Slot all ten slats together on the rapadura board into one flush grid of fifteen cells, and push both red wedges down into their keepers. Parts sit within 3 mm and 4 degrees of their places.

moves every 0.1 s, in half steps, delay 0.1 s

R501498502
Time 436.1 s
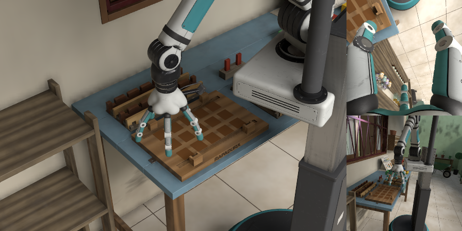C538 R487743544500600500441500419158t500410647i585472647m553573647r447573647l415472647e551608578

B499502500
B496507500
B491515500
B487522500
B483529500
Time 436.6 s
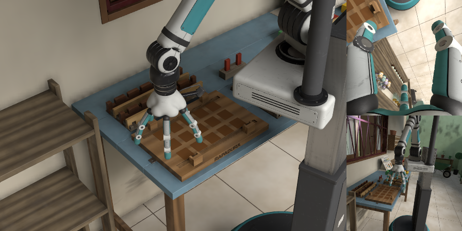C538 R487743538500600500441500419158t500410647i585472647m553573647r447573647l415472647e550608572

B481533500
B479536500
R504498502 B478538500
B477539500
B478537500
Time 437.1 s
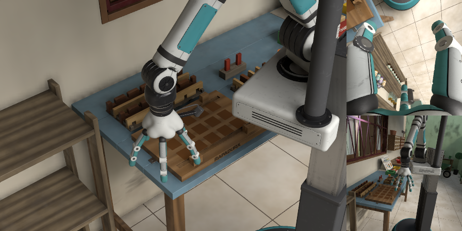C538 R484743515500600500441500419158t500410647i585472647m553573647r447573647l415472647e547608549

B480534500
B482530500
B485525500
B489518500
B494511500
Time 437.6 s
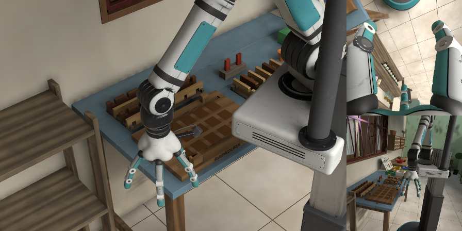C538 R483743498500600500441500419158t500410647i585472647m553573647r447573647l415472647e546608534

hold
hold
hold
hold
hold
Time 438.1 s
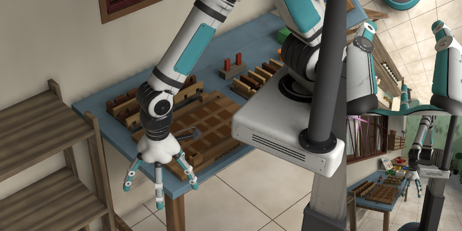C538 R483743497500600500441500419158t500410647i585472647m553573647r447573647l415472647e546608531

Ri501500500l499500500
Ri506498497l494498497
Ri515495492l485495492
Ri517494490l483494490
Ri520494487l480494487
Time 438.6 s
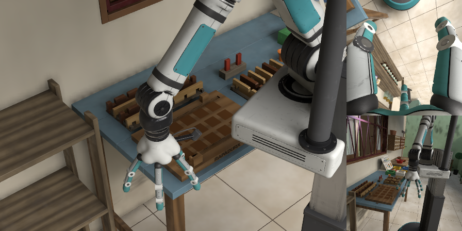C538 R483743497500600500441500419158t500410647i594469643m553573647r447573647l406469643e546608531

Ri515495489l485495489
Ri510497492l490497492
hold
hold
R502500513500504500500t500502500m499498500r501498500
R501502526500508500500t500506500m497495500r503495500
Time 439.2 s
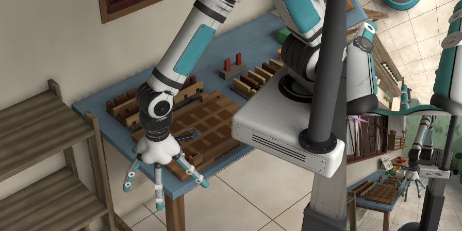C538 R483743497500600500441500419158t500410647i612464630m553573647r447573647l388464630e546608531

R499506549500514500500t500509500m495493500r505493500
R498510569500520500500t500510500m494492500r506492500
R495512590500526500500t500510500m494492500r506492500
R496514602500530500500t500507500m493491500r507491500
R495516607501532502500t500506500m494491500r506491500
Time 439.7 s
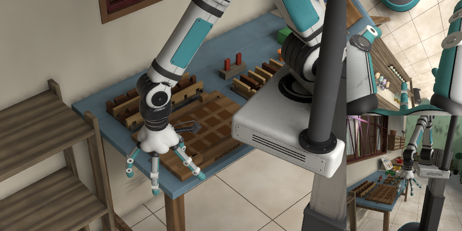C538 R482746514501600500427500431137t500424647i612463630m545562647r455562647l388463630e545607538

R496516609501532502500t500505500m494491500r506491500
R496516609501532502500t500506500m494491500r506491500
R496516609502532499500t500507500m493491500r507491500
R496516609502532499500t500508500m493491500r507491500
R495516607503532501500t500508500m493491500r507491500
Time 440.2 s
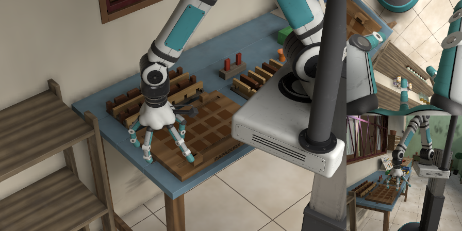C538 R480750540500600499411500453112t500432647i612463630m537550647r463550647l388463630e542607547

R495516607503532501500t500508500m493491500r507491500
R495516607501532502500t500508500m493491500r507491500
R496516609501532502500t500508500m493490500r507490500
R496516609503532501500t500509500m493490500r507490500
R495514607502532499500t500510500m493490500r507490500
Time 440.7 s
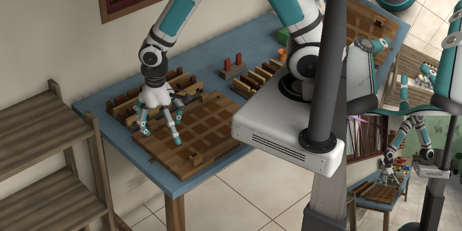C538 R479755569500600499402500482082t500444647i612463630m527537647r473537647l388463630e538610559

R496514606502532499500t500511500m493490500r507490500
R498516608503532501500t500511500m493490500r507490500
R496516609503532501500t500511499m493490499r507490499
R495516607501532502500t500511499m496495499r504495499
R495516607501532502500t500511500m496495500r504495500
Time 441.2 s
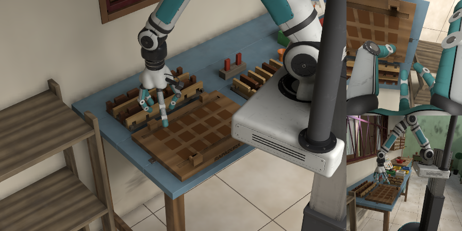C538 R477760601501600499401501515045t500462647i612463630m516521647r484521647l388463630e532617576

R496516606503532501500t500512500m498498500r502498500
R496514606502532499500m500499500r500499500
R496514606500532500500t500508496i499500501m495493496r505493496l501500501
R496516609501532502500t500501500i500500499m500499500r500499500l500500499
R498516608503532501500t500502501
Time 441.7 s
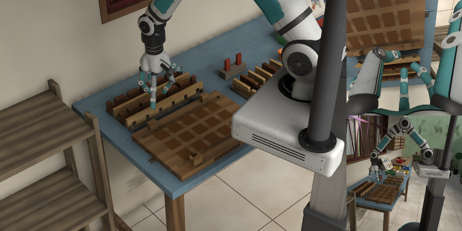C538 R476764627501600499409501541030t500476646i612463630m513518646r487518646l388463630e530625588

R496516606503532501500t500508497i499500500m496495497r504495497l501500500
R496516606501532502500t500520489i498501502m489486490r511486490l502501502
R495516604500532500500t500499500i504499496m500501500r500501500l496499496
R497514596502530499500t500493505i504499496m504506504r496506504l496499496
R498512583503526501500i504499497m506510506r494510506l496499497
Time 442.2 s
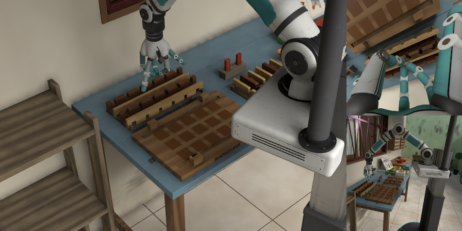C538 R474769656500600499425501567005t500489639i608465634m507508641r493508641l392465634e528639603

R498508562501518502500i504499496l496499496
R500504539501512502500
R501500519i503499497l497499497
hold
R502498499
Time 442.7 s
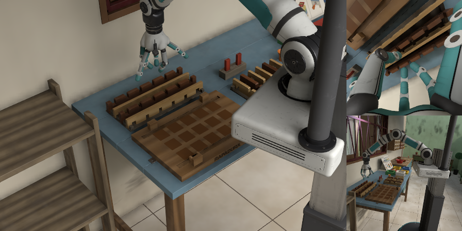C538 R474772671500600500437500577028t500478647i612464630m513518647r487518647l388464630e528648610

hold
hold
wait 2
R503496498
hold
hold
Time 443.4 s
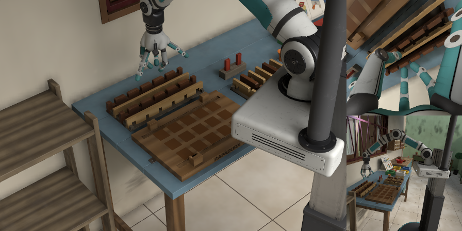C538 R474771671500600500437500577028t500478647i613464629m513518647r487518647l387464629e528648610

hold
R503502501
R503512501e498518501
R502526499e498534501
R502542499e498546501
R502550499e497552502
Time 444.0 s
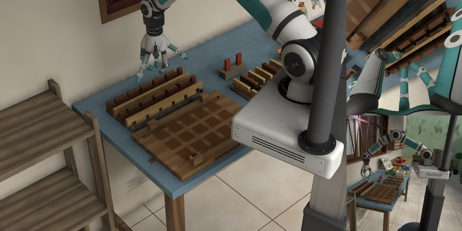C538 R474775671500600500437500577028t500478647i613464629m513518647r487518647l387464629e528651610

R502552499e497552502
R502544499e498548501
R502540499e498546501
R503540498e498546501
R502542499e498546501
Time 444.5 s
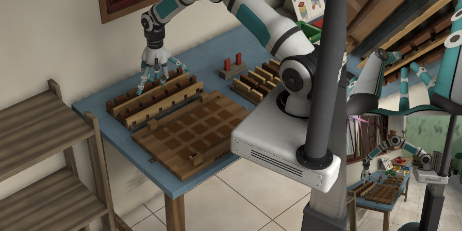C538 R474788671500600500437500577028t500478647i613464629m513518647r487518647l387464629e528664610

R503538501e498544501
R503536501e500542500
R502528499e502538499
R502514499e501524497
hold
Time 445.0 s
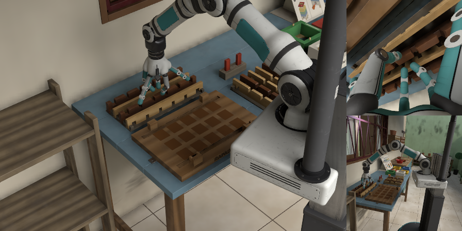C538 R474799671500600500437500577028t500478647i613464629m513518647r487518647l387464629e528675610

hold
hold
hold
R502512499500502500500t500502500m500499500r500499500
R503522501t500505500m498496500r502496500
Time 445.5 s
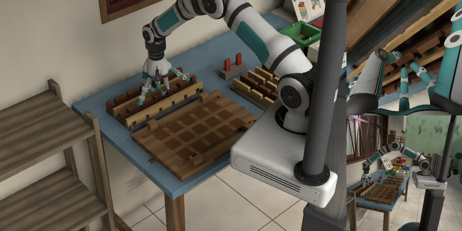C538 R474799671500600500437500577028t500478647i613464629m513518647r487518647l387464629e528675610

R503522501t500506500m497496500r503496500
R503516501t500506500m497496500r503496500
R502508499t500506500m497495500r504495500
R502502499t500506500m497495500r503495500
Rt500507496i499500501m496495497r503495497l501500501
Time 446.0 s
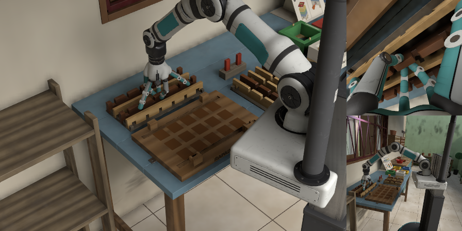C538 R474804672500600500437500578017t500485648i613464629m510514648r490514648l387464629e527678611

R502500499t500519487i495501504m490486489r510485489l505501504
Rt500529476i494502505m484477480r516477480l506502505
Rt500532474i494502505m485476479r516475479l506502505
Ri502499497r514476479l498499497
Rm487476480
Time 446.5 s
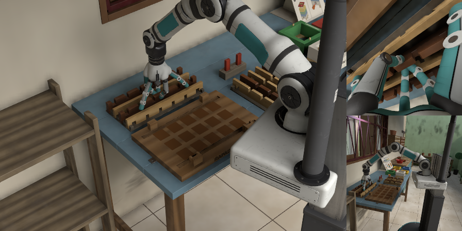C538 R474804672500600500437500578011t500488646i607465634m506513646r493513646l393465634e527679611

Rt500530476
hold
Rm488476481r513476481
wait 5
R502486499
R502470499
R502446499
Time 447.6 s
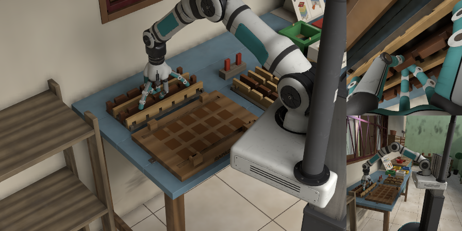C538 R474802672500600500437500578011t500487646i610464630m506513645r494513646l390464630e528677610

R506428494
R524428472
R546442447
R562466427
R570486417
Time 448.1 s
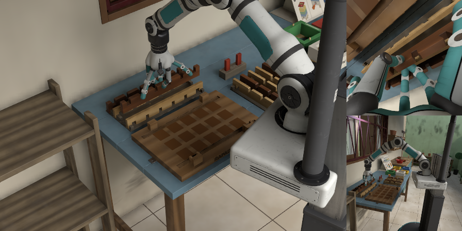C538 R479788666500600500437500578011t500487646i610464630m506513645r494513646l390464630e533663605

R575498414
R576498413
R573498412
R573496412
R575498414
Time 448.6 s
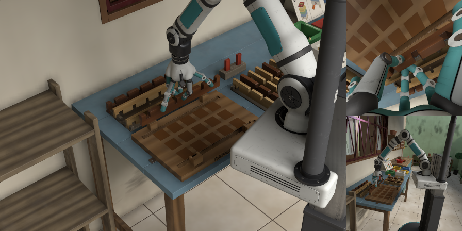C538 R497787643500600501437499578011t500487646i610464630m506513645r494513646l390464630e543647593

R575498414
R575498414
R575498414
R571504416
R564514423
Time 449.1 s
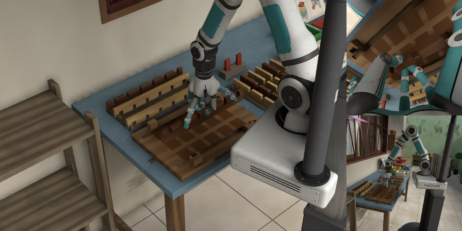C538 R519787617500600500437499578011t500487646i610464630m506513645r494513646l390464630e554635579

R545530448496500498500
R524544474
R510546493
R504536499499500498500
R503518501
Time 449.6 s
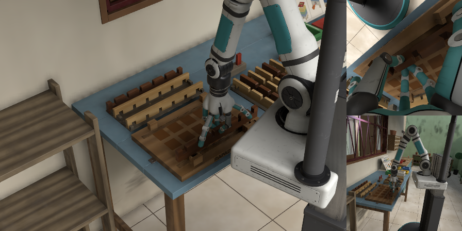C538 R527797607501600499437502578011t500487646i610464630m506513645r494513646l390464630e549639584

hold
hold
R503502498497500499500
R503508498
R503508498497500499500
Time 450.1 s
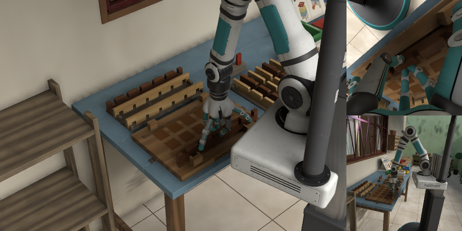C538 R527798607501600498437502578011t500487646i610464630m506513645r494513646l390464630e549639585

R503506498
R503502498
R505504497
hold
R504504495502500499500
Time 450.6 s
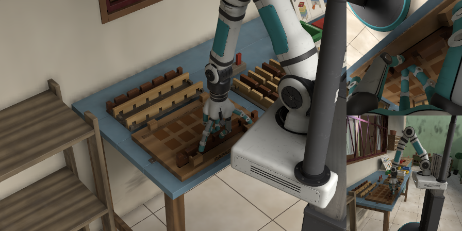C538 R527800606502600497437503578011t500487646i610464630m506513645r494513645l390464630e548640586

R502504496
R499504496
R498504497
R498504497
R499502498
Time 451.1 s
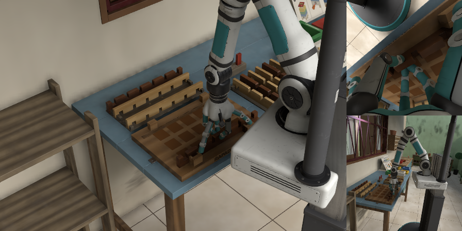C538 R527801606502600498437503578011t500487646i610464630m506513645r494513645l390464630e547641586

R502502499498500501500
R502502499
hold
R503502501
hold
R502500499
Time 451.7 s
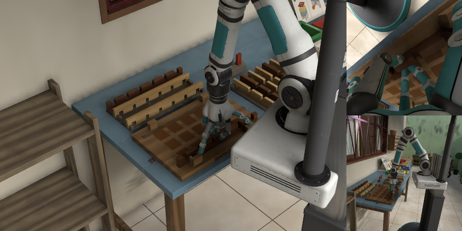C538 R527801606502600497437504578011t500487646i610464630m506513645r494513645l390464630e546641587

hold
R502502499t500524483m490482487r510481487
Rt500509495i501500500m497493496r504493496l499500500
R502500499t500499500i500500499m501500500r500501500l500501500
R502498499i499500500l501500500
R502498499m500500499r499500500
R502496499t500500499m500500499r499500499
R502490499t500498499m502502499r498502499
R503476501501500502500t500493499i503499499m505504500r496504499l497499499
R499462503502500503500t500492500i501500500m506505501r495505501l499500500
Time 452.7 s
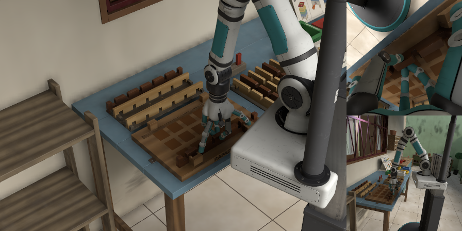C538 R527800606502600497437503578018t500484646i608464632m508515645r492515645l392464632e547641586

R488454518504500502500t500495500i503500499m504503501r496503501l497499499
R470454537504500502500t500498501i502500499m502501501r498501501l498500499
R453468558
R441486573
R435498582l499500499
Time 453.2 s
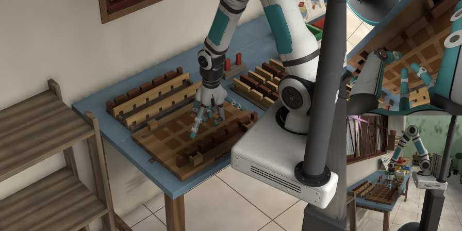C538 R519790615500600500437500578029t500477647i613464629m513519646r487519646l388464630e552636581

R433500583
R435498582
R434498581
R435498580
R435500580
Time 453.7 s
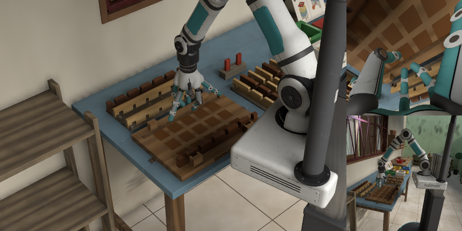C538 R501790638500600499437501578029t500477647i613464629m513519646r487519646l389464631e543645592

R434498581
R434498581
R437498581
R437500581
R434498581
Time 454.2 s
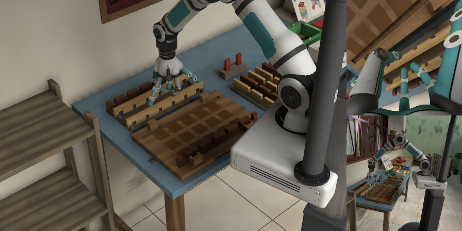C538 R483790660500600499437501578029t500477647i613464629m513519646r487519646l389464631e535659602

R435498580
R439502575
R441504571
R447516565
R454530557
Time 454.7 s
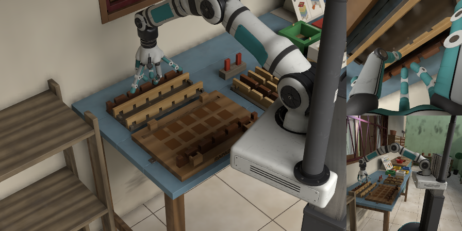C538 R466791681501600499437501578029t500477647i613464629m513519646r487519646l389464631e527681612

R471536536
R487532516
R498518504
hold
hold
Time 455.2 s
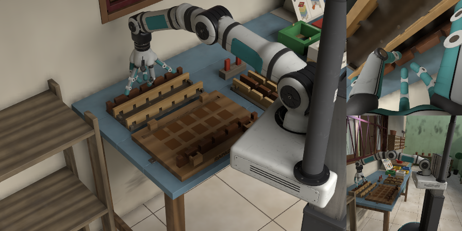C538 R460799688500600499437501578029t500477647i613464629m513519646r487519646l389464631e523701616

R502510499501498502500t500501500l498499498
R499520498t500504500m498497500r501497500
R502522499t500505500m498496500r502496500
R500514500t500505500m498496500
R502506499t500505500m497496500r503496500
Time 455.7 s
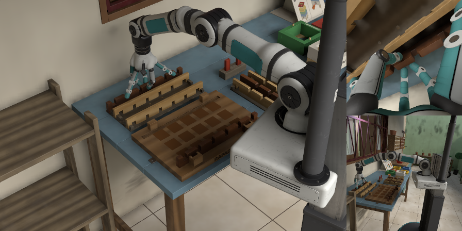C538 R460803688500600500437500577022t500482647i613464629m511516647r489516646l387463629e523703616

Rt500505500m497496500r503496500
Rt500505500m497496500r503496500
Rt500502499m499499499r500499499
Rt500513492i497501502m493490493r506490493l502501502
Rt500525482i494502505m487481485r513481485l505502504
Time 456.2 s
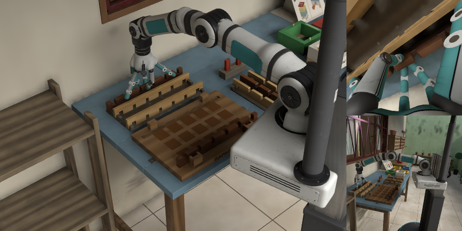C538 R460804688500600500437500577017t500485647i613464629m509514647r490514647l387463629e523703616

Rt500529477i500500499m485477481r515478481l496499496
Rt500528478m488478483r513479483l497499496
Rm489478484r511479485l498499498
Rm490478484r510479485l501500500
Rr509479485l502501501
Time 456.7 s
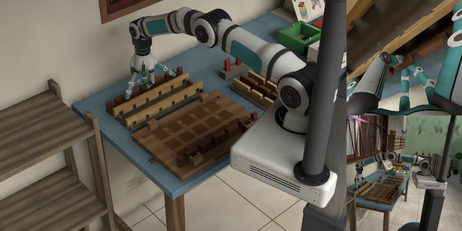C538 R460804688500600500437500577011t500487645i612464629m507513645r493513645l387463629e523703616

Rm491478484
hold
hold
hold
R502498499
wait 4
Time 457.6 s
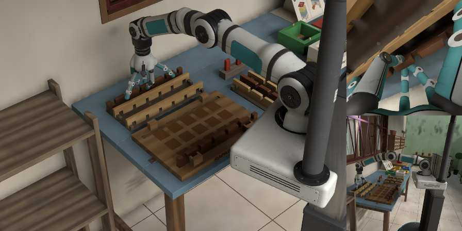C538 R460804688500600500437500577011t500487645i612464629m507512645r493513645l390464630e523704616

hold
R503494498
hold
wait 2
R502486499
R502472499
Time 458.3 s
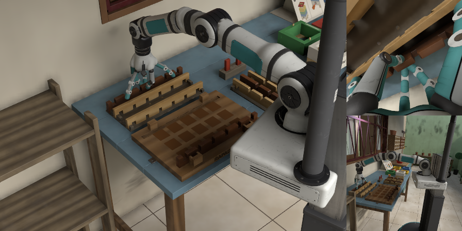C538 R460804688500600500437500577011t500487645i612464629m507512645r493513645l390464630e523703616

R502448499
R507430496
R522428478
R537440458
R551460439
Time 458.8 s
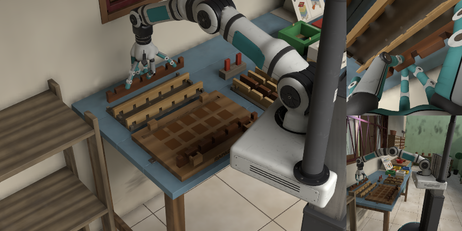C538 R463789685499600500437500577011t500487645i612464629m507512645r493512645l390464630e525690614

R562482427
R567494421
R571496416
R573496415
R575498414
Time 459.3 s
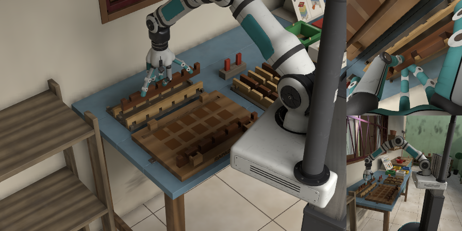C538 R479786664499600500437499577011t500487645i612464629m507512645r493512645l390464630e533663605

R572502418
R569508423
R552522441
R531540464498500497500
R514546486
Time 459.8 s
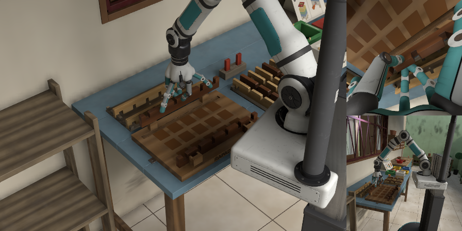C538 R496790645499600500437499577011t500487645i612464629m507512645r493512645l390464630e541650595

R505540497496500498500
R502522499
R503506501
hold
R502498499
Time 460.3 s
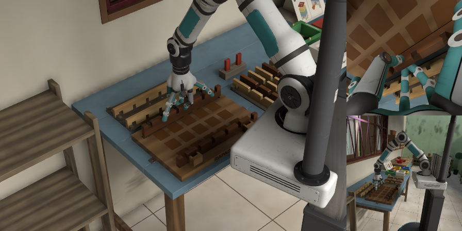C538 R497797644501600498437502577011t500487645i612464629m507512645r493513645l390464630e538654599

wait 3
R503498501
hold
hold
R500498500
R500504500
R501510502
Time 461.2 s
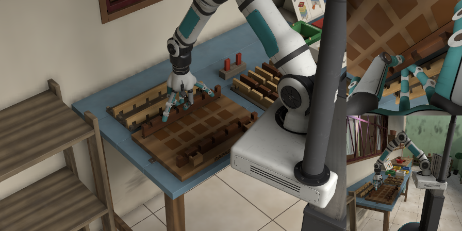C538 R496798644501600498437502577011t500487645i612464629m507512645r493513645l390464630e538654599

R501510502
R499506503
hold
R500500500
R500498500502502499500
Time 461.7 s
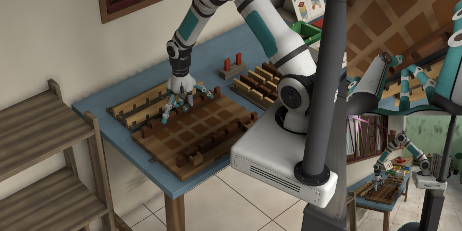C538 R496800645501600498437502577011t500487645i612464629m507512645r493512645l390464630e536656600

R498498501
R499498498502500499500
R498498497
R498498497
R499498496
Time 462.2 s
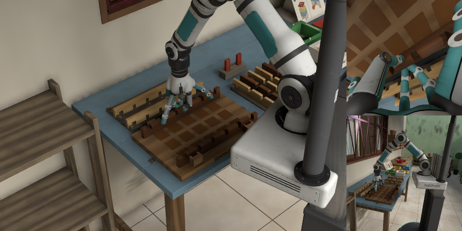C538 R495800645502600499437502578011t500487645i612464629m507512645r493512645l390464630e536656600

R501500497498500501500
R502502499
R502502499
R502502499499500503500
hold
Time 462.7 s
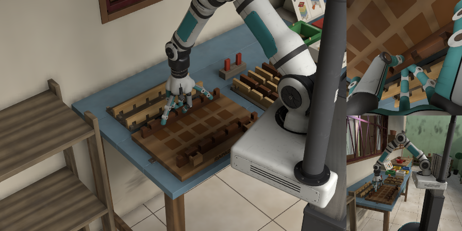C538 R495801644502600498437502578011t500487645i612464629m507512645r493512645l390464630e536657600

hold
R502500499t500521485m492484489r508484489
R502498499t500508496m498494497r503494497l499500500
Rt500499500m500501500r500501500l500500499
R502496499l501500500
R502494499m501500500r499501500
R502490499t500500499m501500499
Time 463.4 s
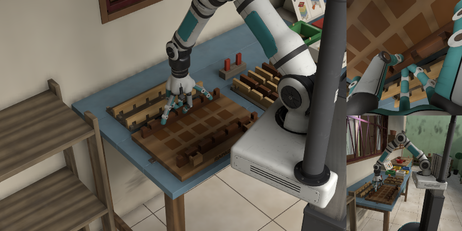C538 R495801644501600498437502578016t500484646i612464629m507514646r492514646l392465632e536656600

R503476498t500498499m502502499r498502499
R504462499503502501500t500497499m502502499
R518454505504510502500
R534454511503520501500t500497501m502501501r498501501l496499498
R548470518501528502500m502501501l497499499
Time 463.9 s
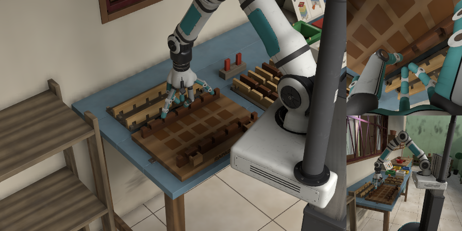C538 R498793645500600500441500581021t500481645i612464629m509516645r491516645l392465632e539652597

R555488521500534500500t500498501i501500500m502501502r498501502l500500501
R561498522500536500500m502501501l499499500
R561498522500536500500r499500501
R561498522500538500500r499500500l498499498
R561500522500538500500
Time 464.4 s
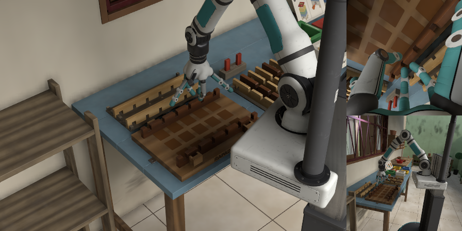C538 R512790651499600500470500595026t500479646i613464629m512517646r488517647l388463629e548647598

R561498522500536500500
R559498520500536500500
R559498520500536500500
R559498523499536498500
R559498523499536498500
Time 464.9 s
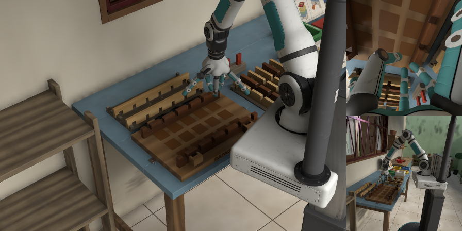C538 R528790656499600500504500600026t500479646i613464629m512517646r488517646l387463629e555646601

R561500522502536499500
R559500520502536499500
R559498520500538500500
R559498520500538500500
R559498520500536500500
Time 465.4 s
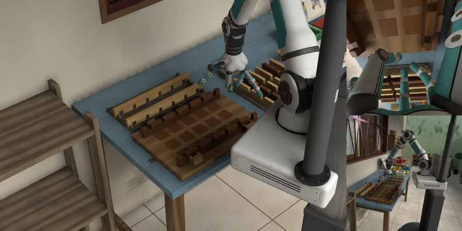C538 R544790663499600500538500592026t500479646i613464629m512517646r488517646l387463629e563646604

R559498520500536500500
R559500520500536500500
R559502520502536499500
R558508521502536499500
R551524519500532500500
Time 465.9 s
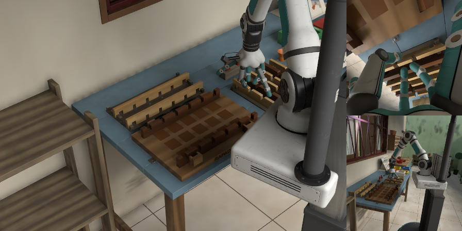C538 R560791668499600500567500574026t500479646i613464629m512517646r488517646l387463629e571647607

R541540514500524500500
R524542508500514500500
R510534501
R502518499502502499500
hold
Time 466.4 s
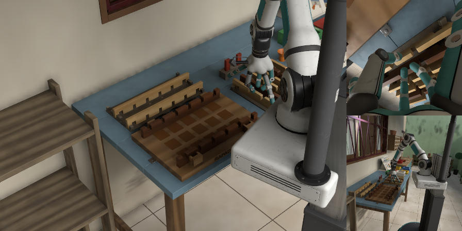C538 R567800671499600500578501563026t500479646i613464629m512517646r488517646l387463629e574653614

hold
hold
R501498497
hold
R499498496
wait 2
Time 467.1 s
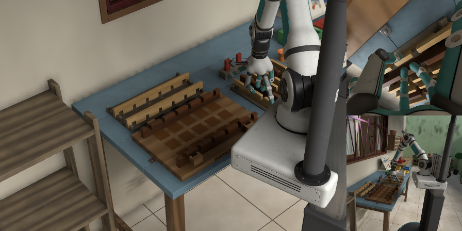C538 R567800671499600500578500563026t500479646i613464629m512517646r488517646l387463629e574653614

hold
R502508496499498498500t500503500m499497500r502497500
R504520495t500504500m498496500r503496500
R502520496t500505500
R502514499t500505500m497496500r503496500
Rt500505500m497496500r503496500
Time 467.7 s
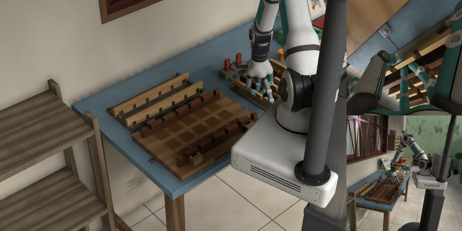C538 R568804671500600500577500563018t500484646i613464629m510514647r490514647l387463629e574655616

R501502497t500505500m497496500r503496500
Rt500501500m497496500r503495500
R501500497t500506496i499500501m496495496r504494496l501501501
Rt500519487i496501504m490486489r510485488l503501503
Rt500530477i494502505m485479481r515478480l505502505
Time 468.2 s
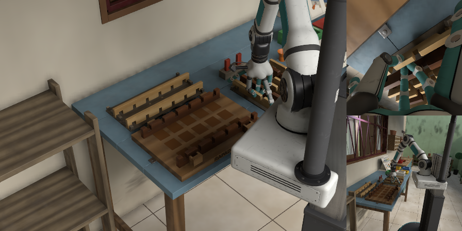C538 R568805671500600500577500563009t500487646i612464630m507510646r493510646l388464630e574656617

Rt500531474i501500498m485477479r516477478l500500499
Ri504499496m486478480r515477479
Ri504499496
Rt500529476r514477480
Ri499500500
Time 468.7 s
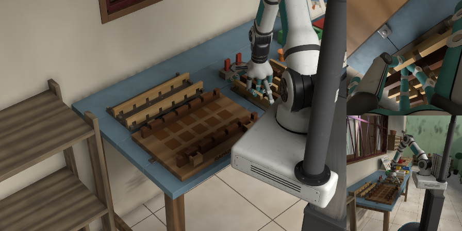C538 R568805671500600500577500563007t500489645i612464629m506510645r494510646l389464630e574656617

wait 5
R501488497
R501474497
R501452497
R499432498
R491422489
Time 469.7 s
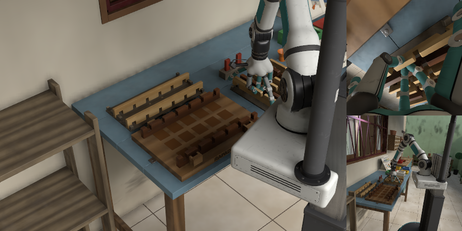C538 R568800671500600500577500563007t500489645i611464630m506510645r494510646l390464630e574653614

R476426475
R451450456
R430476439
R418492432
R418496432
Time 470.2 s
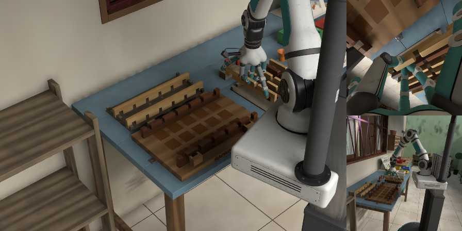C538 R558785662500600500577500563007t500489645i611464630m506510645r494510646l390464630e570642601

R420498431
R419498429
R419498429
R420498431
R420498431
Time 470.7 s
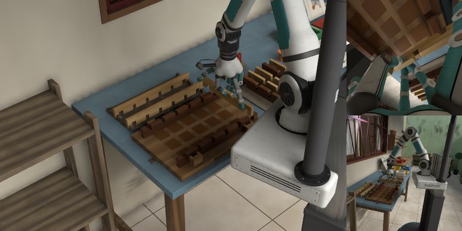C538 R535785644501600500577499563007t500489645i611464630m506510645r494510646l390464630e560639592

R420498431
R420498431
R418498432
R418500432
R421500433
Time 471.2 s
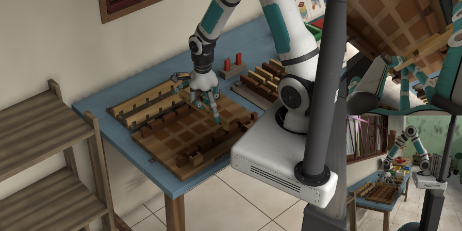C538 R512785626501600501577499563007t500489645i611464630m506510645r494510646l390464630e551638583

R430506439497500502500
R439512449
R459518467498500504500
R479520483498500504500
R496512493498500504500
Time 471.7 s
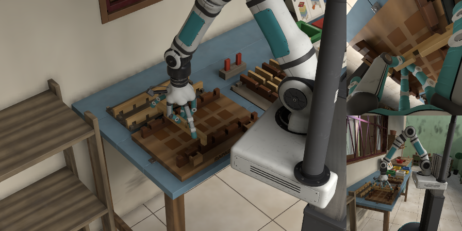C538 R494788611500600500577500563007t500489645i611464630m506510645r494510646l390464630e541640579

hold
hold
hold
hold
hold
R502498503
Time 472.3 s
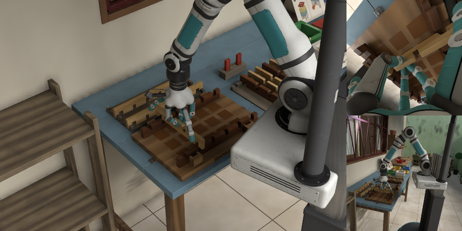C538 R493789610499600499577502563007t500489645i611464630m506510645r494510646l390464630e540641579

hold
R504498502
hold
hold
hold
R503506501
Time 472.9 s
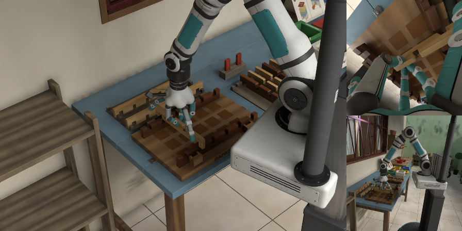C538 R494789611499600499577502563007t500489645i611464630m506510645r494510646l390464630e540641579

R502516499
R502522499
R503522501
R503520501
R503516501500502500500
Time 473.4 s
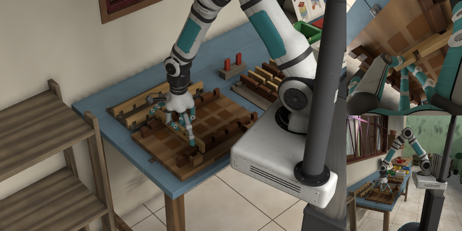C538 R494795611499600499577502563007t500489645i611464630m506510645r494510646l390464630e537644581

R503516501
R503514501
R503514501
R503516501
R503514501
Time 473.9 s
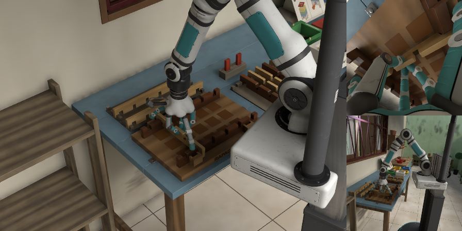C538 R494800611499600499578502563007t500489645i611464630m506510645r494510646l390464630e534647584

R503510501
hold
R502502499
hold
hold
Rt500523483m489483486r511482486l499500499
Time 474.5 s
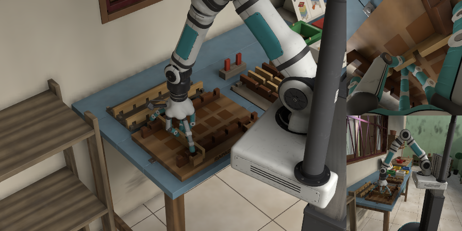C538 R494801611499600499578502563008t500488645i611464630m506511645r494511646l389464630e533648584

R503500501t500508495m496494496r504493496l499500500
R503498501t500499500i500499500m501500500r499500500l499500500
Ri501500500m501500500r499500500l501500500
R502496499i500501500m501500500r499500500
R502490499t500500499i499501500m501500499r499500499l501500500
R503476501t500498499i499500500m501502499r499502499
R507462503502500499500t500493500i501499500m504506500r495506500l497499499
R523454516t500491501i501499500m505506501r494507500l499500500
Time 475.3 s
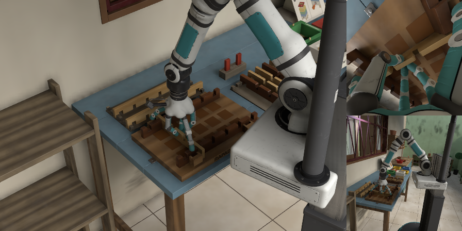C538 R493799611499600499578502563013t500486645i609465631m508512645r492512646l391465631e534647583

R541454533502500499500t500494501r495505501l499500500
R563468551i501500499l499500499
R578486563t500500501
R583498570
R585500568
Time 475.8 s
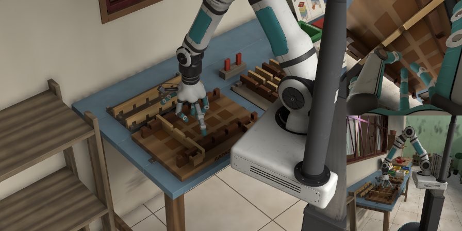C538 R508790622499600500578501563029t500478646i612464629m513518646r487518646l388464629e547640586

R585498568
R585498568
R585498568
R583500567
R583500567
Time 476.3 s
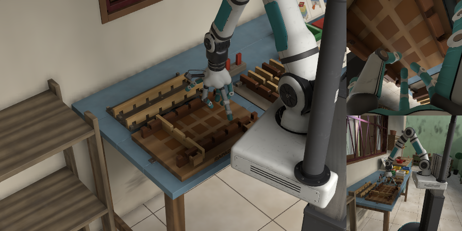C538 R528790639499600499578501563029t500478647i612464629m513518646r487518646l388464629e556641593

R582500568
R583498567
R585498568
R583498567
R582500568
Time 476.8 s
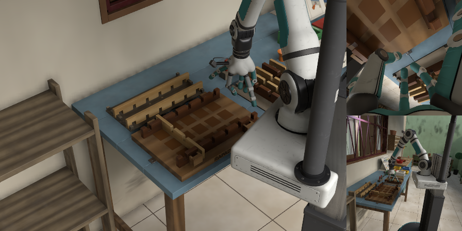C538 R551790657499600499578501563029t500478647i612464629m513518646r487518646l388464629e567644602

R582504565
R580510565
R567526554
R551540540
R529540522
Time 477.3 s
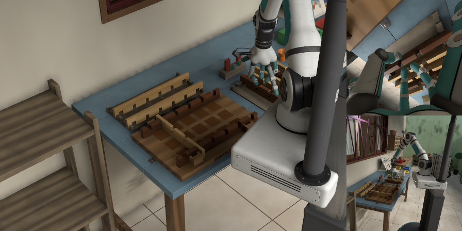C538 R572793675499600499578501563029t500478647i612464629m513518646r487518646l388464629e577651612

R510532508
R502518499
hold
hold
hold
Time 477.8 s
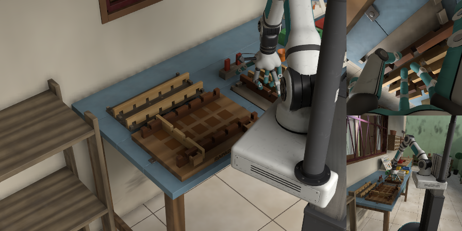C538 R576800678500600499578501563029t500478647i612464629m513518646r487518646l388464629e578656617

hold
hold
R499496496
hold
R499498496
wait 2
R501510497t500502500m500499500r501499500
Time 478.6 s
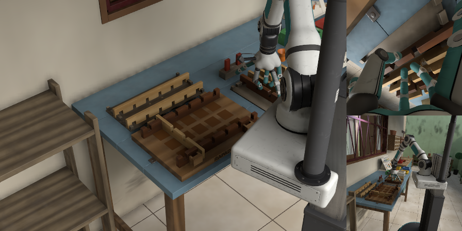C538 R576800677500600500578500563029t500478647i612464629m513518646r487518646l388464629e578656617

R501520497502498499500t500506500m498496500r503496500
R501520497
R501514497t500506500m497496500r503496500
R502508499t500506500m497496500r503496500
Rt500506500m497496500r503496500
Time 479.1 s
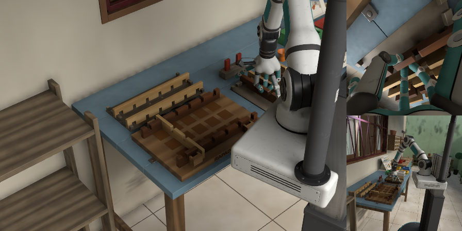C538 R576805677500600500577500563019t500484647i612464629m511515647r490515647l388464629e578658619

Rt500507496m497496497r503495497l500500501
Rt500519487i499500502m491486490r510485489l502500502
R499500498t500529476i496501503m485478481r515477480l505501504
Rt500531474i494502505m485476480r516476479l506502505
Ri500500499r513476480l499500498
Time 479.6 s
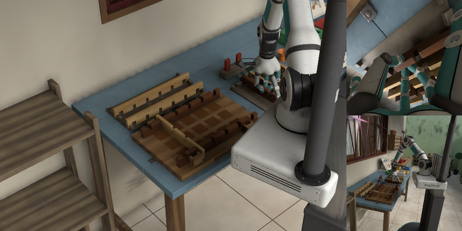C538 R576805677500600500577500563012t500488646i610464631m507513645r493513645l391464632e578659619

Rt500529476m488477482r512476481
hold
hold
hold
Rr511476482
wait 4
R501486497
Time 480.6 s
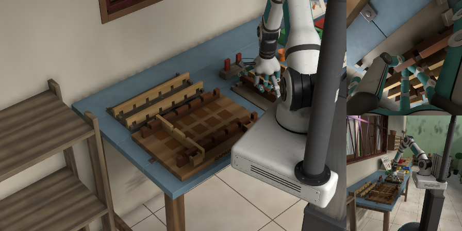C538 R575805677500600500577500563012t500488645i611464629m507513645r494513645l390464630e578659619

R501472497
R501450497
R498432494
R488422486
R472426473
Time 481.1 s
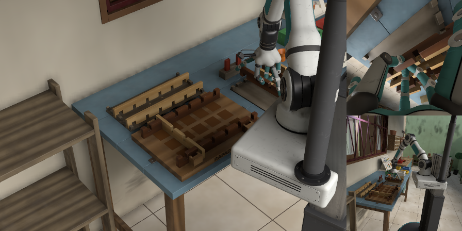C538 R574791676500600501577500563012t500488645i611464629m507513645r494513645l390464630e578650611

R447450454
R427476438
R417494430
R416498429
R417498430
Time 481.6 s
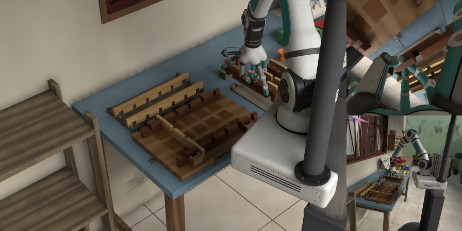C538 R555785661501600501577499563012t500488645i611464629m507513645r494513645l390464630e569642600

R419498429
R419498429
R416498429
R416498429
R419498429
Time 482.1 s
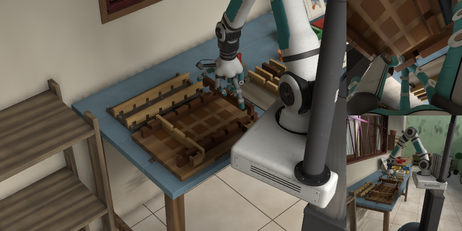C538 R535785644501600501577499563012t500488645i611464629m507513645r494513645l390464630e561639593

R417496430
R417498430
R417498430
R419498429
R419498429
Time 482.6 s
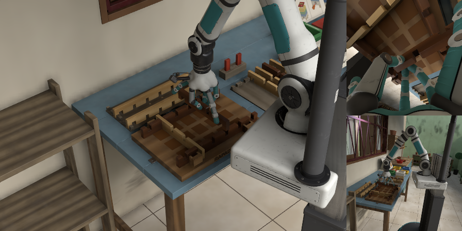C538 R512785626501600501577499563012t500488645i611464629m507513645r494513645l390464630e551638584

R417498430
R418498432
R419500434
R425504439497500502500
R435512447
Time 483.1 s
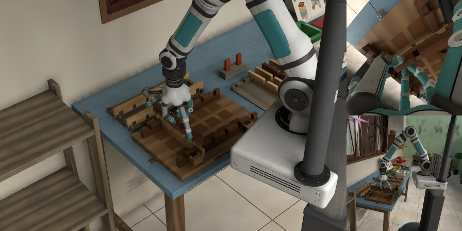C538 R489785607501600501577499563012t500488645i611464629m507513645r494513645l390464630e541640576

R458518466498500504500
R479520480498500504500
R494512494498500504500
R500502500
hold
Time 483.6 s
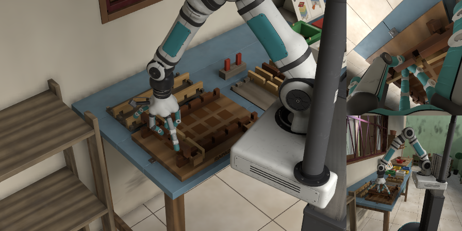C538 R481790601499600499577501563012t500488645i611464629m507513645r494513645l390464630e534643574

hold
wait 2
R504498502
hold
R504498502
hold
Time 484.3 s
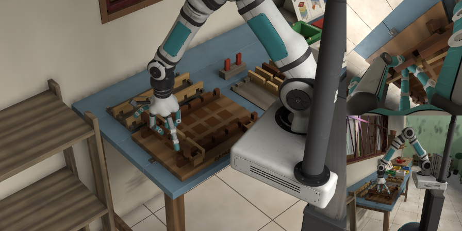C538 R481790601499600499577502563012t500488645i611464629m507513645r494513645l390464630e534643575

hold
hold
R503506501
R503516498
R503520498
R503522501
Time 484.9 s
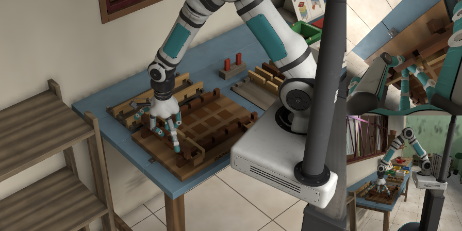C538 R481793601499600499577502563012t500488645i611464629m507513645r494513645l390464630e532645576

R503520501500500500500
R503516501
R503514501
R503514501
R503516501
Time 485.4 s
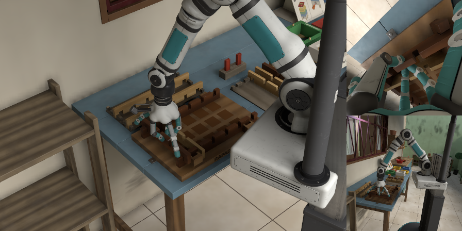C538 R481798601499600499577501563012t500488645i611464629m507513645r494513645l390464630e529647577

R503514501
R503512501
R503510501
hold
hold
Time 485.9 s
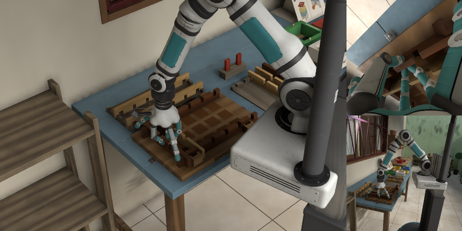C538 R481801601499600499577501563012t500488645i611464629m507513645r494513645l390464630e527650578

Rt500523483m491482487r509482487l499500499
Rt500508495m497494496r503493496l499500500
R503498501t500499500m500501500r500500501l499500500
Rr500501500l501500500
R502496499m500501500r499501500
R502490499t500500499m501500499l501500500
R503476501t500498499m502502499r498502499
R507460503502500499500t500497499
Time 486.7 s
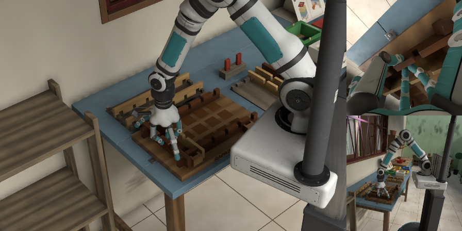C538 R481800601499600499577501563017t500485646i611464629m508516645r492516646l391465631e527649578

R524452518m502502500
R545454535t500496501m502501502r498501501l498499499
R566470555i501500500m502500502r497500501l497499499
R580488565t500497501
R586496570m501499501r498500501l499500500
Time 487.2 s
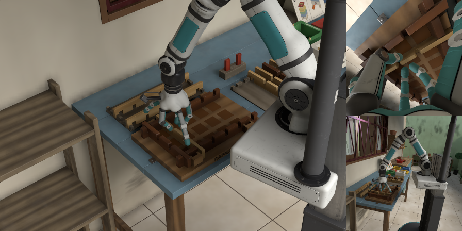C538 R492790609499600500577501563024t500480646i612464629m511517646r489517646l387463629e537642578

R586498570
R587498569m501500500
R587500569
R586500570
R585498568
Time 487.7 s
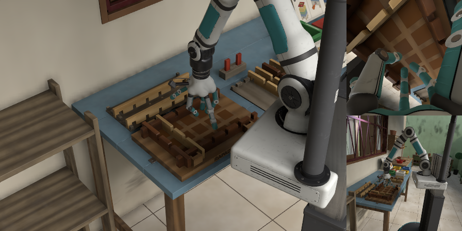C538 R515790628499600499577501563026t500479646i612464629m512517646r488517646l387464629e549640587

R585498568
R586498570
R586500570
R585500568501502497500
R585498568
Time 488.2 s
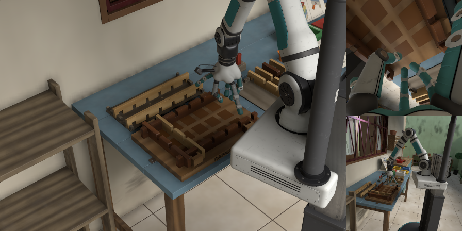C538 R540790648499600499578501563026t500479646i612464629m512517646r488517646l387464629e562642598

R586498570502500499500
R586498567
R586498567
R585498568
R585500568
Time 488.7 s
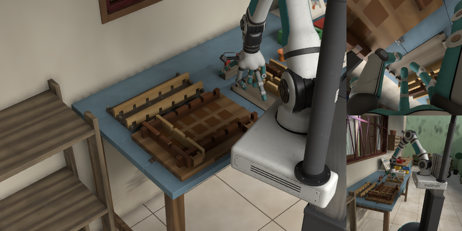C538 R561790665499600499578501563026t500479646i612464629m512517646r488517646l387464629e570645605

R583504567
R582510565
R570524554
R552540542
R530542523i501499500
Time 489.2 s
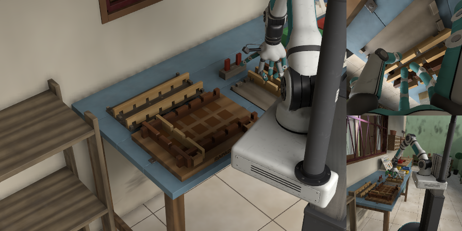C538 R583796683499600499578501563026t500479646i612464629m512517646r488517647l387464629e582656617

R512534507
R502516499
hold
hold
R501498497
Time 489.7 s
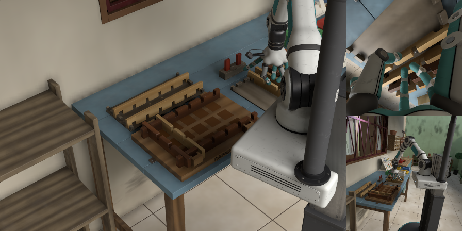C538 R584800684500600499578501563026t500479646i612463630m512517646r488517647l387464629e583659620

hold
hold
R499498496
R498498494
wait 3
R501508497t500503500i501500499m498498500r502497500
R501518497502500499500t500504500m498496500r503496500
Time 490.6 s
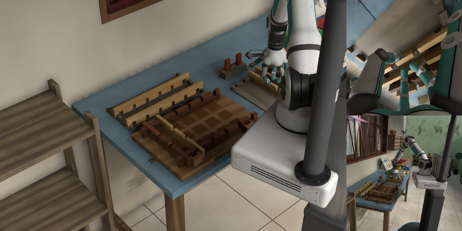C538 R584800684500600499578501563026t500479646i612463630m512517646r488517647l387464629e583659620

R501520497t500504500m498496500
R501514497t500504500m497496500r503496500
R501506497t500504500m497496500r503496500
R501502497t500504500m497496500r503496500
Rt500504500m497496500r503495500
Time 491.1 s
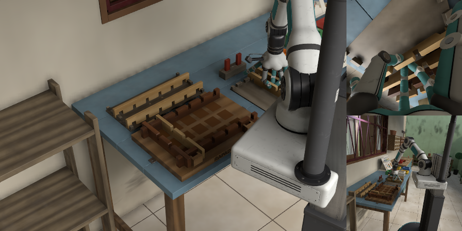C538 R584805684500600500578500563014t500485646i611464631m509512647r491512647l387464629e583661621

Rt500501499m499499499r501498499
R499498498t500513492i500500499m493490493r507490492l502500501
Rt500524482i497501502m487482484r513481483l504501504
Rt500531474i495502504m483476478r517476477l506502505
Rt500530476i495502504m484477479r515477479l506502505
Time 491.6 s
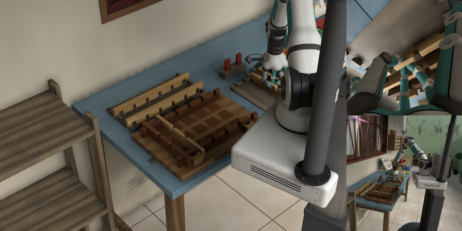C538 R584805684500600500578500563008t500487646i608465633m507510646r494510646l389464631e582662622

Ri507498494m485478480l496499496
Ri507498494l495499495
Ri507498494
Ri506498494
hold
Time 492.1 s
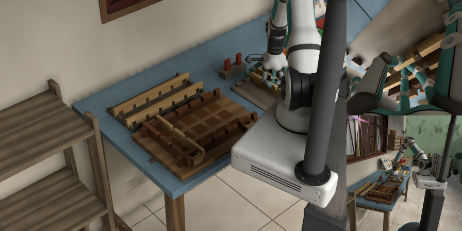C538 R584805684500600500578500563007t500488645i608465633m506510645r494510645l389464630e582662622

Ri502499497m485477480
hold
hold
hold
hold
R501486497
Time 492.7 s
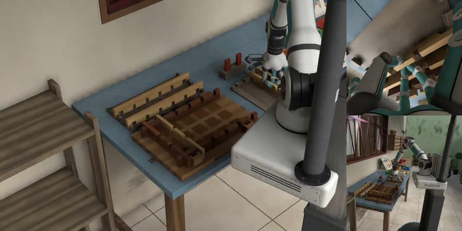C538 R584805684500600500578500563007t500488645i611464630m506510645r494510645l388464629e582662622

R501472497
R501448497
R498430494
R486422486
R467428472
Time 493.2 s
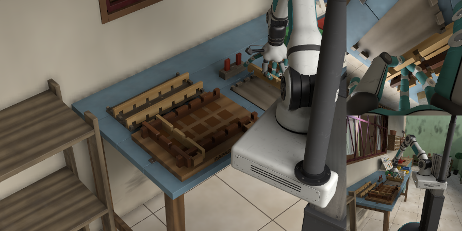C538 R583793683500600500578500563007t500488645i611464630m506510645r495510645l388464629e582656617

R443452451
R425478435
R415492427
R415496427
R416498429
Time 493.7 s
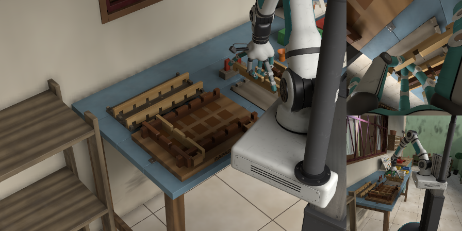C538 R563785667501600501578499563007t500488645i611464630m506510645r495510645l388464629e573643603

R416498429
R415498427
R415498427
R416498429
R418498428
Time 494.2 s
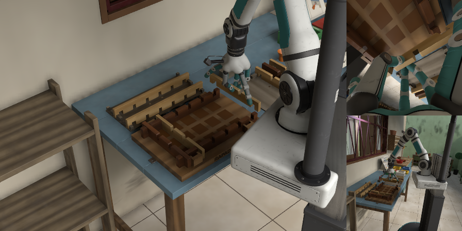C538 R542785650501600501578499563007t500488645i611464630m506510645r495510645l388464629e564640595

R418498428
R416498429
R416498429
R417500430
R423504436
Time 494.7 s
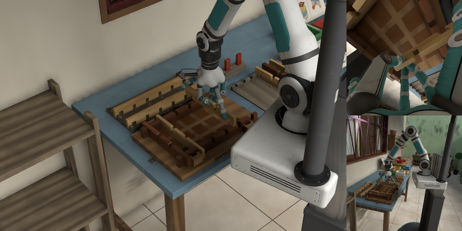C538 R519785631501600501578499563007t500488645i611464630m506510645r495510645l388464629e554638586

R434510445498500504500
R455518462496500505500
R477520480
R493512493
hold
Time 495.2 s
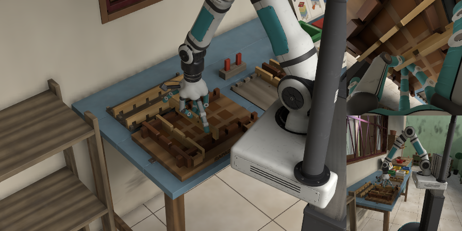C538 R505789620500600499578501563007t500488645i611464630m506510645r495510645l388464629e546640583

R503498501499500503500
hold
hold
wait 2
R504498502
hold
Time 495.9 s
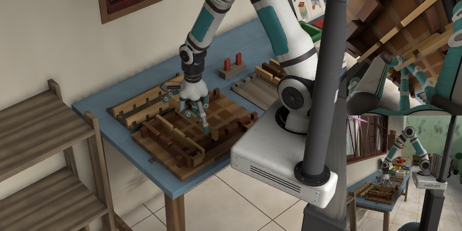C538 R505789620498600499578502563007t500488645i611464630m506510645r495510645l388464629e546640584

hold
hold
R503508501
R504518499498502501500
R504524499
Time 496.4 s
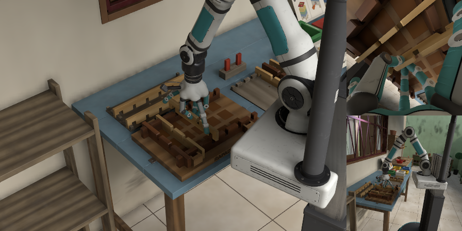C538 R506791620498600499578502563007t500488645i611464630m506510645r495510645l388464629e545641584

R503524498
R502520499
R502516499
R503514501
R503516501
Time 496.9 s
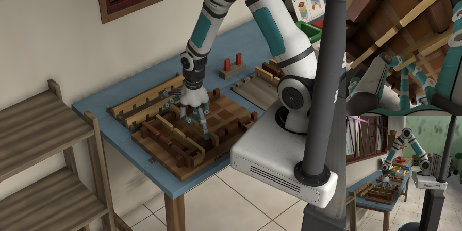C538 R506797620498600498578503562007t500488645i611464630m506510645r495510645l388464629e542644588

R503516501
R502514499
R502512499
R503510501
R501506502
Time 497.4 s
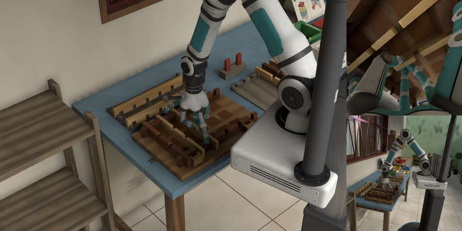C538 R506801620498600498578503562007t500488645i611464630m506510645r495510645l388464629e540647590

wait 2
R503502501t500523484m488482486r511482486
R503500501t500508495m496494496r504493496
Rt500499500m501500500r499500500
R503498501m501500500r499500500
R503496501m501501500r499501500
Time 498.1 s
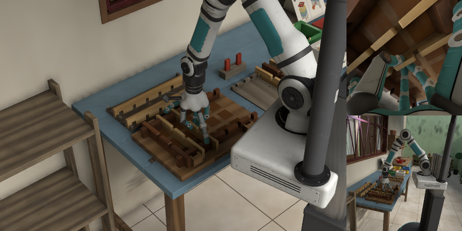C538 R506801620498600498578503562011t500486646i611464630m507511646r493511646l388464629e540647590

R502490499t500500499
R502476499502500499500t500498499m502502499r498502499
R507460503t500494499m504505499r496505499
R524452518501500497500t500493501i501500500m504506500r495506500
R546454536502500496500t500496501i500500501m503504501r496505501l499499500
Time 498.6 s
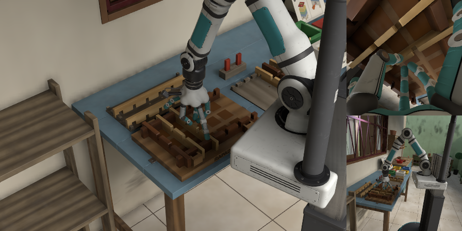C538 R507795621499600499578502562018t500482645i611464630m510514645r491514645l388464629e542644588

R568472555t500499501r498502501l500499500
R581488566t500500501i501500500m501501501
R587498572l501500501
R587498572
R588500571
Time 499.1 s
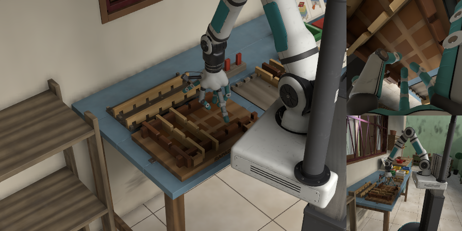C538 R528790639500600500578501562026t500479646i613464629m512517646r488517646l389464631e556641593

R587500569
R587500569
R586498570
R587498572
R587498569
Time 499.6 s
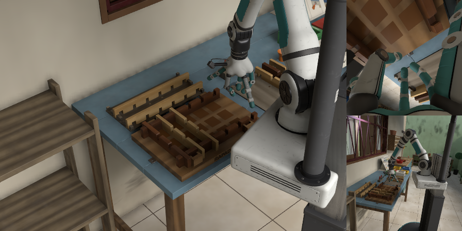C538 R549790656500600500578501562026t500479646i613464629m512517646r488517646l387463629e565643600

R586498570
R586500570
R586500570502498499500
R586498567
R586502567
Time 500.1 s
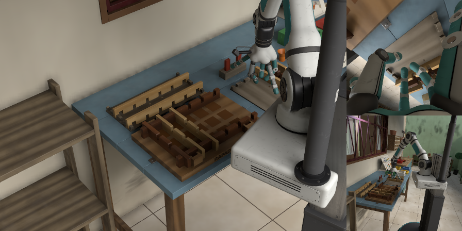C538 R573790675500600500578501563026t500479646i613464629m512517646r488517646l387463629e576648609

R583508567
R572524557
R555538543
R531542525
R511534509
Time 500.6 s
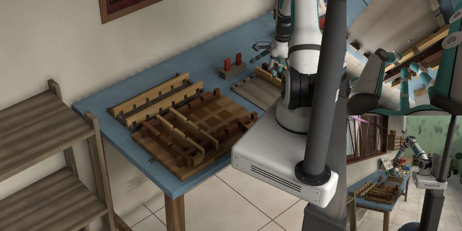C538 R592797690500600499578501563026t500479646i613464629m512517646r488517646l387463629e586659619

R502518499
hold
hold
R499498498
hold
hold
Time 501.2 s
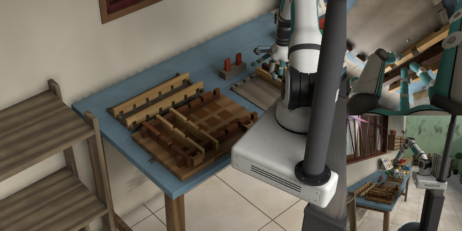C538 R592800691500600500578500563026t500479646i613464629m512517646r488517646l387463629e587663622

R499496496
R497496495
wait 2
R501498497
hold
R501504497t500503500m498498500r501498500
R502516496t500505500m498496500r502497500
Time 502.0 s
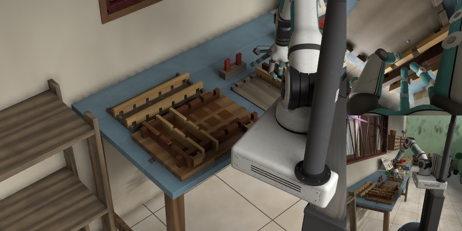C538 R592800691500600500578500563026t500479646i613464629m512517646r488517646l387463629e587663622

R502520496m497496500r502497500
R501516497t500505500m497496500r502496500
R501510497t500505500m497496500r502496500
R501504497t500505500m497496500r502496500
R501500497t500505500m497496500r503496500
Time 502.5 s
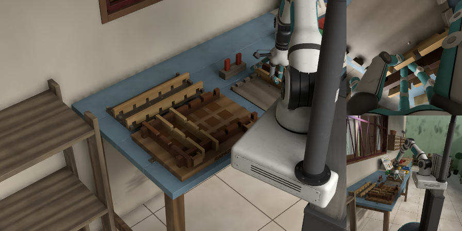C538 R592805690500600500578500563015t500486647i613464629m509513647r490513646l387463629e587665624

Rt500506496m497495497r503496497
Rt500518487i497501503m490486488r510487489l503501502
Rt500528477i494501505m485477480r515478481l506502505
Rt500531474i492502506m484476478r515477480l506502505
Rt500530475i505498494l498500497
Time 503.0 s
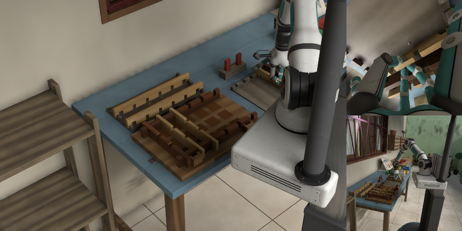C538 R592805690500600500578500563008t500489646i611464631m506511646r493511645l390464632e587665624

Ri505499495m486476480
Rt500529476i505499495
hold
Rr513477481
hold
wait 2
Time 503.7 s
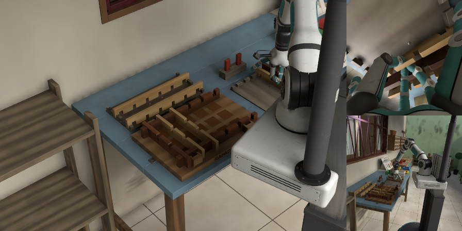C538 R592805690500600500578500563007t500489645i611464629m506511645r494511645l390465631e587665624

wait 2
R499486498
R499474498
R501452497
R499434496
R489422488
R473426475
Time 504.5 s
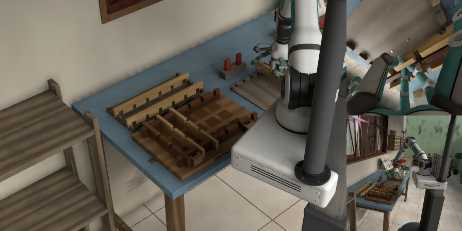C538 R592796690500600500578500563007t500489645i611464629m506511645r494511645l390465631e586660620

R449450457
R428476440
R419492429
R419496429
R419498429498500501500
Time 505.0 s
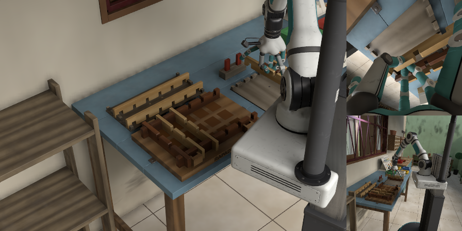C538 R575785676500600500578499563007t500489645i611464629m506511645r494511645l390465631e577646607

R417498430
R417498430
R419498429
R419496429
R419498429
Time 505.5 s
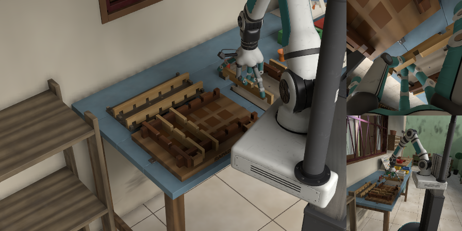C538 R554785660501600500578500563007t500489645i611464629m506511645r494511645l390465631e569642600

R420498431
R420498431
R420498431
R420500431
R427504438
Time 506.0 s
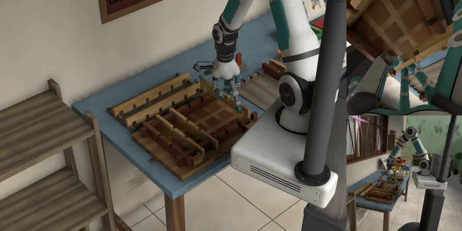C538 R532785641501600500578499563007t500489645i611464629m506511645r494511645l390465631e559639591

R440510446497500502500
R459518465
R479520483498500504500
R494512494
hold
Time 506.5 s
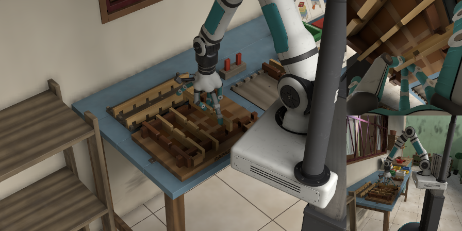C538 R517789630500600499578501563007t500489645i611464629m506511645r494511645l390465631e551640588

hold
hold
R502498499
R503498501
hold
hold
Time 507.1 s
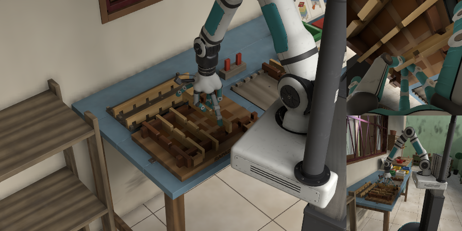C538 R517789630499600499578502563007t500489645i611464629m506511645r494511645l390465631e551640588

hold
R502508499501500502500
R503518501
R503524501
R502522499
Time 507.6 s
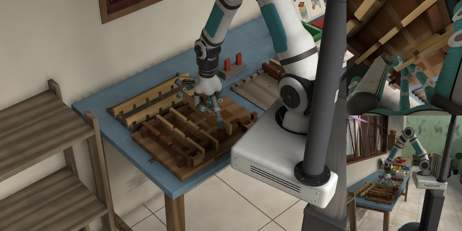C538 R518793630498600499578502563007t500489645i611464629m506511645r494511645l390465631e550642591

R502520499
R503516498
R503516498
R502516499
R502516499
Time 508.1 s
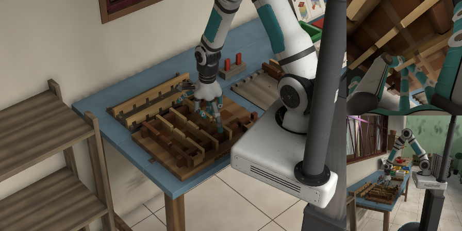C538 R518798630498600499578502563007t500489645i611464629m506511645r494511645l390465631e548644593

R503514501
R503512501
R502510499
R502506499
hold
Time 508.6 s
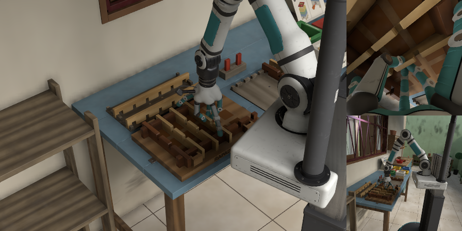C538 R518801630498600499578502563007t500489645i611464629m506511645r494511645l390465631e546647596

hold
R502502499t500516489m492487491r507488491l499500499
R502500499t500500501m500499500r500499500l499500500
Rt500499500m500501500r500501500l499500500
R502498499l501500500
R502496499t500500498m500500499r500500499l501500500
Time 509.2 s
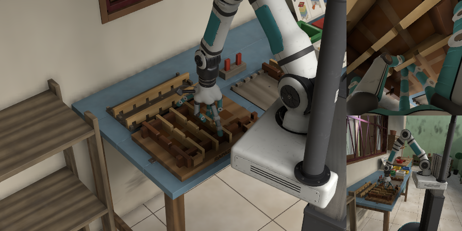C538 R518801630498600499578502563011t500487646i611464629m507512646r493512646l389464630e546647596

R502490499t500500499m501500499r499500499l501500500
R503476501t500496499m503503499r497503499
R507462503502500499500t500492500m505505500r495505501l498499499
R522454514t500491501i500500501m505506501r495506502l497499499
R541454533t500495501i501499500m504504501r497504501
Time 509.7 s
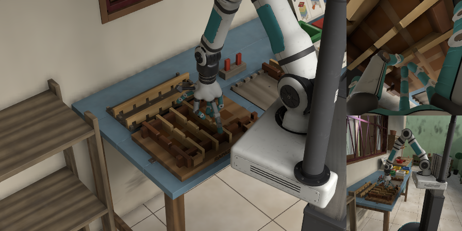C538 R518795630499600500578501563021t500481645i612464629m510515645r490515645l390464630e550642592

R563470551t500498501m502502501r498502501
R577486564l499500500
R585496568501500497500
R585500568
R583500567
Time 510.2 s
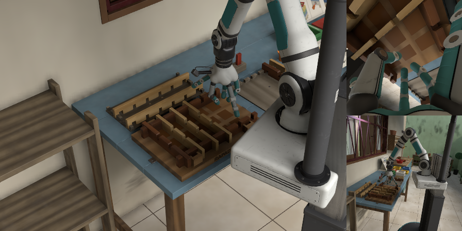C538 R537790646499600500578501563029t500477646i613463629m513518646r487518646l388464630e561642597

R583498567
R585498568l498499498
R585500568
R583498567
R583498567l500500499
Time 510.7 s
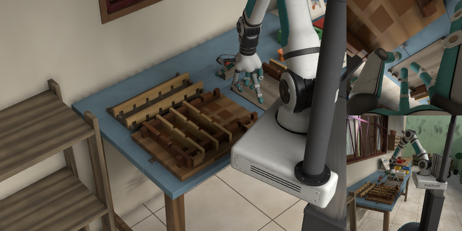C538 R557790662499600499578501563029t500477646i613463629m513518646r487518646l388464630e570645604

R583498567
R583500567
R583498567
R582498565l499500500
R582502565l500500501
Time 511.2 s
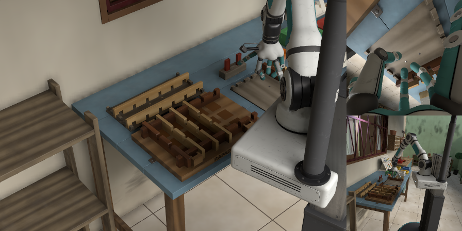C538 R580790681499600499578501563029t500477646i613463629m513518646r487518646l388464629e581652613

R580510565l500500501
R567526554
R551540540
R529542522
R511532505
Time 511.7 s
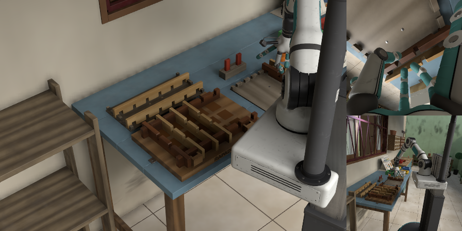C538 R600797697499600499578501563029t500477646i613463629m513518646r487518646l388464630e591666624

R501516497l499499499
hold
hold
R499498498
hold
hold
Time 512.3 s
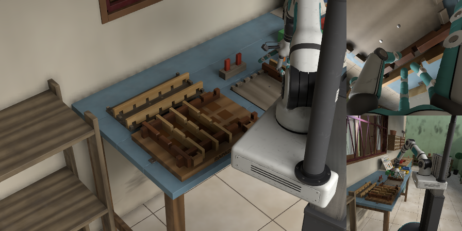C538 R600801697500600500578500563029t500477646i613463629m513518646r487518646l387463629e591667625

hold
hold
R498498497
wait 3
R501508497t500503500m498497500r502497500
R501518497t500505500m498496500r503496500
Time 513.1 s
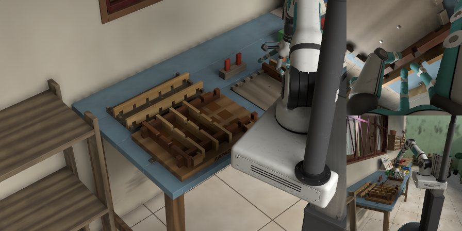C538 R600801697500600500578500563029t500478646i613463629m513518647r487518646l387463629e591667625

R502520499m497496500
R500512500t500505500m497496500r503496500
R501506497t500505500m497496500r503496500
Rt500505500m497495500r503496500
R501500497t500501499m499498499r501499499
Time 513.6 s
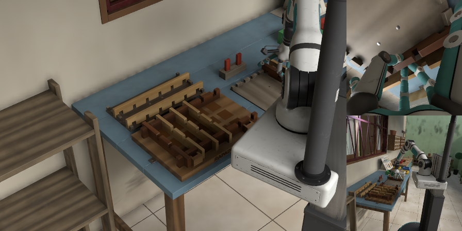C538 R600805697500600500578500563016t500484647i613463629m509514647r491514647l387463629e591670626

Rt500512492i497501502m493490493r506490493l501501501
Rt500524482i495502505m487481484r512481485l504502504
Rt500531475i494502505m484476478r516476479l507502506
Ri501500498m486476480l497499496
Ri506498494m487477481r514477481l494498494
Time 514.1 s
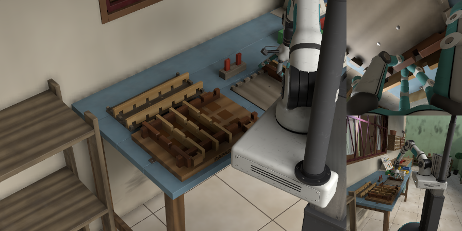C538 R600805697500600500578500563011t500486645i608465634m506512645r493512645l392465633e591670626

Rt500529477i506498494l495499495
Ri506498494r513477481l500500499
Ri506498494m488477482
Rr512477482
hold
hold
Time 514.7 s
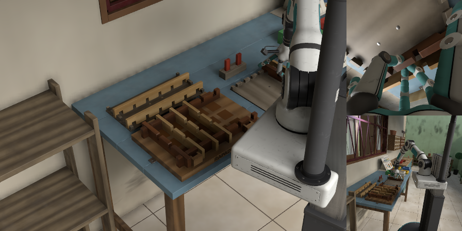C538 R600805697500600500578500563011t500487645i612463630m506512645r493512645l389464630e591670626

hold
hold
R501486497
R501472497
R501450497
R497430495
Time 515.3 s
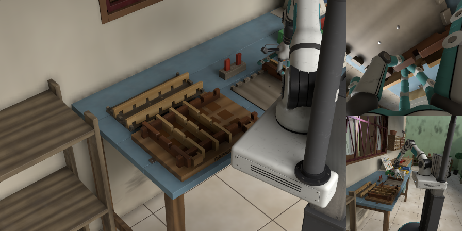C538 R600803697500600500578500563011t500487645i615463627m506512645r493512645l390464630e591668625

R486420486
R469426472
R447452454
R426478436
R416492429
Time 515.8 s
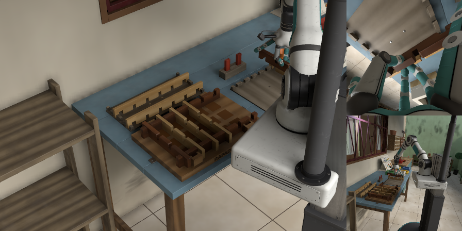C538 R591785690500600500578500563011t500487645i615463627m506512645r493512645l390464630e585653614

R416496429
R416498429
R416498429
R416498429
R417498426
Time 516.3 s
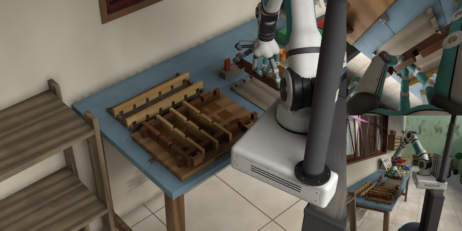C538 R571785673500600500578500563011t500487645i615463627m506512645r493512645l390464630e576646606

R418498428
R419498429
R425504435
R436510444498500504500
R457516461
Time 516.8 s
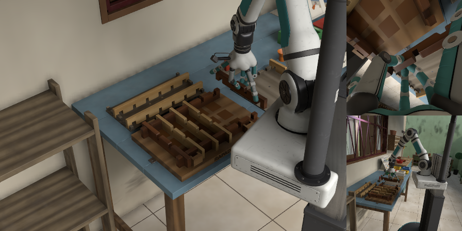C538 R546786653500600500578500563011t500487645i615463627m506512645r493512645l390464630e565641597

R477518480498500504500
R492514491
hold
hold
hold
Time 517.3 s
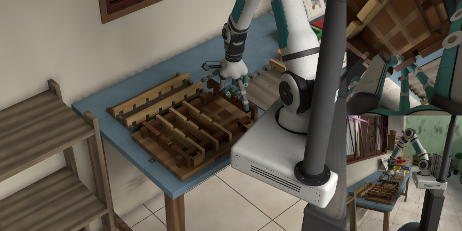C538 R541790649498600499578502563011t500487645i615463627m506512645r493512645l390464630e563642598

hold
hold
R503498501
hold
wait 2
R503506498
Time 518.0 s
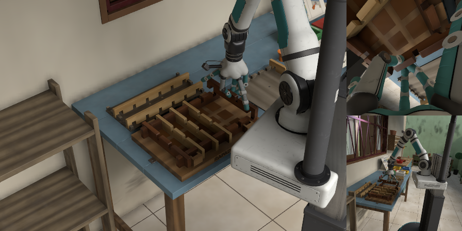C538 R542789650498600499578502563011t500487645i615463627m506512645r493512645l390464630e563642598

R503516498497500499500
R502522499
R502524499500500500500
R502520499
R503516498
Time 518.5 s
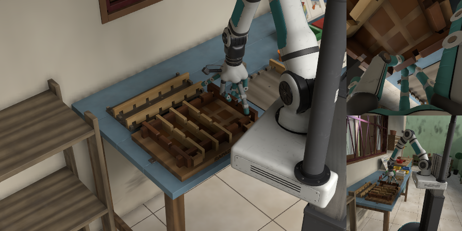C538 R542795650499600498578503563011t500487645i615463627m506512645r493512645l390464630e561645602

R502514499
R502516499
R502516499
R502514499
R502512499
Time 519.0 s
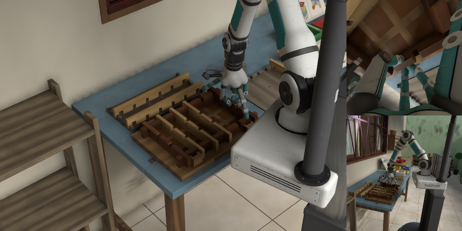C538 R542799650498600498578503563011t500487645i615463627m506512645r493512645l390464630e560647605

R502510499
hold
R502502499
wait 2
Rt500516490m494488492r506488492
R502500499t500501500i501500500m500499500r500499500l500499500
R502498499t500499500m500501500r500501500l500499500
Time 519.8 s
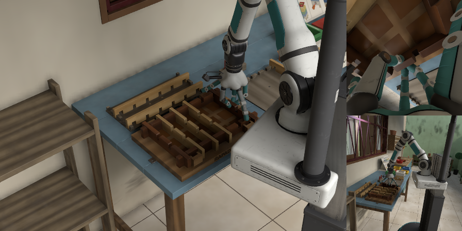C538 R542801650498600498578502563012t500486645i615463627m506512645r493512645l389464630e560649606

Rl500501500
R502496499t500500499i499500501m500500499r500500499l500501500
R502490499t500500499i500499500m501500499r499500499
R502476499502500499500t500498499m502502499r498502499
R506462501
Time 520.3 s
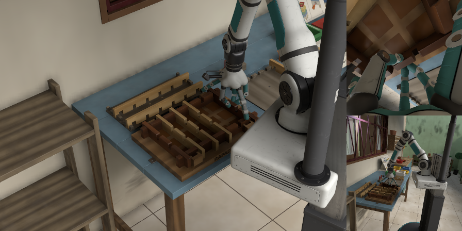C538 R542799650499600498578502563017t500483645i614462627m508514645r492514645l390464630e561647604

R523452516502500499500i500501501
R544454533502500499500t500499501m502502501r498501501l499499499
R565470553502500499500t500498502i499501502m503501502r498501502l498499499
R580488565m503501502r498501502
R587498569t500498501r498501501
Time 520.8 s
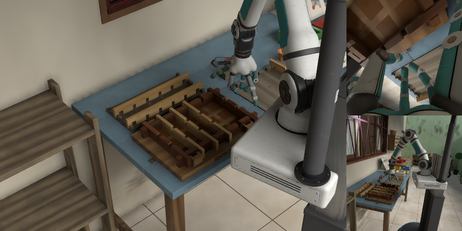C538 R552790658499600500577501563023t500481646i613463629m511516646r489516646l388464629e567643601

R586498570
R585498568
R585498566
R586498567
R585498568
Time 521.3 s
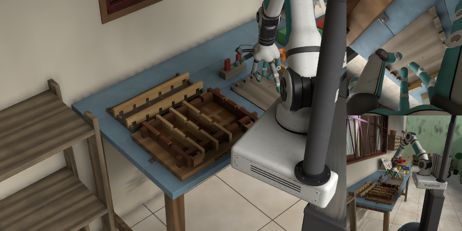C538 R576790677499600499577501563025t500479647i613463629m512517647r488517646l388463629e578649610

R585500568
R585500568
R583502567
R581508563
R570526554
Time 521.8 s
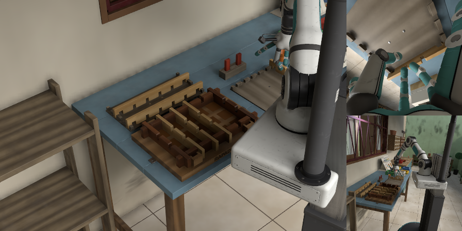C538 R599791696499600499577501563025t500479647i613463629m512517647r488517646l388463629e589659619

R552540542
R530542523
R510532508
R502516499l499500500
R501504497
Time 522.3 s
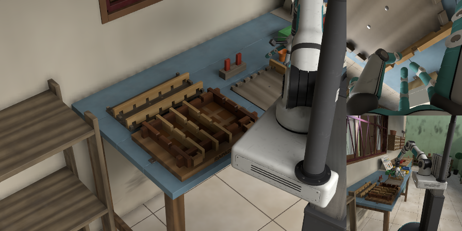C538 R608800704499600499577501563025t500479647i613463629m512517647r488517646l388463629e595672627

hold
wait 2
R499498498
R498498497
hold
hold
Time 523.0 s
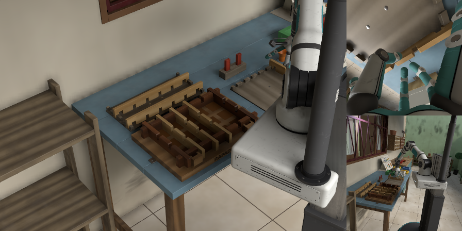C538 R608800704500600500577501563025t500479647i613463629m512517647r488517646l387463629e595672627

hold
R499508498502502499500t500504500m498497500r502498500
R499518498t500505500m497496500r503496500
R499520498t500505500m497496500
R502512499t500505500m497496500r503496500
R501506497t500505500m497495500r503496500
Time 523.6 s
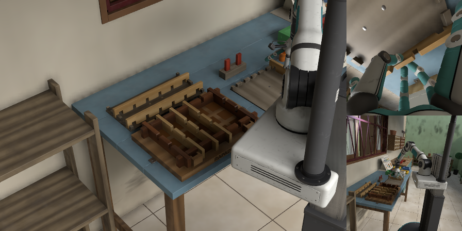C538 R608804704500600500578500563017t500484647i613463629m509513647r490514647l387463629e595674628

R499502496t500505500m497495500r503496500
Rt500501500m500499500r502497500
Rt500513492i497501503m493490493r506491494l502500502
Rt500525482i494502505m487481484r512482485l505501504
Rt500533472m483475476r516476477l506502505
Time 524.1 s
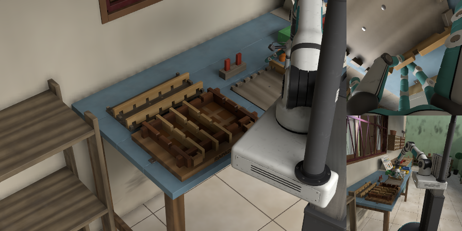C538 R608805704500600500578500563009t500488647i612464630m507511647r493511647l388463630e595674628

Rt500531474i501500498m484476478r515477479l497499496
Rl497499497
Rm485476479
hold
Rr514477480
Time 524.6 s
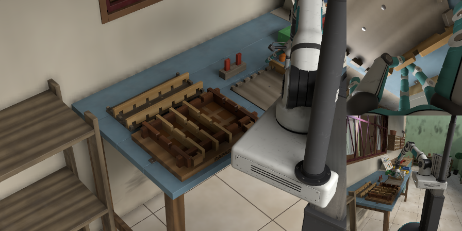C538 R608805704500600500578500563007t500489646i611464630m506510646r494510645l388463630e595674628

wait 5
R502486499
R501472497
R499450498
R498430497
R486420486
R467426469
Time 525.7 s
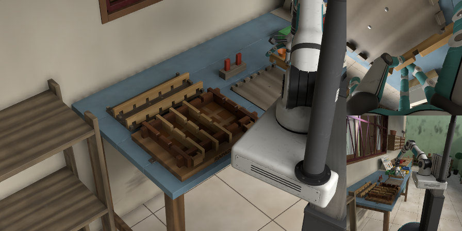C538 R608795704500600500578500563007t500489646i611464630m506510646r494510645l388463630e594669625

R443452451
R423478436
R415494427
R415496427
R415498427
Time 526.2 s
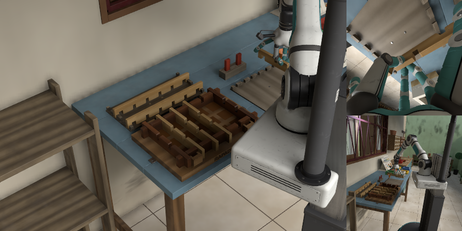C538 R590785689501600501578499563007t500489646i611464630m506510646r494510645l388463630e584652613

R415498427
R415498427
R415496427
R415498427
R417498426
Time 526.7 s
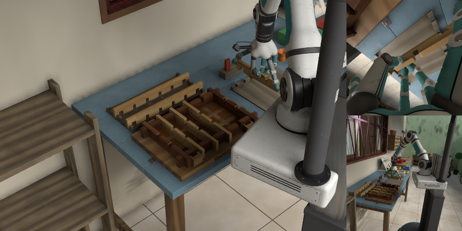C538 R568785672501600501578499562007t500489646i611464630m506510646r494510645l388463630e575645605

R417498426
R416498429
R416498429
R416498429
R424502433
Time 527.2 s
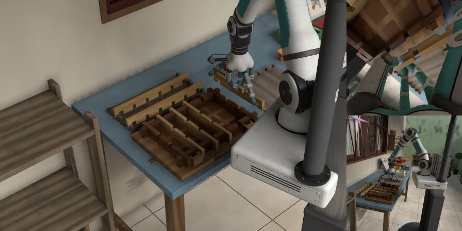C538 R545785652501600501578499563007t500489646i611464630m506510646r494510645l388463630e565640596

R435510443497500502500
R454516461
R477520480498500504500
R492514491498500504500
hold
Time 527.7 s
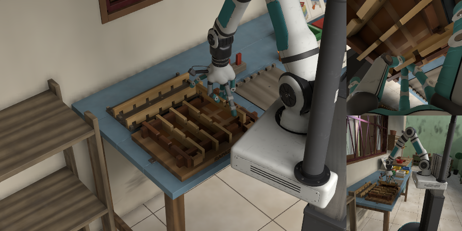C538 R530788640500600499578500563007t500489646i611464630m506510646r494510645l388463630e557640592

hold
hold
hold
R503498501
hold
R503498501
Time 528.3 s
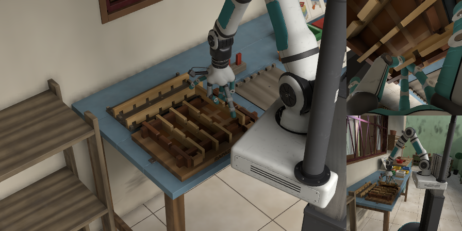C538 R529789640499600499578502563007t500489646i611464630m506510646r494510645l388463630e557640593

R503498501
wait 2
R502508499499500503500
R503518498
R503522498
R502522499501500502500
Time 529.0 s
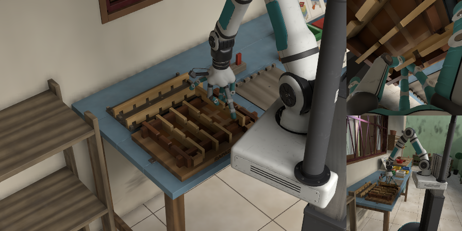C538 R530791640498600498578503563007t500489646i611464630m506510646r494510645l388463630e557641595

R502520499
R502518499
R502514499
R502514499
R502516499
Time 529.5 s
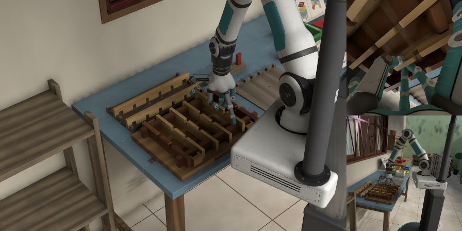C538 R530797640497600499578503563007t500489646i611464630m506510646r494510645l388463630e555645598

R502516499
R502512499
R502510499
hold
R502502499
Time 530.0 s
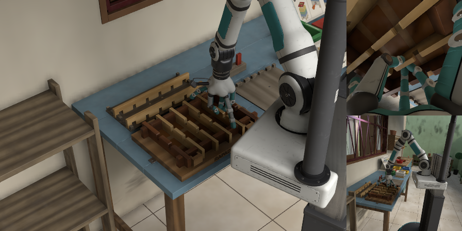C538 R530801640497600499578503563007t500489645i611464630m506510646r494510645l388463630e553647601

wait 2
Rt500517489m492487491r508487491
R502500499t500500499i500499500m500499500r500499500
Rt500499500i501500500m501500500r499500500
R502498499i500501500m501500500r499500500
R502496499t500500499i499501500m501501499r499501499
R502490499i499500500
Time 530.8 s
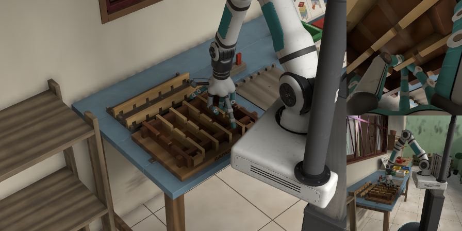C538 R530801640497600499578503563011t500486646i612464629m507512647r493512646l388463630e553647601

R502476499t500496499m503504499r498504499
R500462500501498497500t500493500i502499499m505506500r495506500
R491454504502490496500t500493501i500500501l499500500
R480454509502480496500t500496501i500500501m503503501r497503501
R470470513502472499500i501499500r499500501
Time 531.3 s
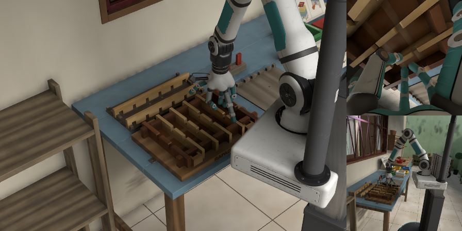C538 R529794640499600500576501565024t500480646i611464630m511517646r489517645l388463629e555643596

R464490515500466500500i502499499
R462498518500464500500m500499500
R462498518500462500500
R462498518500462500500
R461498517500464500500
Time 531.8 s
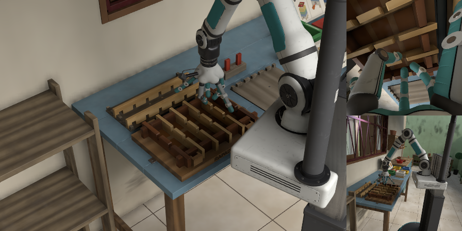C538 R519790645500600500552500585026t500479646i613463629m512517646r488517646l387463629e551644596

R461500517500464500500
R462498518501464502500
R462498518501464502500
R462498518500464500500
R463500517500464500500
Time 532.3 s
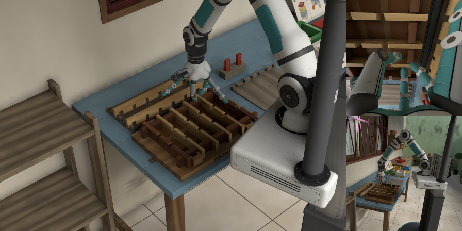C538 R508790650500600500520500598026t500479646i612463630m512517646r488517646l387463629e546648598

R462498518501464502500
R461498517501462502500
R461498517500462500500
R463500517500464500500
R462498518500464500500
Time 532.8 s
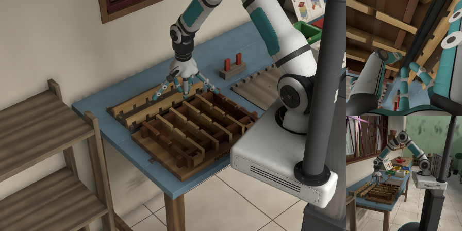C538 R497790655500600500485500599026t500479646i612463630m512517646r488517646l387463629e541653600

R462498518500464500500
R462498518500464500500
R463502517501464502500
R463508517501464502500
R467526515500468500500
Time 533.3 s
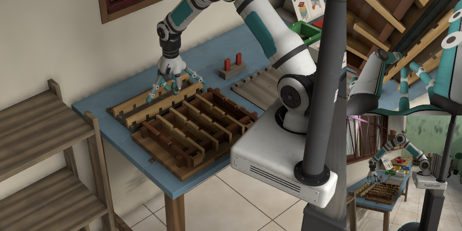C538 R487790660500600500453500588026t500479646i612463630m512517646r488517646l387463629e536659603

R473544511500474500500
R486544507501486502500
R497532502
R502516499
R502504499500500500500
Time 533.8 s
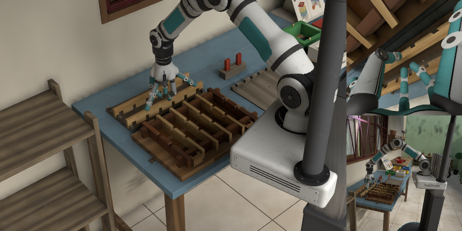C538 R481800663500600500437500578026t500479646i612463630m512517646r488517646l387463629e531668607

hold
hold
R501510502t500501500m499499500r501499500
R501520502499500503500t500505500m498497500r503496500
R501522502
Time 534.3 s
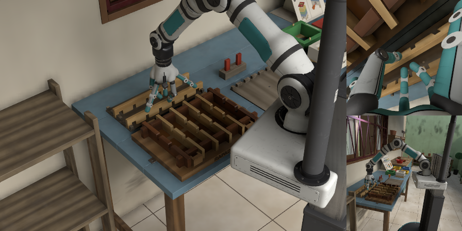C538 R480801663500600500437500578026t500479646i612463630m512517646r488517646l387463629e530669607

R503514501t500505500m497496500r503496500
R502506499t500505500m497496500r503496500
R502502499t500505500m497496500r503496500
Rt500505500m497496500r503496500
Rt500501500m500499500r500499500
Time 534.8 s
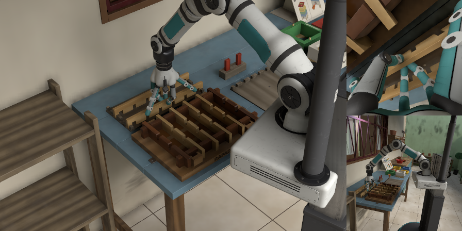C538 R480805663499600500437500578013t500486647i612463630m509512647r492512647l387463629e530672609

Rt500512492i499500501m494491493r507490493l502501502
Rt500524482i496501503m487482485r513481484l504501504
Rt500529477i504499495m485478481r515477480l498499497
Ri504499495m487479483
Rt500527479i502500498r513478482l494498494
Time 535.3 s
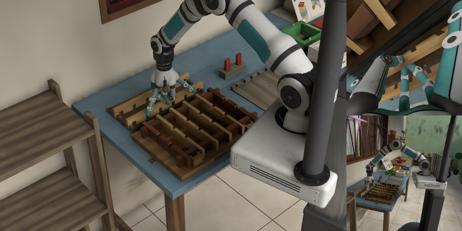C538 R480805663499600500437500578008t500489645i610464631m506511645r494510646l389464631e530672609

Rl494498494
Rm488479483l494498494
Rr512478482l497499497
hold
hold
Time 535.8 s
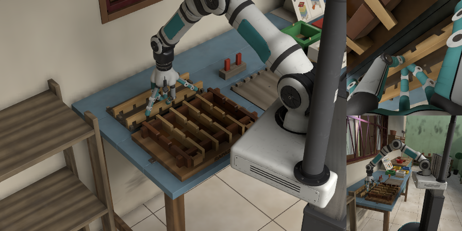C538 R480805663499600500437500578008t500489645i612464629m506510645r494510646l383462625e530672609

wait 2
R502488499
R502474499
R502454499
R503436498
R509424492
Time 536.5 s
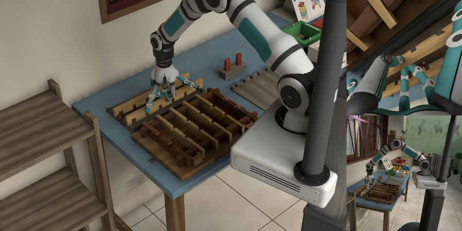C538 R480800663499600500437500578008t500489645i612464629m506510645r494510646l383462625e531669607

R518424481
R538446455
R556470433
R566488422
R567494421
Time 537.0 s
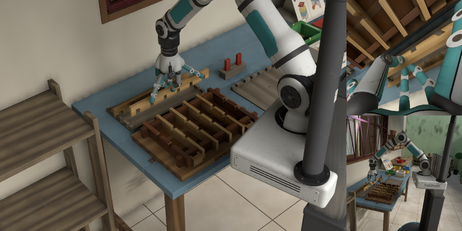C538 R488785654499600500437499578007t500489645i612464629m506510645r494510646l383462625e538653598

R568498418
R568498418
R569500420
R566500422
R559506429499500498500
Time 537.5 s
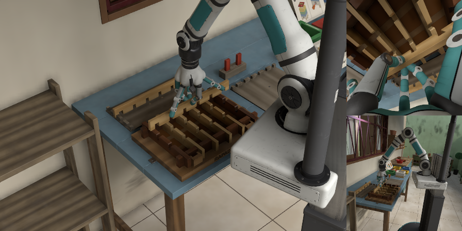C538 R505785632499600500437499578007t500489645i612464629m506510645r494510646l383462625e548641587

R550512442
R535518462498500497500
R520518479496500498500
R509512492
hold
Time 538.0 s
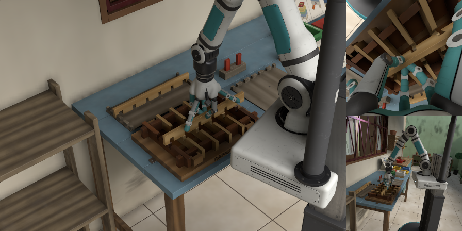C538 R516789619500600499437501578007t500489645i612464629m506510645r494510646l383462625e550638583

hold
hold
R502506499
R502516499
R502522499
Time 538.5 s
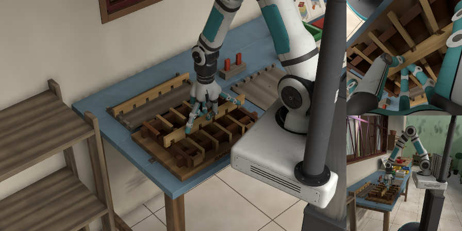C538 R517791619501600498437502578007t500489645i612464629m506510645r494510646l383462625e550638584

R502522499
R502520499
R503516501
R503514501
R503514501
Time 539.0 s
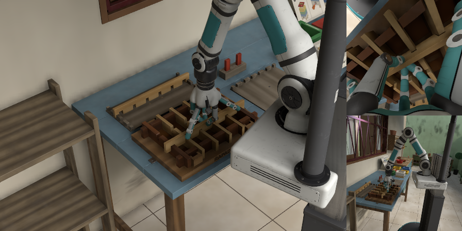C538 R517797619501600498437502578007t500489645i612464629m506510645r494510646l383462625e546642588

R502516499
R502516499
R502512499
R503510501
hold
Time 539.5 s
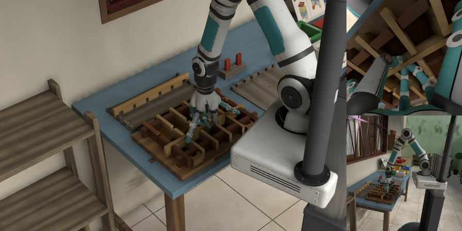C538 R517801619500600498437502578007t500489645i612464629m506510645r494510646l383462625e544645591

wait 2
Rt500515491m494489493r506488492
Rt500500501m500499500r500499500
R502498499t500499500m500501500r500501500
R502498499
R502496499t500500498m500500499r500500499
R503490501t500500499m501500499r499500499
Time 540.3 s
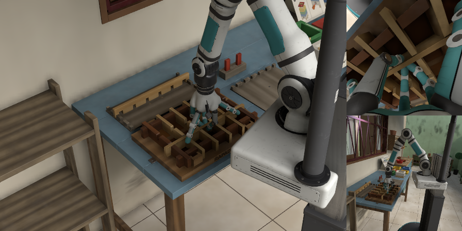C538 R516801619500600498437502578012t500486647i612464629m507512646r493512646l383462625e544645590

R503476501t500496499m503503499r497503499
R501464502t500493500m504505500r496505500l502501502
R488454515503500501500t500493500m505505501r496505500l503501503
R472454533t500496501i501499500m503503502r497503501l503501503
R456468556
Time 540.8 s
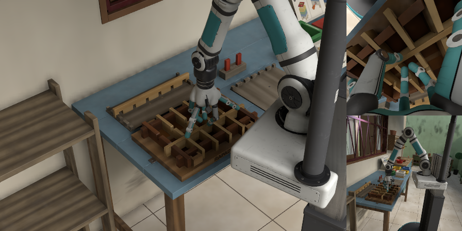C538 R516794620500600499437501578023t500480646i612464629m511516645r490516646l385463627e547641587

R443486572
R437496578
R437498578
R437498578
R437498578
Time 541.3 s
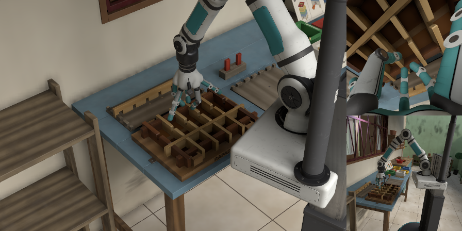C538 R499790641501600499437501578026t500479646i613463629m512517647r488517646l387463628e541649595

R437500578
R437500578
R437498578
R437498578
R439504577
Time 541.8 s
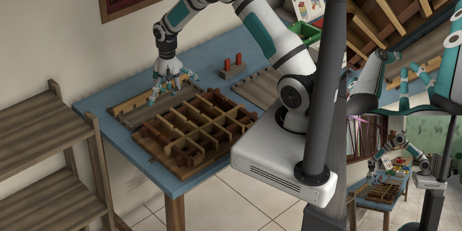C538 R481790663501600499437501578026t500479646i613463629m512517647r488517646l387463628e532665605

R441514573
R451528560
R464540543
R481540525
R494530509
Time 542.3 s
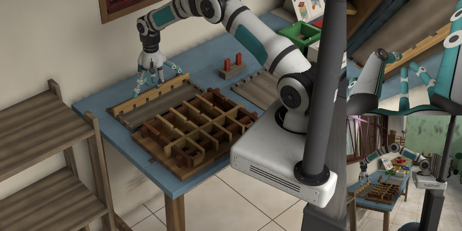C538 R468796678501600499437501578026t500479646i613463629m512517647r488517646l387463628e527682612

R500514500
hold
hold
R500510500501500502500t500501500m499498500r500499500
R501522502t500505500m497496500r502496500
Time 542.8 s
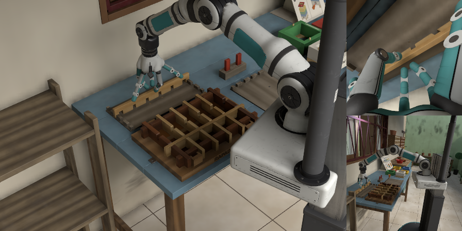C538 R467800679500600499437501578026t500479646i613463629m512517647r488517646l387463628e526686613

R501522502501500502500m497496500
R502514499t500505500m497495500r503496500
R502506499t500505500m497495499r503496500
R502504499t500504500m497495499r503496500
R502500499t500505500m496495500r503496500
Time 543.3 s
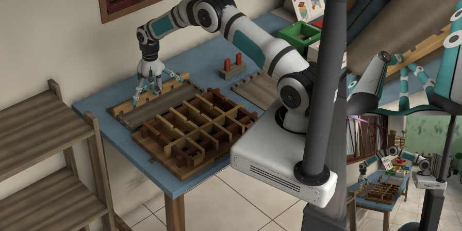C538 R467805680499600500437500578015t500485646i613463629m509512647r490513647l387463628e525689614

Rt500501500m499499500r501499500
Rt500513492i497501502m493490493r506491493l503501503
Rt500524482i495502505m487481484r513482485l506502505
Rt500529477i501500499m485478480r515479481l500500499
Ri501500498m486478481
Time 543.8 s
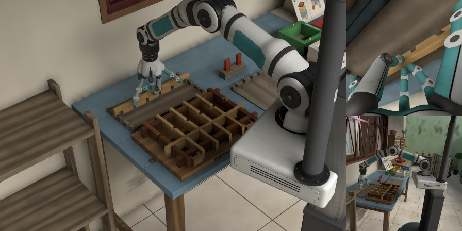C538 R467805680499600500437500578008t500488646i611464631m506510647r493510646l389464631e525689614

Rt500527479i505498495m487478481r513479483l498499497
Ri506498494
Ri506498494r512479483
Ri504499496
hold
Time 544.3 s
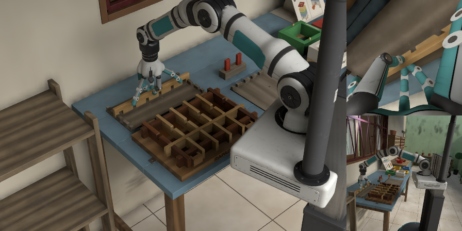C538 R467805680499600500437499578007t500489645i615463627m506510646r494510645l390464630e525689614

hold
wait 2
R502486499
R502472499
R502450499
R503432498
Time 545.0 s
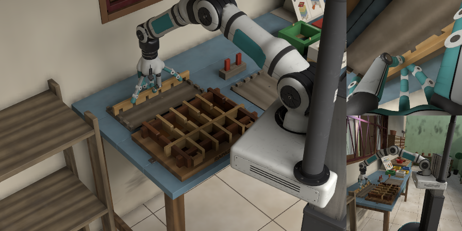C538 R467800680499600500437499578007t500489645i617462625m506510646r493510645l390464630e526685613

R513422487
R524424472
R543448449
R560474428
R570492417
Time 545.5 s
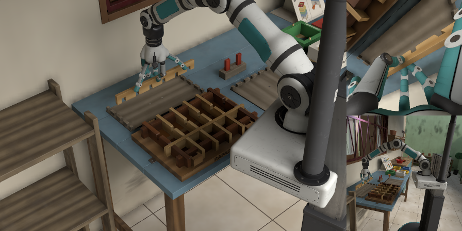C538 R475785669499600501437499578007t500489645i617462625m506510646r493510645l390464630e532665606

R570496414
R571498416
R571496416
R571498416
R570500417
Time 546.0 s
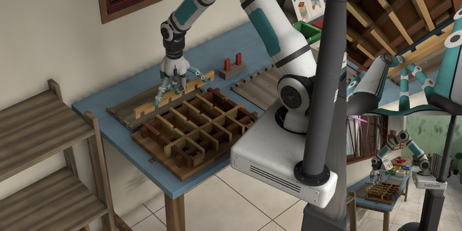C538 R492785649499600501437499578007t500489645i617462625m506510646r493510645l390464630e540651596

R564504426499500498500
R554510437498500497500
R538518455
R520520477496500498500
R511514491
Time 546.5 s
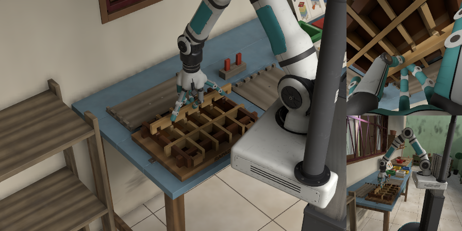C538 R506788632500600500437500578007t500489645i617462625m506510646r493510645l390464630e546643589

hold
hold
hold
R500506500
R500514500501498502500
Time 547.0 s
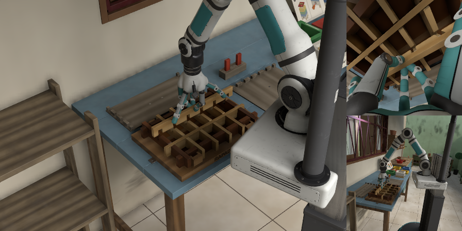C538 R506790631501600499437501578007t500489645i617462625m506510646r493510645l390464630e545643589

R502520499
R502522499
R502520499
R501516502
R503516501
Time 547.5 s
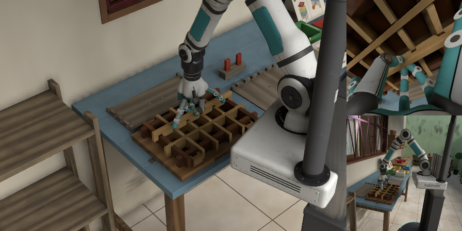C538 R506796631500600499436501577007t500489645i617462625m506510646r493510645l390464630e543646592

R503514501
R502514499
R502514499
R502514499
R502510499
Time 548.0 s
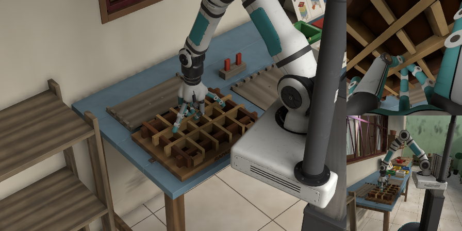C538 R506800632500600499436501577007t500489645i617462625m506510646r493510645l390464630e541649594

hold
R502500499
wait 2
Rt500515491m493488492r507489493l499500499
R503498501t500501500m500499500r500499500l500500499
Rt500499500m500501500r500501500l499500500
R502496499r499500499l499500499
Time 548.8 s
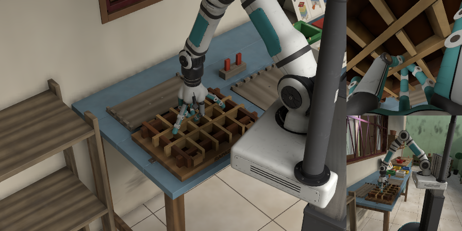C538 R506801632500600499436501577009t500488646i617462625m506511646r493511646l391464631e540650595

R503494498t500500499m500500499r500500499
R502490499t500500499m501500499r499500499
R503476501t500496499m503503499r497503499
R503460501t500493500i498501502m506506500r495506500l498499499
R506440508t500493500i497501503l497499499
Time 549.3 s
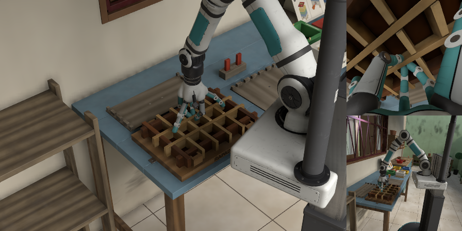C538 R506797632500600499436501577015t500484645i617462625m508513646r491513645l391465631e542647593

R510432522t500496501m503503501r498503502
R524448554i498500502l499500500
R536474582
R543494596500500500500
R543498599
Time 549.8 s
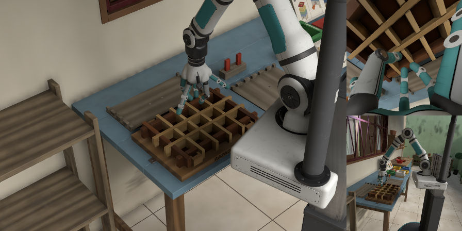C538 R512786645500600499436501577026t500479646i614463628m512517647r488517647l388464630e550644595

R544498598l500500499
R543498596
R543498596
R543498596
R543500596l500500501
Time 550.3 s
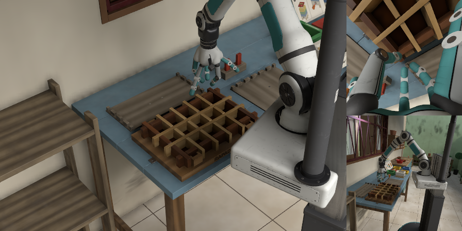C538 R522786669500600499436501577026t500479646i613463629m512517647r488517647l388464629e554650605

R543500596
R541498597503498501500l500500501
R541498597
R542500595502500499500
R541502593
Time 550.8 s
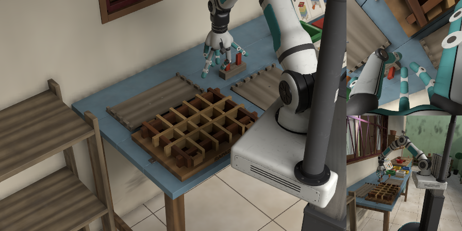C538 R533786695499600499435500576026t500479646i613463629m512517647r488517647l388464630e559662618

R537508584l499500499
R531516571
R520522544
R508524519l498499498
R502514503
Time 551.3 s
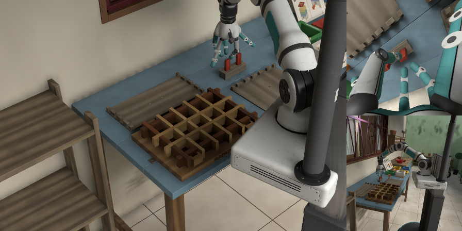C538 R542790716500600499436501577026t500479646i613463629m512517647r488517647l389464631e563678629

hold
Rl499500499
hold
hold
hold
R499496496
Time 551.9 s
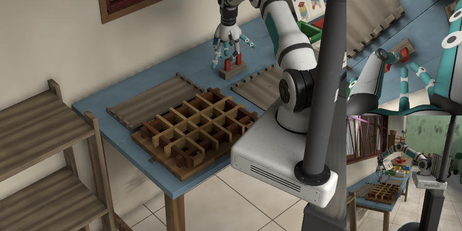C538 R543792717500600500436500577026t500479646i613463629m512517647r488517647l387464629e563680630

hold
hold
hold
R501512497500502500500t500503500m498497500r502496500
R502526496501504502500t500505500m497496500r503495500
R502528496501504502500m497495500r503495500
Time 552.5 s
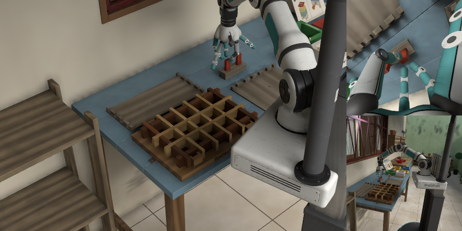C538 R542794716500600500436500577024t500480647i613463629m511516647r489516647l387464629e563680630

R502518499t500505500m497495500r504495499
R500510500t500505500m497495499r504495499
R501504497t500505500m497495499r504495499
Rt500500499m497495500r500499500
Rt500512493i498501501m494491494r506491494l503501502
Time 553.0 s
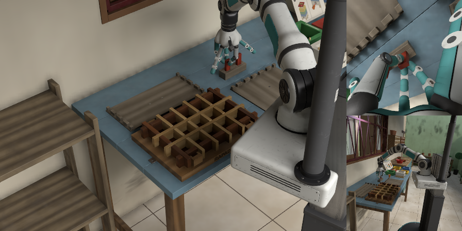C538 R543798717499600500438500578011t500486648i613463629m508511647r493510647l387464629e563683631

Rt500524483i496502504m487483485r512482485l506501505
Rt500533474i494502505m483477477r517476477l506502505
Ri501500498l499499498
Ri504499496m485478479r516477479
Ri504499496
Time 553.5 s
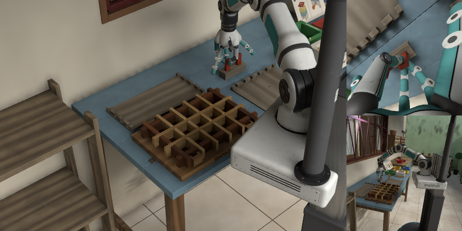C538 R543798716499600500437500578006t500488645i609465632m506509646r494509645l392465632e563683631

Rr515477479
hold
Rt500530476
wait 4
R501486497
R501470497
R501446497
R498428494
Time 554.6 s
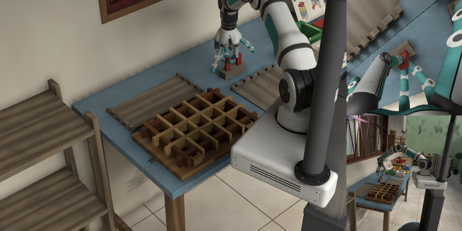C538 R543795716499600500437500578006t500488645i612464629m506509645r494509645l389464630e563681630

R494420477
R488428453
R479452422
R472480401
R470494390
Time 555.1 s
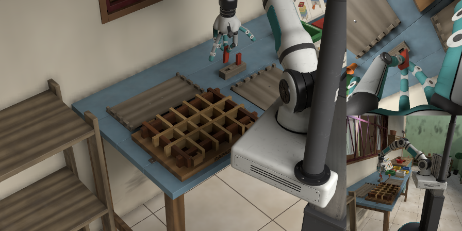C538 R540778707499600501438499578006t500488645i612464629m506509645r494509645l389464630e563664621

R469496389
R470498388
R470498390
R470498390
R470498390
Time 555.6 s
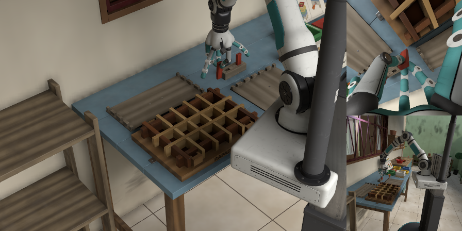C538 R530778675500600501437499578006t500488645i612464629m506509645r494509645l389464630e559646602

R471498389
R470498390
R470498390
R470498390
R471498389
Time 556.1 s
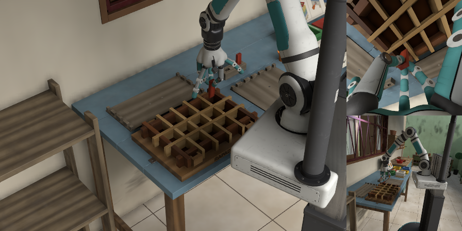C538 R522778648500600501437499578006t500488645i612464629m506509645r494509645l389464630e557639590

R472498391
R471498392
R470498390
R470500390498498501500
R471498392
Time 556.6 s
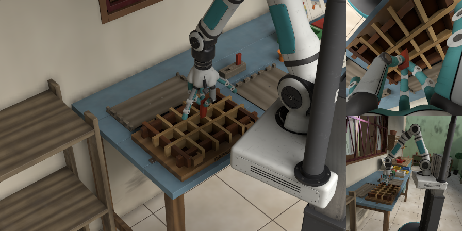C538 R514777619500600501438499578006t500488645i612464629m506509645r494509645l389464630e556633575

R471498392
R471500392497500499500
R471502396501500497500
R475504409503500493500
R483508439505500489500
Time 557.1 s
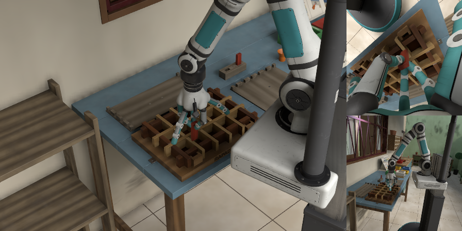C538 R504778587502600502437499578006t500488645i612464629m506509645r494509645l389464630e554631562

R492514474508500487500
R498516494509500484500
R500514500509500484500
R500510500508500487500
R500508500506500491500
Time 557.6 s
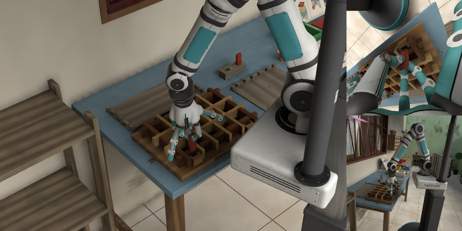C538 R503781582514599509437501578006t500488645i612464629m506509645r494509645l389464630e546633561

R503504501504500495500
hold
R503498501
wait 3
R503500501
R506500501
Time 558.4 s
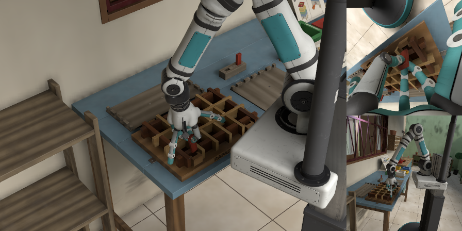C538 R503783582518597513437502578006t500488645i612464629m506509645r494509645l389464630e543635560

hold
hold
hold
R501508502501500497500
R499516503
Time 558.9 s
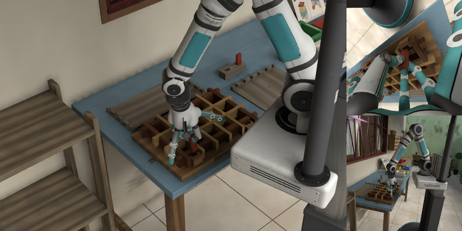C538 R503784582519597513437502578006t500488645i612464629m506509645r494509645l389464630e542635561

R501516502501498497500
R501510502
R499506498
R497502495
hold
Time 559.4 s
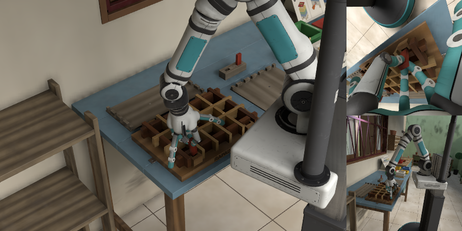C538 R502787582520597513437503577006t500488645i612464629m506509645r494509645l389464630e539637561

R502500499
R505502504494500506500
R509504506491500511500
R514504510488500515500
R517506510485500517500
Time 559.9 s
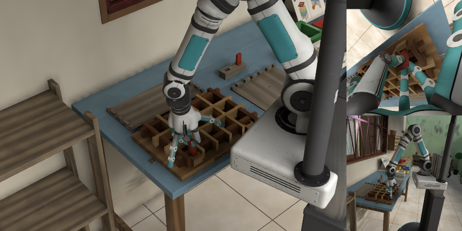C538 R503788582515598509436503577006t500488645i612464629m506509645r494509645l389464630e540637562

R515506512485500517500
R512506511487500516500
R509502506492500510500
hold
hold
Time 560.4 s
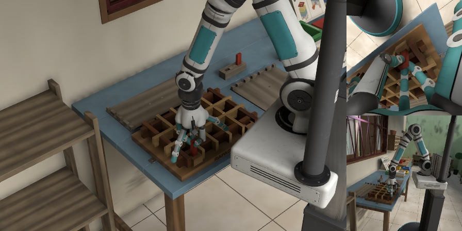C538 R505789584503600499436503577006t500488645i612464629m506509645r494509645l389464630e544635567

hold
R503506501
R503514501
R503518501
R503516501
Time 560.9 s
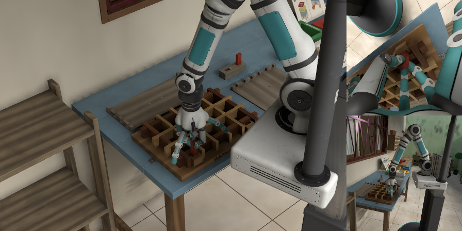C538 R505792584503600499436503577006t500488645i612464629m506509645r494509645l389464630e542637568

R503512501
R501508502
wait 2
Rt500524483m488483485r512482485
R503498501t500509495m496494496r504493496
Rt500499500m501500500r499500500
R503496501m501500500r499500500
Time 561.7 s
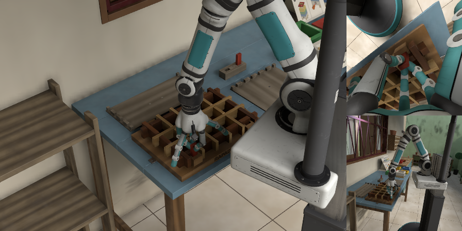C538 R505794584503600499436503577008t500487646i612464629m506510646r494510646l389464630e540638568

R503494501t500499499m501500499r499500499
R503490501t500500499m501500499r499500499
R503476501501500502500t500498499m502502499r498502499
R504462502502500503500t500494500m504506500r495506500l499500500
R511450519501500504500t500493501m505507501r495507501
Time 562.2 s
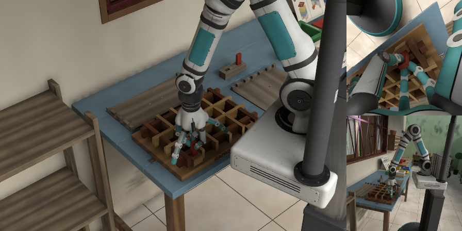C538 R505790584502600499436502577014t500484645i612464629m508512645r492511645l389464630e543636567

R518448541501500504500t500496501m503505501r496505501
R526464571i501499500l499500500
R534484593
R535496602
R538500602502502499500
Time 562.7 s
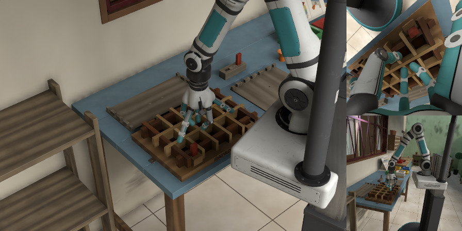C538 R511781601499600499436500577026t500478646i613463629m512517646r488517646l387463629e554632569

R538500602
R538498602
R538500602
R538500602
R536500604
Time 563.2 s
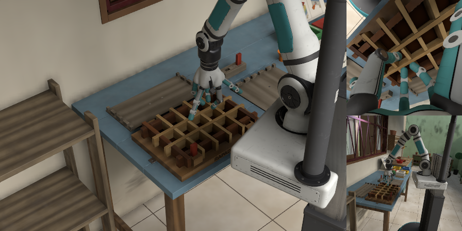C538 R521781628500600499437500577026t500479646i613463629m512517646r487517646l387463629e556635581

R536500604
R536500601
R536500601
R536498601
R536498601
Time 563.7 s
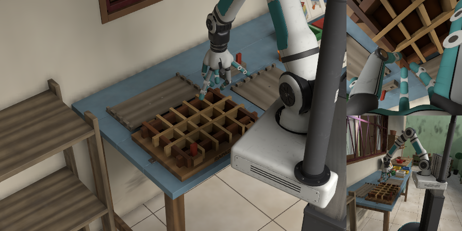C538 R530781656500600499437500577026t500479646i613463629m512517646r487517646l387463629e559641595

R536498601
R535498599
R535498599
R535500599
R535500599
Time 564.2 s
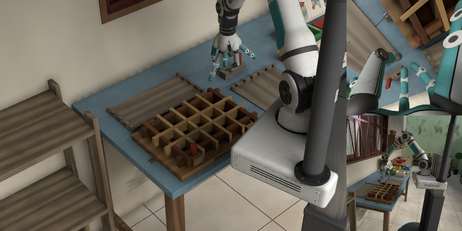C538 R540781683500600499437500577026t500479646i613463629m512517646r487517646l387463629e562650609

R535498599
R535498599502502499500
R535498599
R535504599
R535512595
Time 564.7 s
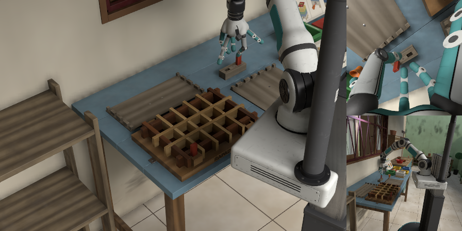C538 R550782713500600499437501578026t500479646i613463629m512517646r487517646l387463629e567670626

R529528579
R520540559
R511540531
R504532509503500501500
R500516500
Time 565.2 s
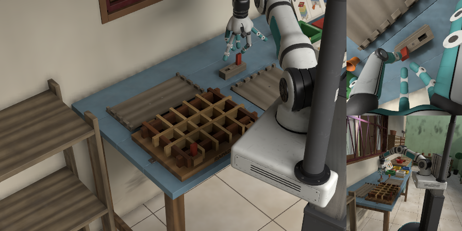C538 R555791727500600499437501578026t500479646i613463629m512517646r487517646l387463629e569688634

hold
hold
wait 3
R498496494
hold
R498496497
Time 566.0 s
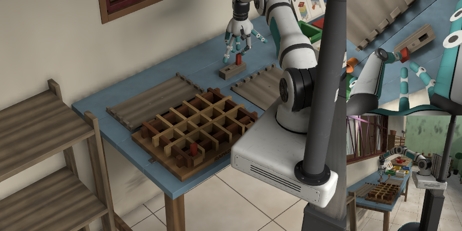C538 R555792727500600500437500578026t500479646i613463629m512517646r487517646l387463629e569689634

hold
hold
R501512497t500501500
R502526499t500505500m498497500r502497500
R502528499
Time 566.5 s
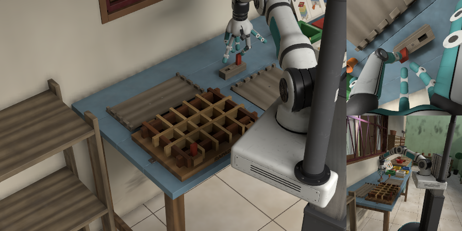C538 R555793727500600500437500578026t500479646i613463629m512517646r487517646l387463629e569689634

R501520497t500505500m498497500r502497500
R501510494t500505500m498496500r503496500
Rt500505500m498496500
R501498497t500505500m498496500r503496500
Rt500501500m497496500r503496500
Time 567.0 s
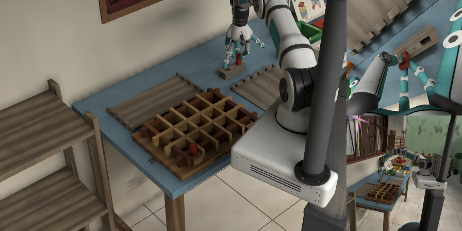C538 R555798727500600500437500578015t500486647i613463629m509513646r490513647l387463629e569692635

Rt500506496i499501501m497496497r503495497
Rt500519487i497501503m490487489r509487489l503501503
Rt500525483i502500498m488483486r512483486l496499496
Ri502499498m490484487r510484487
Rt500522484i504499495m491484488
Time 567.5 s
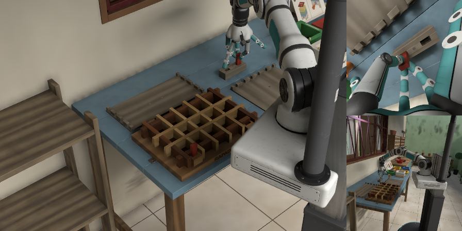C538 R555798727500600500437500578008t500488646i612464630m506511645r493511645l388464630e569693635

Ri505498494m492483488
Rr509484488
Ri505498494m492484489r508484489
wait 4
R501486497
R501470497
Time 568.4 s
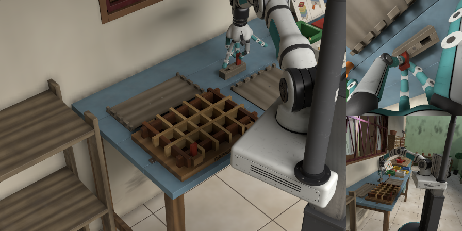C538 R555798727500600500437500578008t500489645i614463628m506511645r493511645l383462625e569692635

R502446499
R499428496
R500420478
R502424456
R503448428
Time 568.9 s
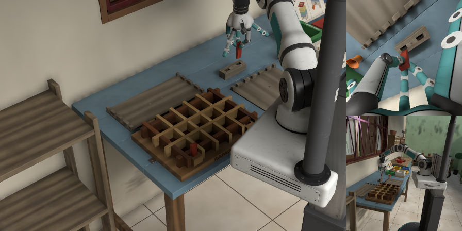C538 R555782724500600500437500578008t500489645i614463628m506511645r493511645l383462625e569682632

R501476405
R501494391
R502496388
R502498385
R502498385498500501500
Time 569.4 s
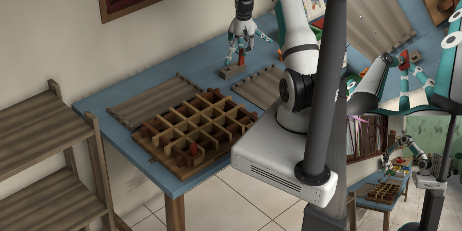C538 R555778698500600501437499578008t500489645i614463628m506511645r493511645l383462625e569658617

R501498384
R501498384
R504498384
R503498387
R502498385
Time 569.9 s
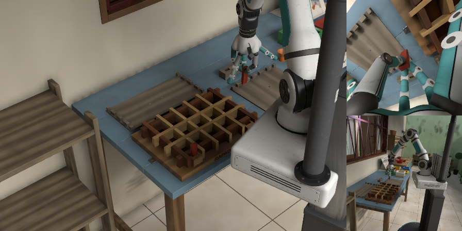C538 R555778667500600501437499578008t500489645i614463628m506511645r493511645l383462625e570642600

R502498385
R503498387
R503498387
R504500391497500502500
R502504400493498504500
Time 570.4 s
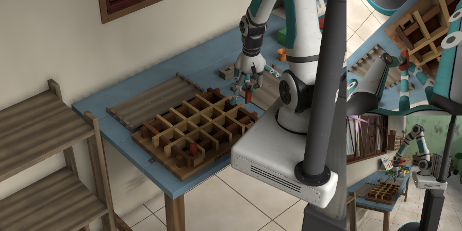C538 R555778637499600501437499578008t500489645i614463628m506511645r493511645l383462625e572632582

R502510431489498509500
R502514467487500513500
R503514493486500514500
R504514502485500513500
R502512503486500512500
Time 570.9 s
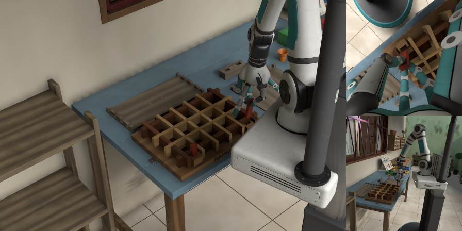C538 R555781624490599491437501577008t500489645i614463628m506511645r493511645l383462625e574631579

R501510502491500511500
R500506500494500506500
R502502499497500502500
hold
hold
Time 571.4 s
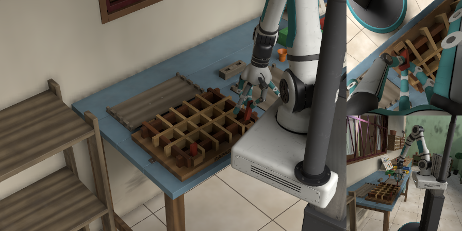C538 R555783624483597484437502577008t500489645i614463628m506511645r493511645l383462625e575633585

hold
hold
hold
R503500501
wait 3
R502512499
R502522499502502499500
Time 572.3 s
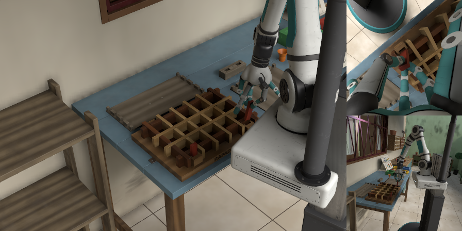C538 R556783624484597484437502577008t500489645i614463628m506511645r493511645l383462625e575633585

R502518499
R500510500
R503506501501500502500
R505502504
R507500503
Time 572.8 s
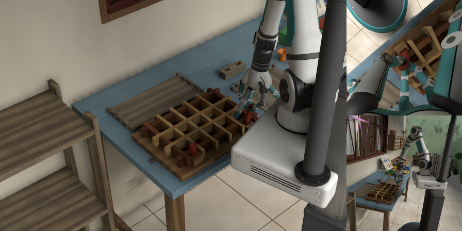C538 R556787625483597485437501578008t500489645i614463628m506511645r493511645l383462625e574635589

R503502501
R498504497504500495500
R494504494508500490500
R491504489512500485500
R489506488515500483500
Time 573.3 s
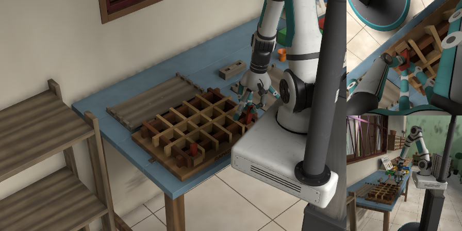C538 R555788624490599490437502578008t500489645i614463628m506511645r493511645l383462625e572634588

R488506489515500483500
R489506491513500484500
R494504494508500490500
hold
hold
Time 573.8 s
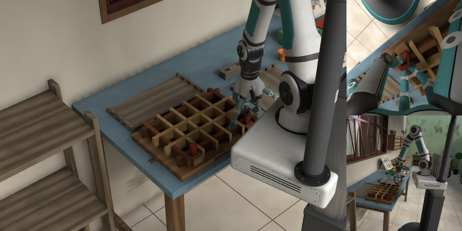C538 R553790622501600499438502578008t500489645i614463628m506511645r493511645l383462625e568634585

hold
R502506499
R502514499
R502518499
R502516499
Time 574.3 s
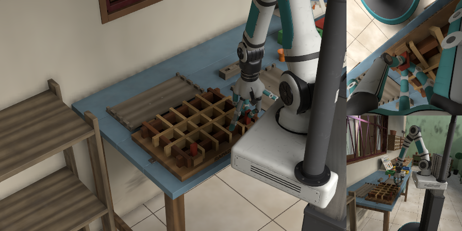C538 R553792622501600499438502578008t500489645i614463628m506511645r493511645l383462625e567635588

R502512499
R502508499
R502504499
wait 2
R502502499t500511493i502499498m496492495r504492495
R502500499t500500501i501500500m500499500r500499500
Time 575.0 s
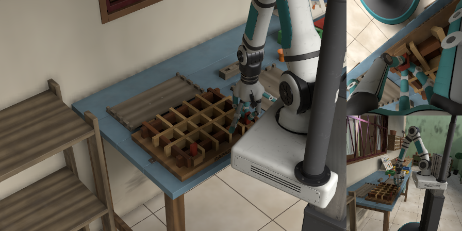C538 R553794622501600499438501578008t500489645i614463628m506511645r493511645l383462625e566636590

Rt500499500m500501500r500501500
R502498499m500501500r500501500
R502496499t500500499i498500502m501501500r499501500
R502490499t500500499
R502476499t500495499m503504499r497503499
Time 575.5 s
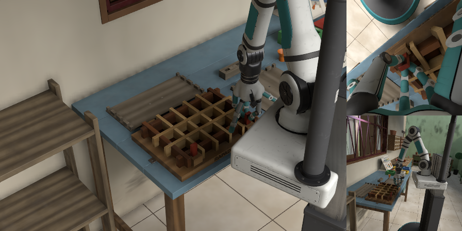C538 R553794622501600499438502578013t500486646i614463628m507513646r492513646l383462625e566636589

R500460500t500489500i500501500m507508500r493508500l502500502
R498440504t500486500m509510500r491511500l503501503
R495424511t500487501m509511501r491511501
R488420525t500488501m508510501r492510501l502501502
R482426538t500491501m506508501r494508501
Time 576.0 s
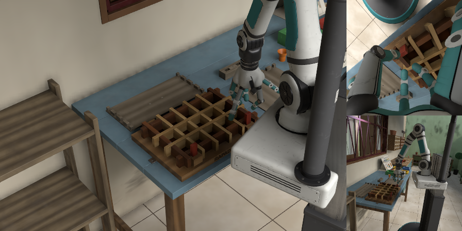C538 R552779624501600499438501578041t500471646i613464629m516523646r483523646l386463628e571630577

R480432545500500500500
R480438545t500497500i499500501
R483454536
R488468525
R495484513
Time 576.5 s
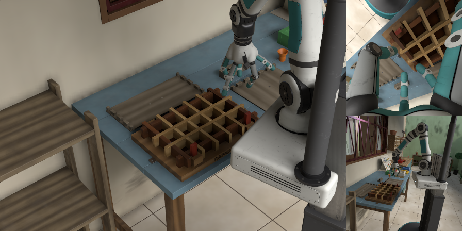C538 R547763635501600499438501578057t500463647i613464629m521530646r478530647l387463629e573628569

hold
hold
hold
hold
hold
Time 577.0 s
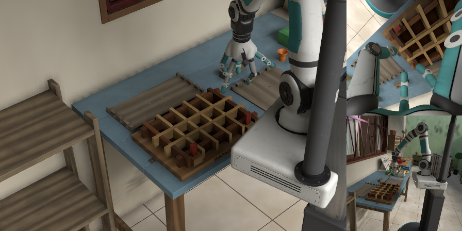C538 R547762636501600499438501578057t500463647i613464629m521530646r478530647l387463629e573628569

hold
hold
hold
hold
hold
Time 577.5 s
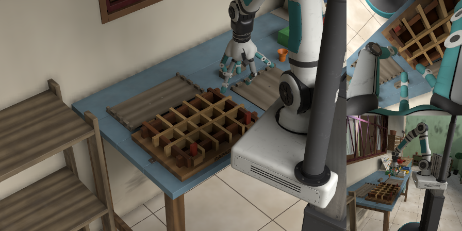C538 R547762636501600499438501578057t500463647i613464629m521530646r478530647l387463629e573628569

done
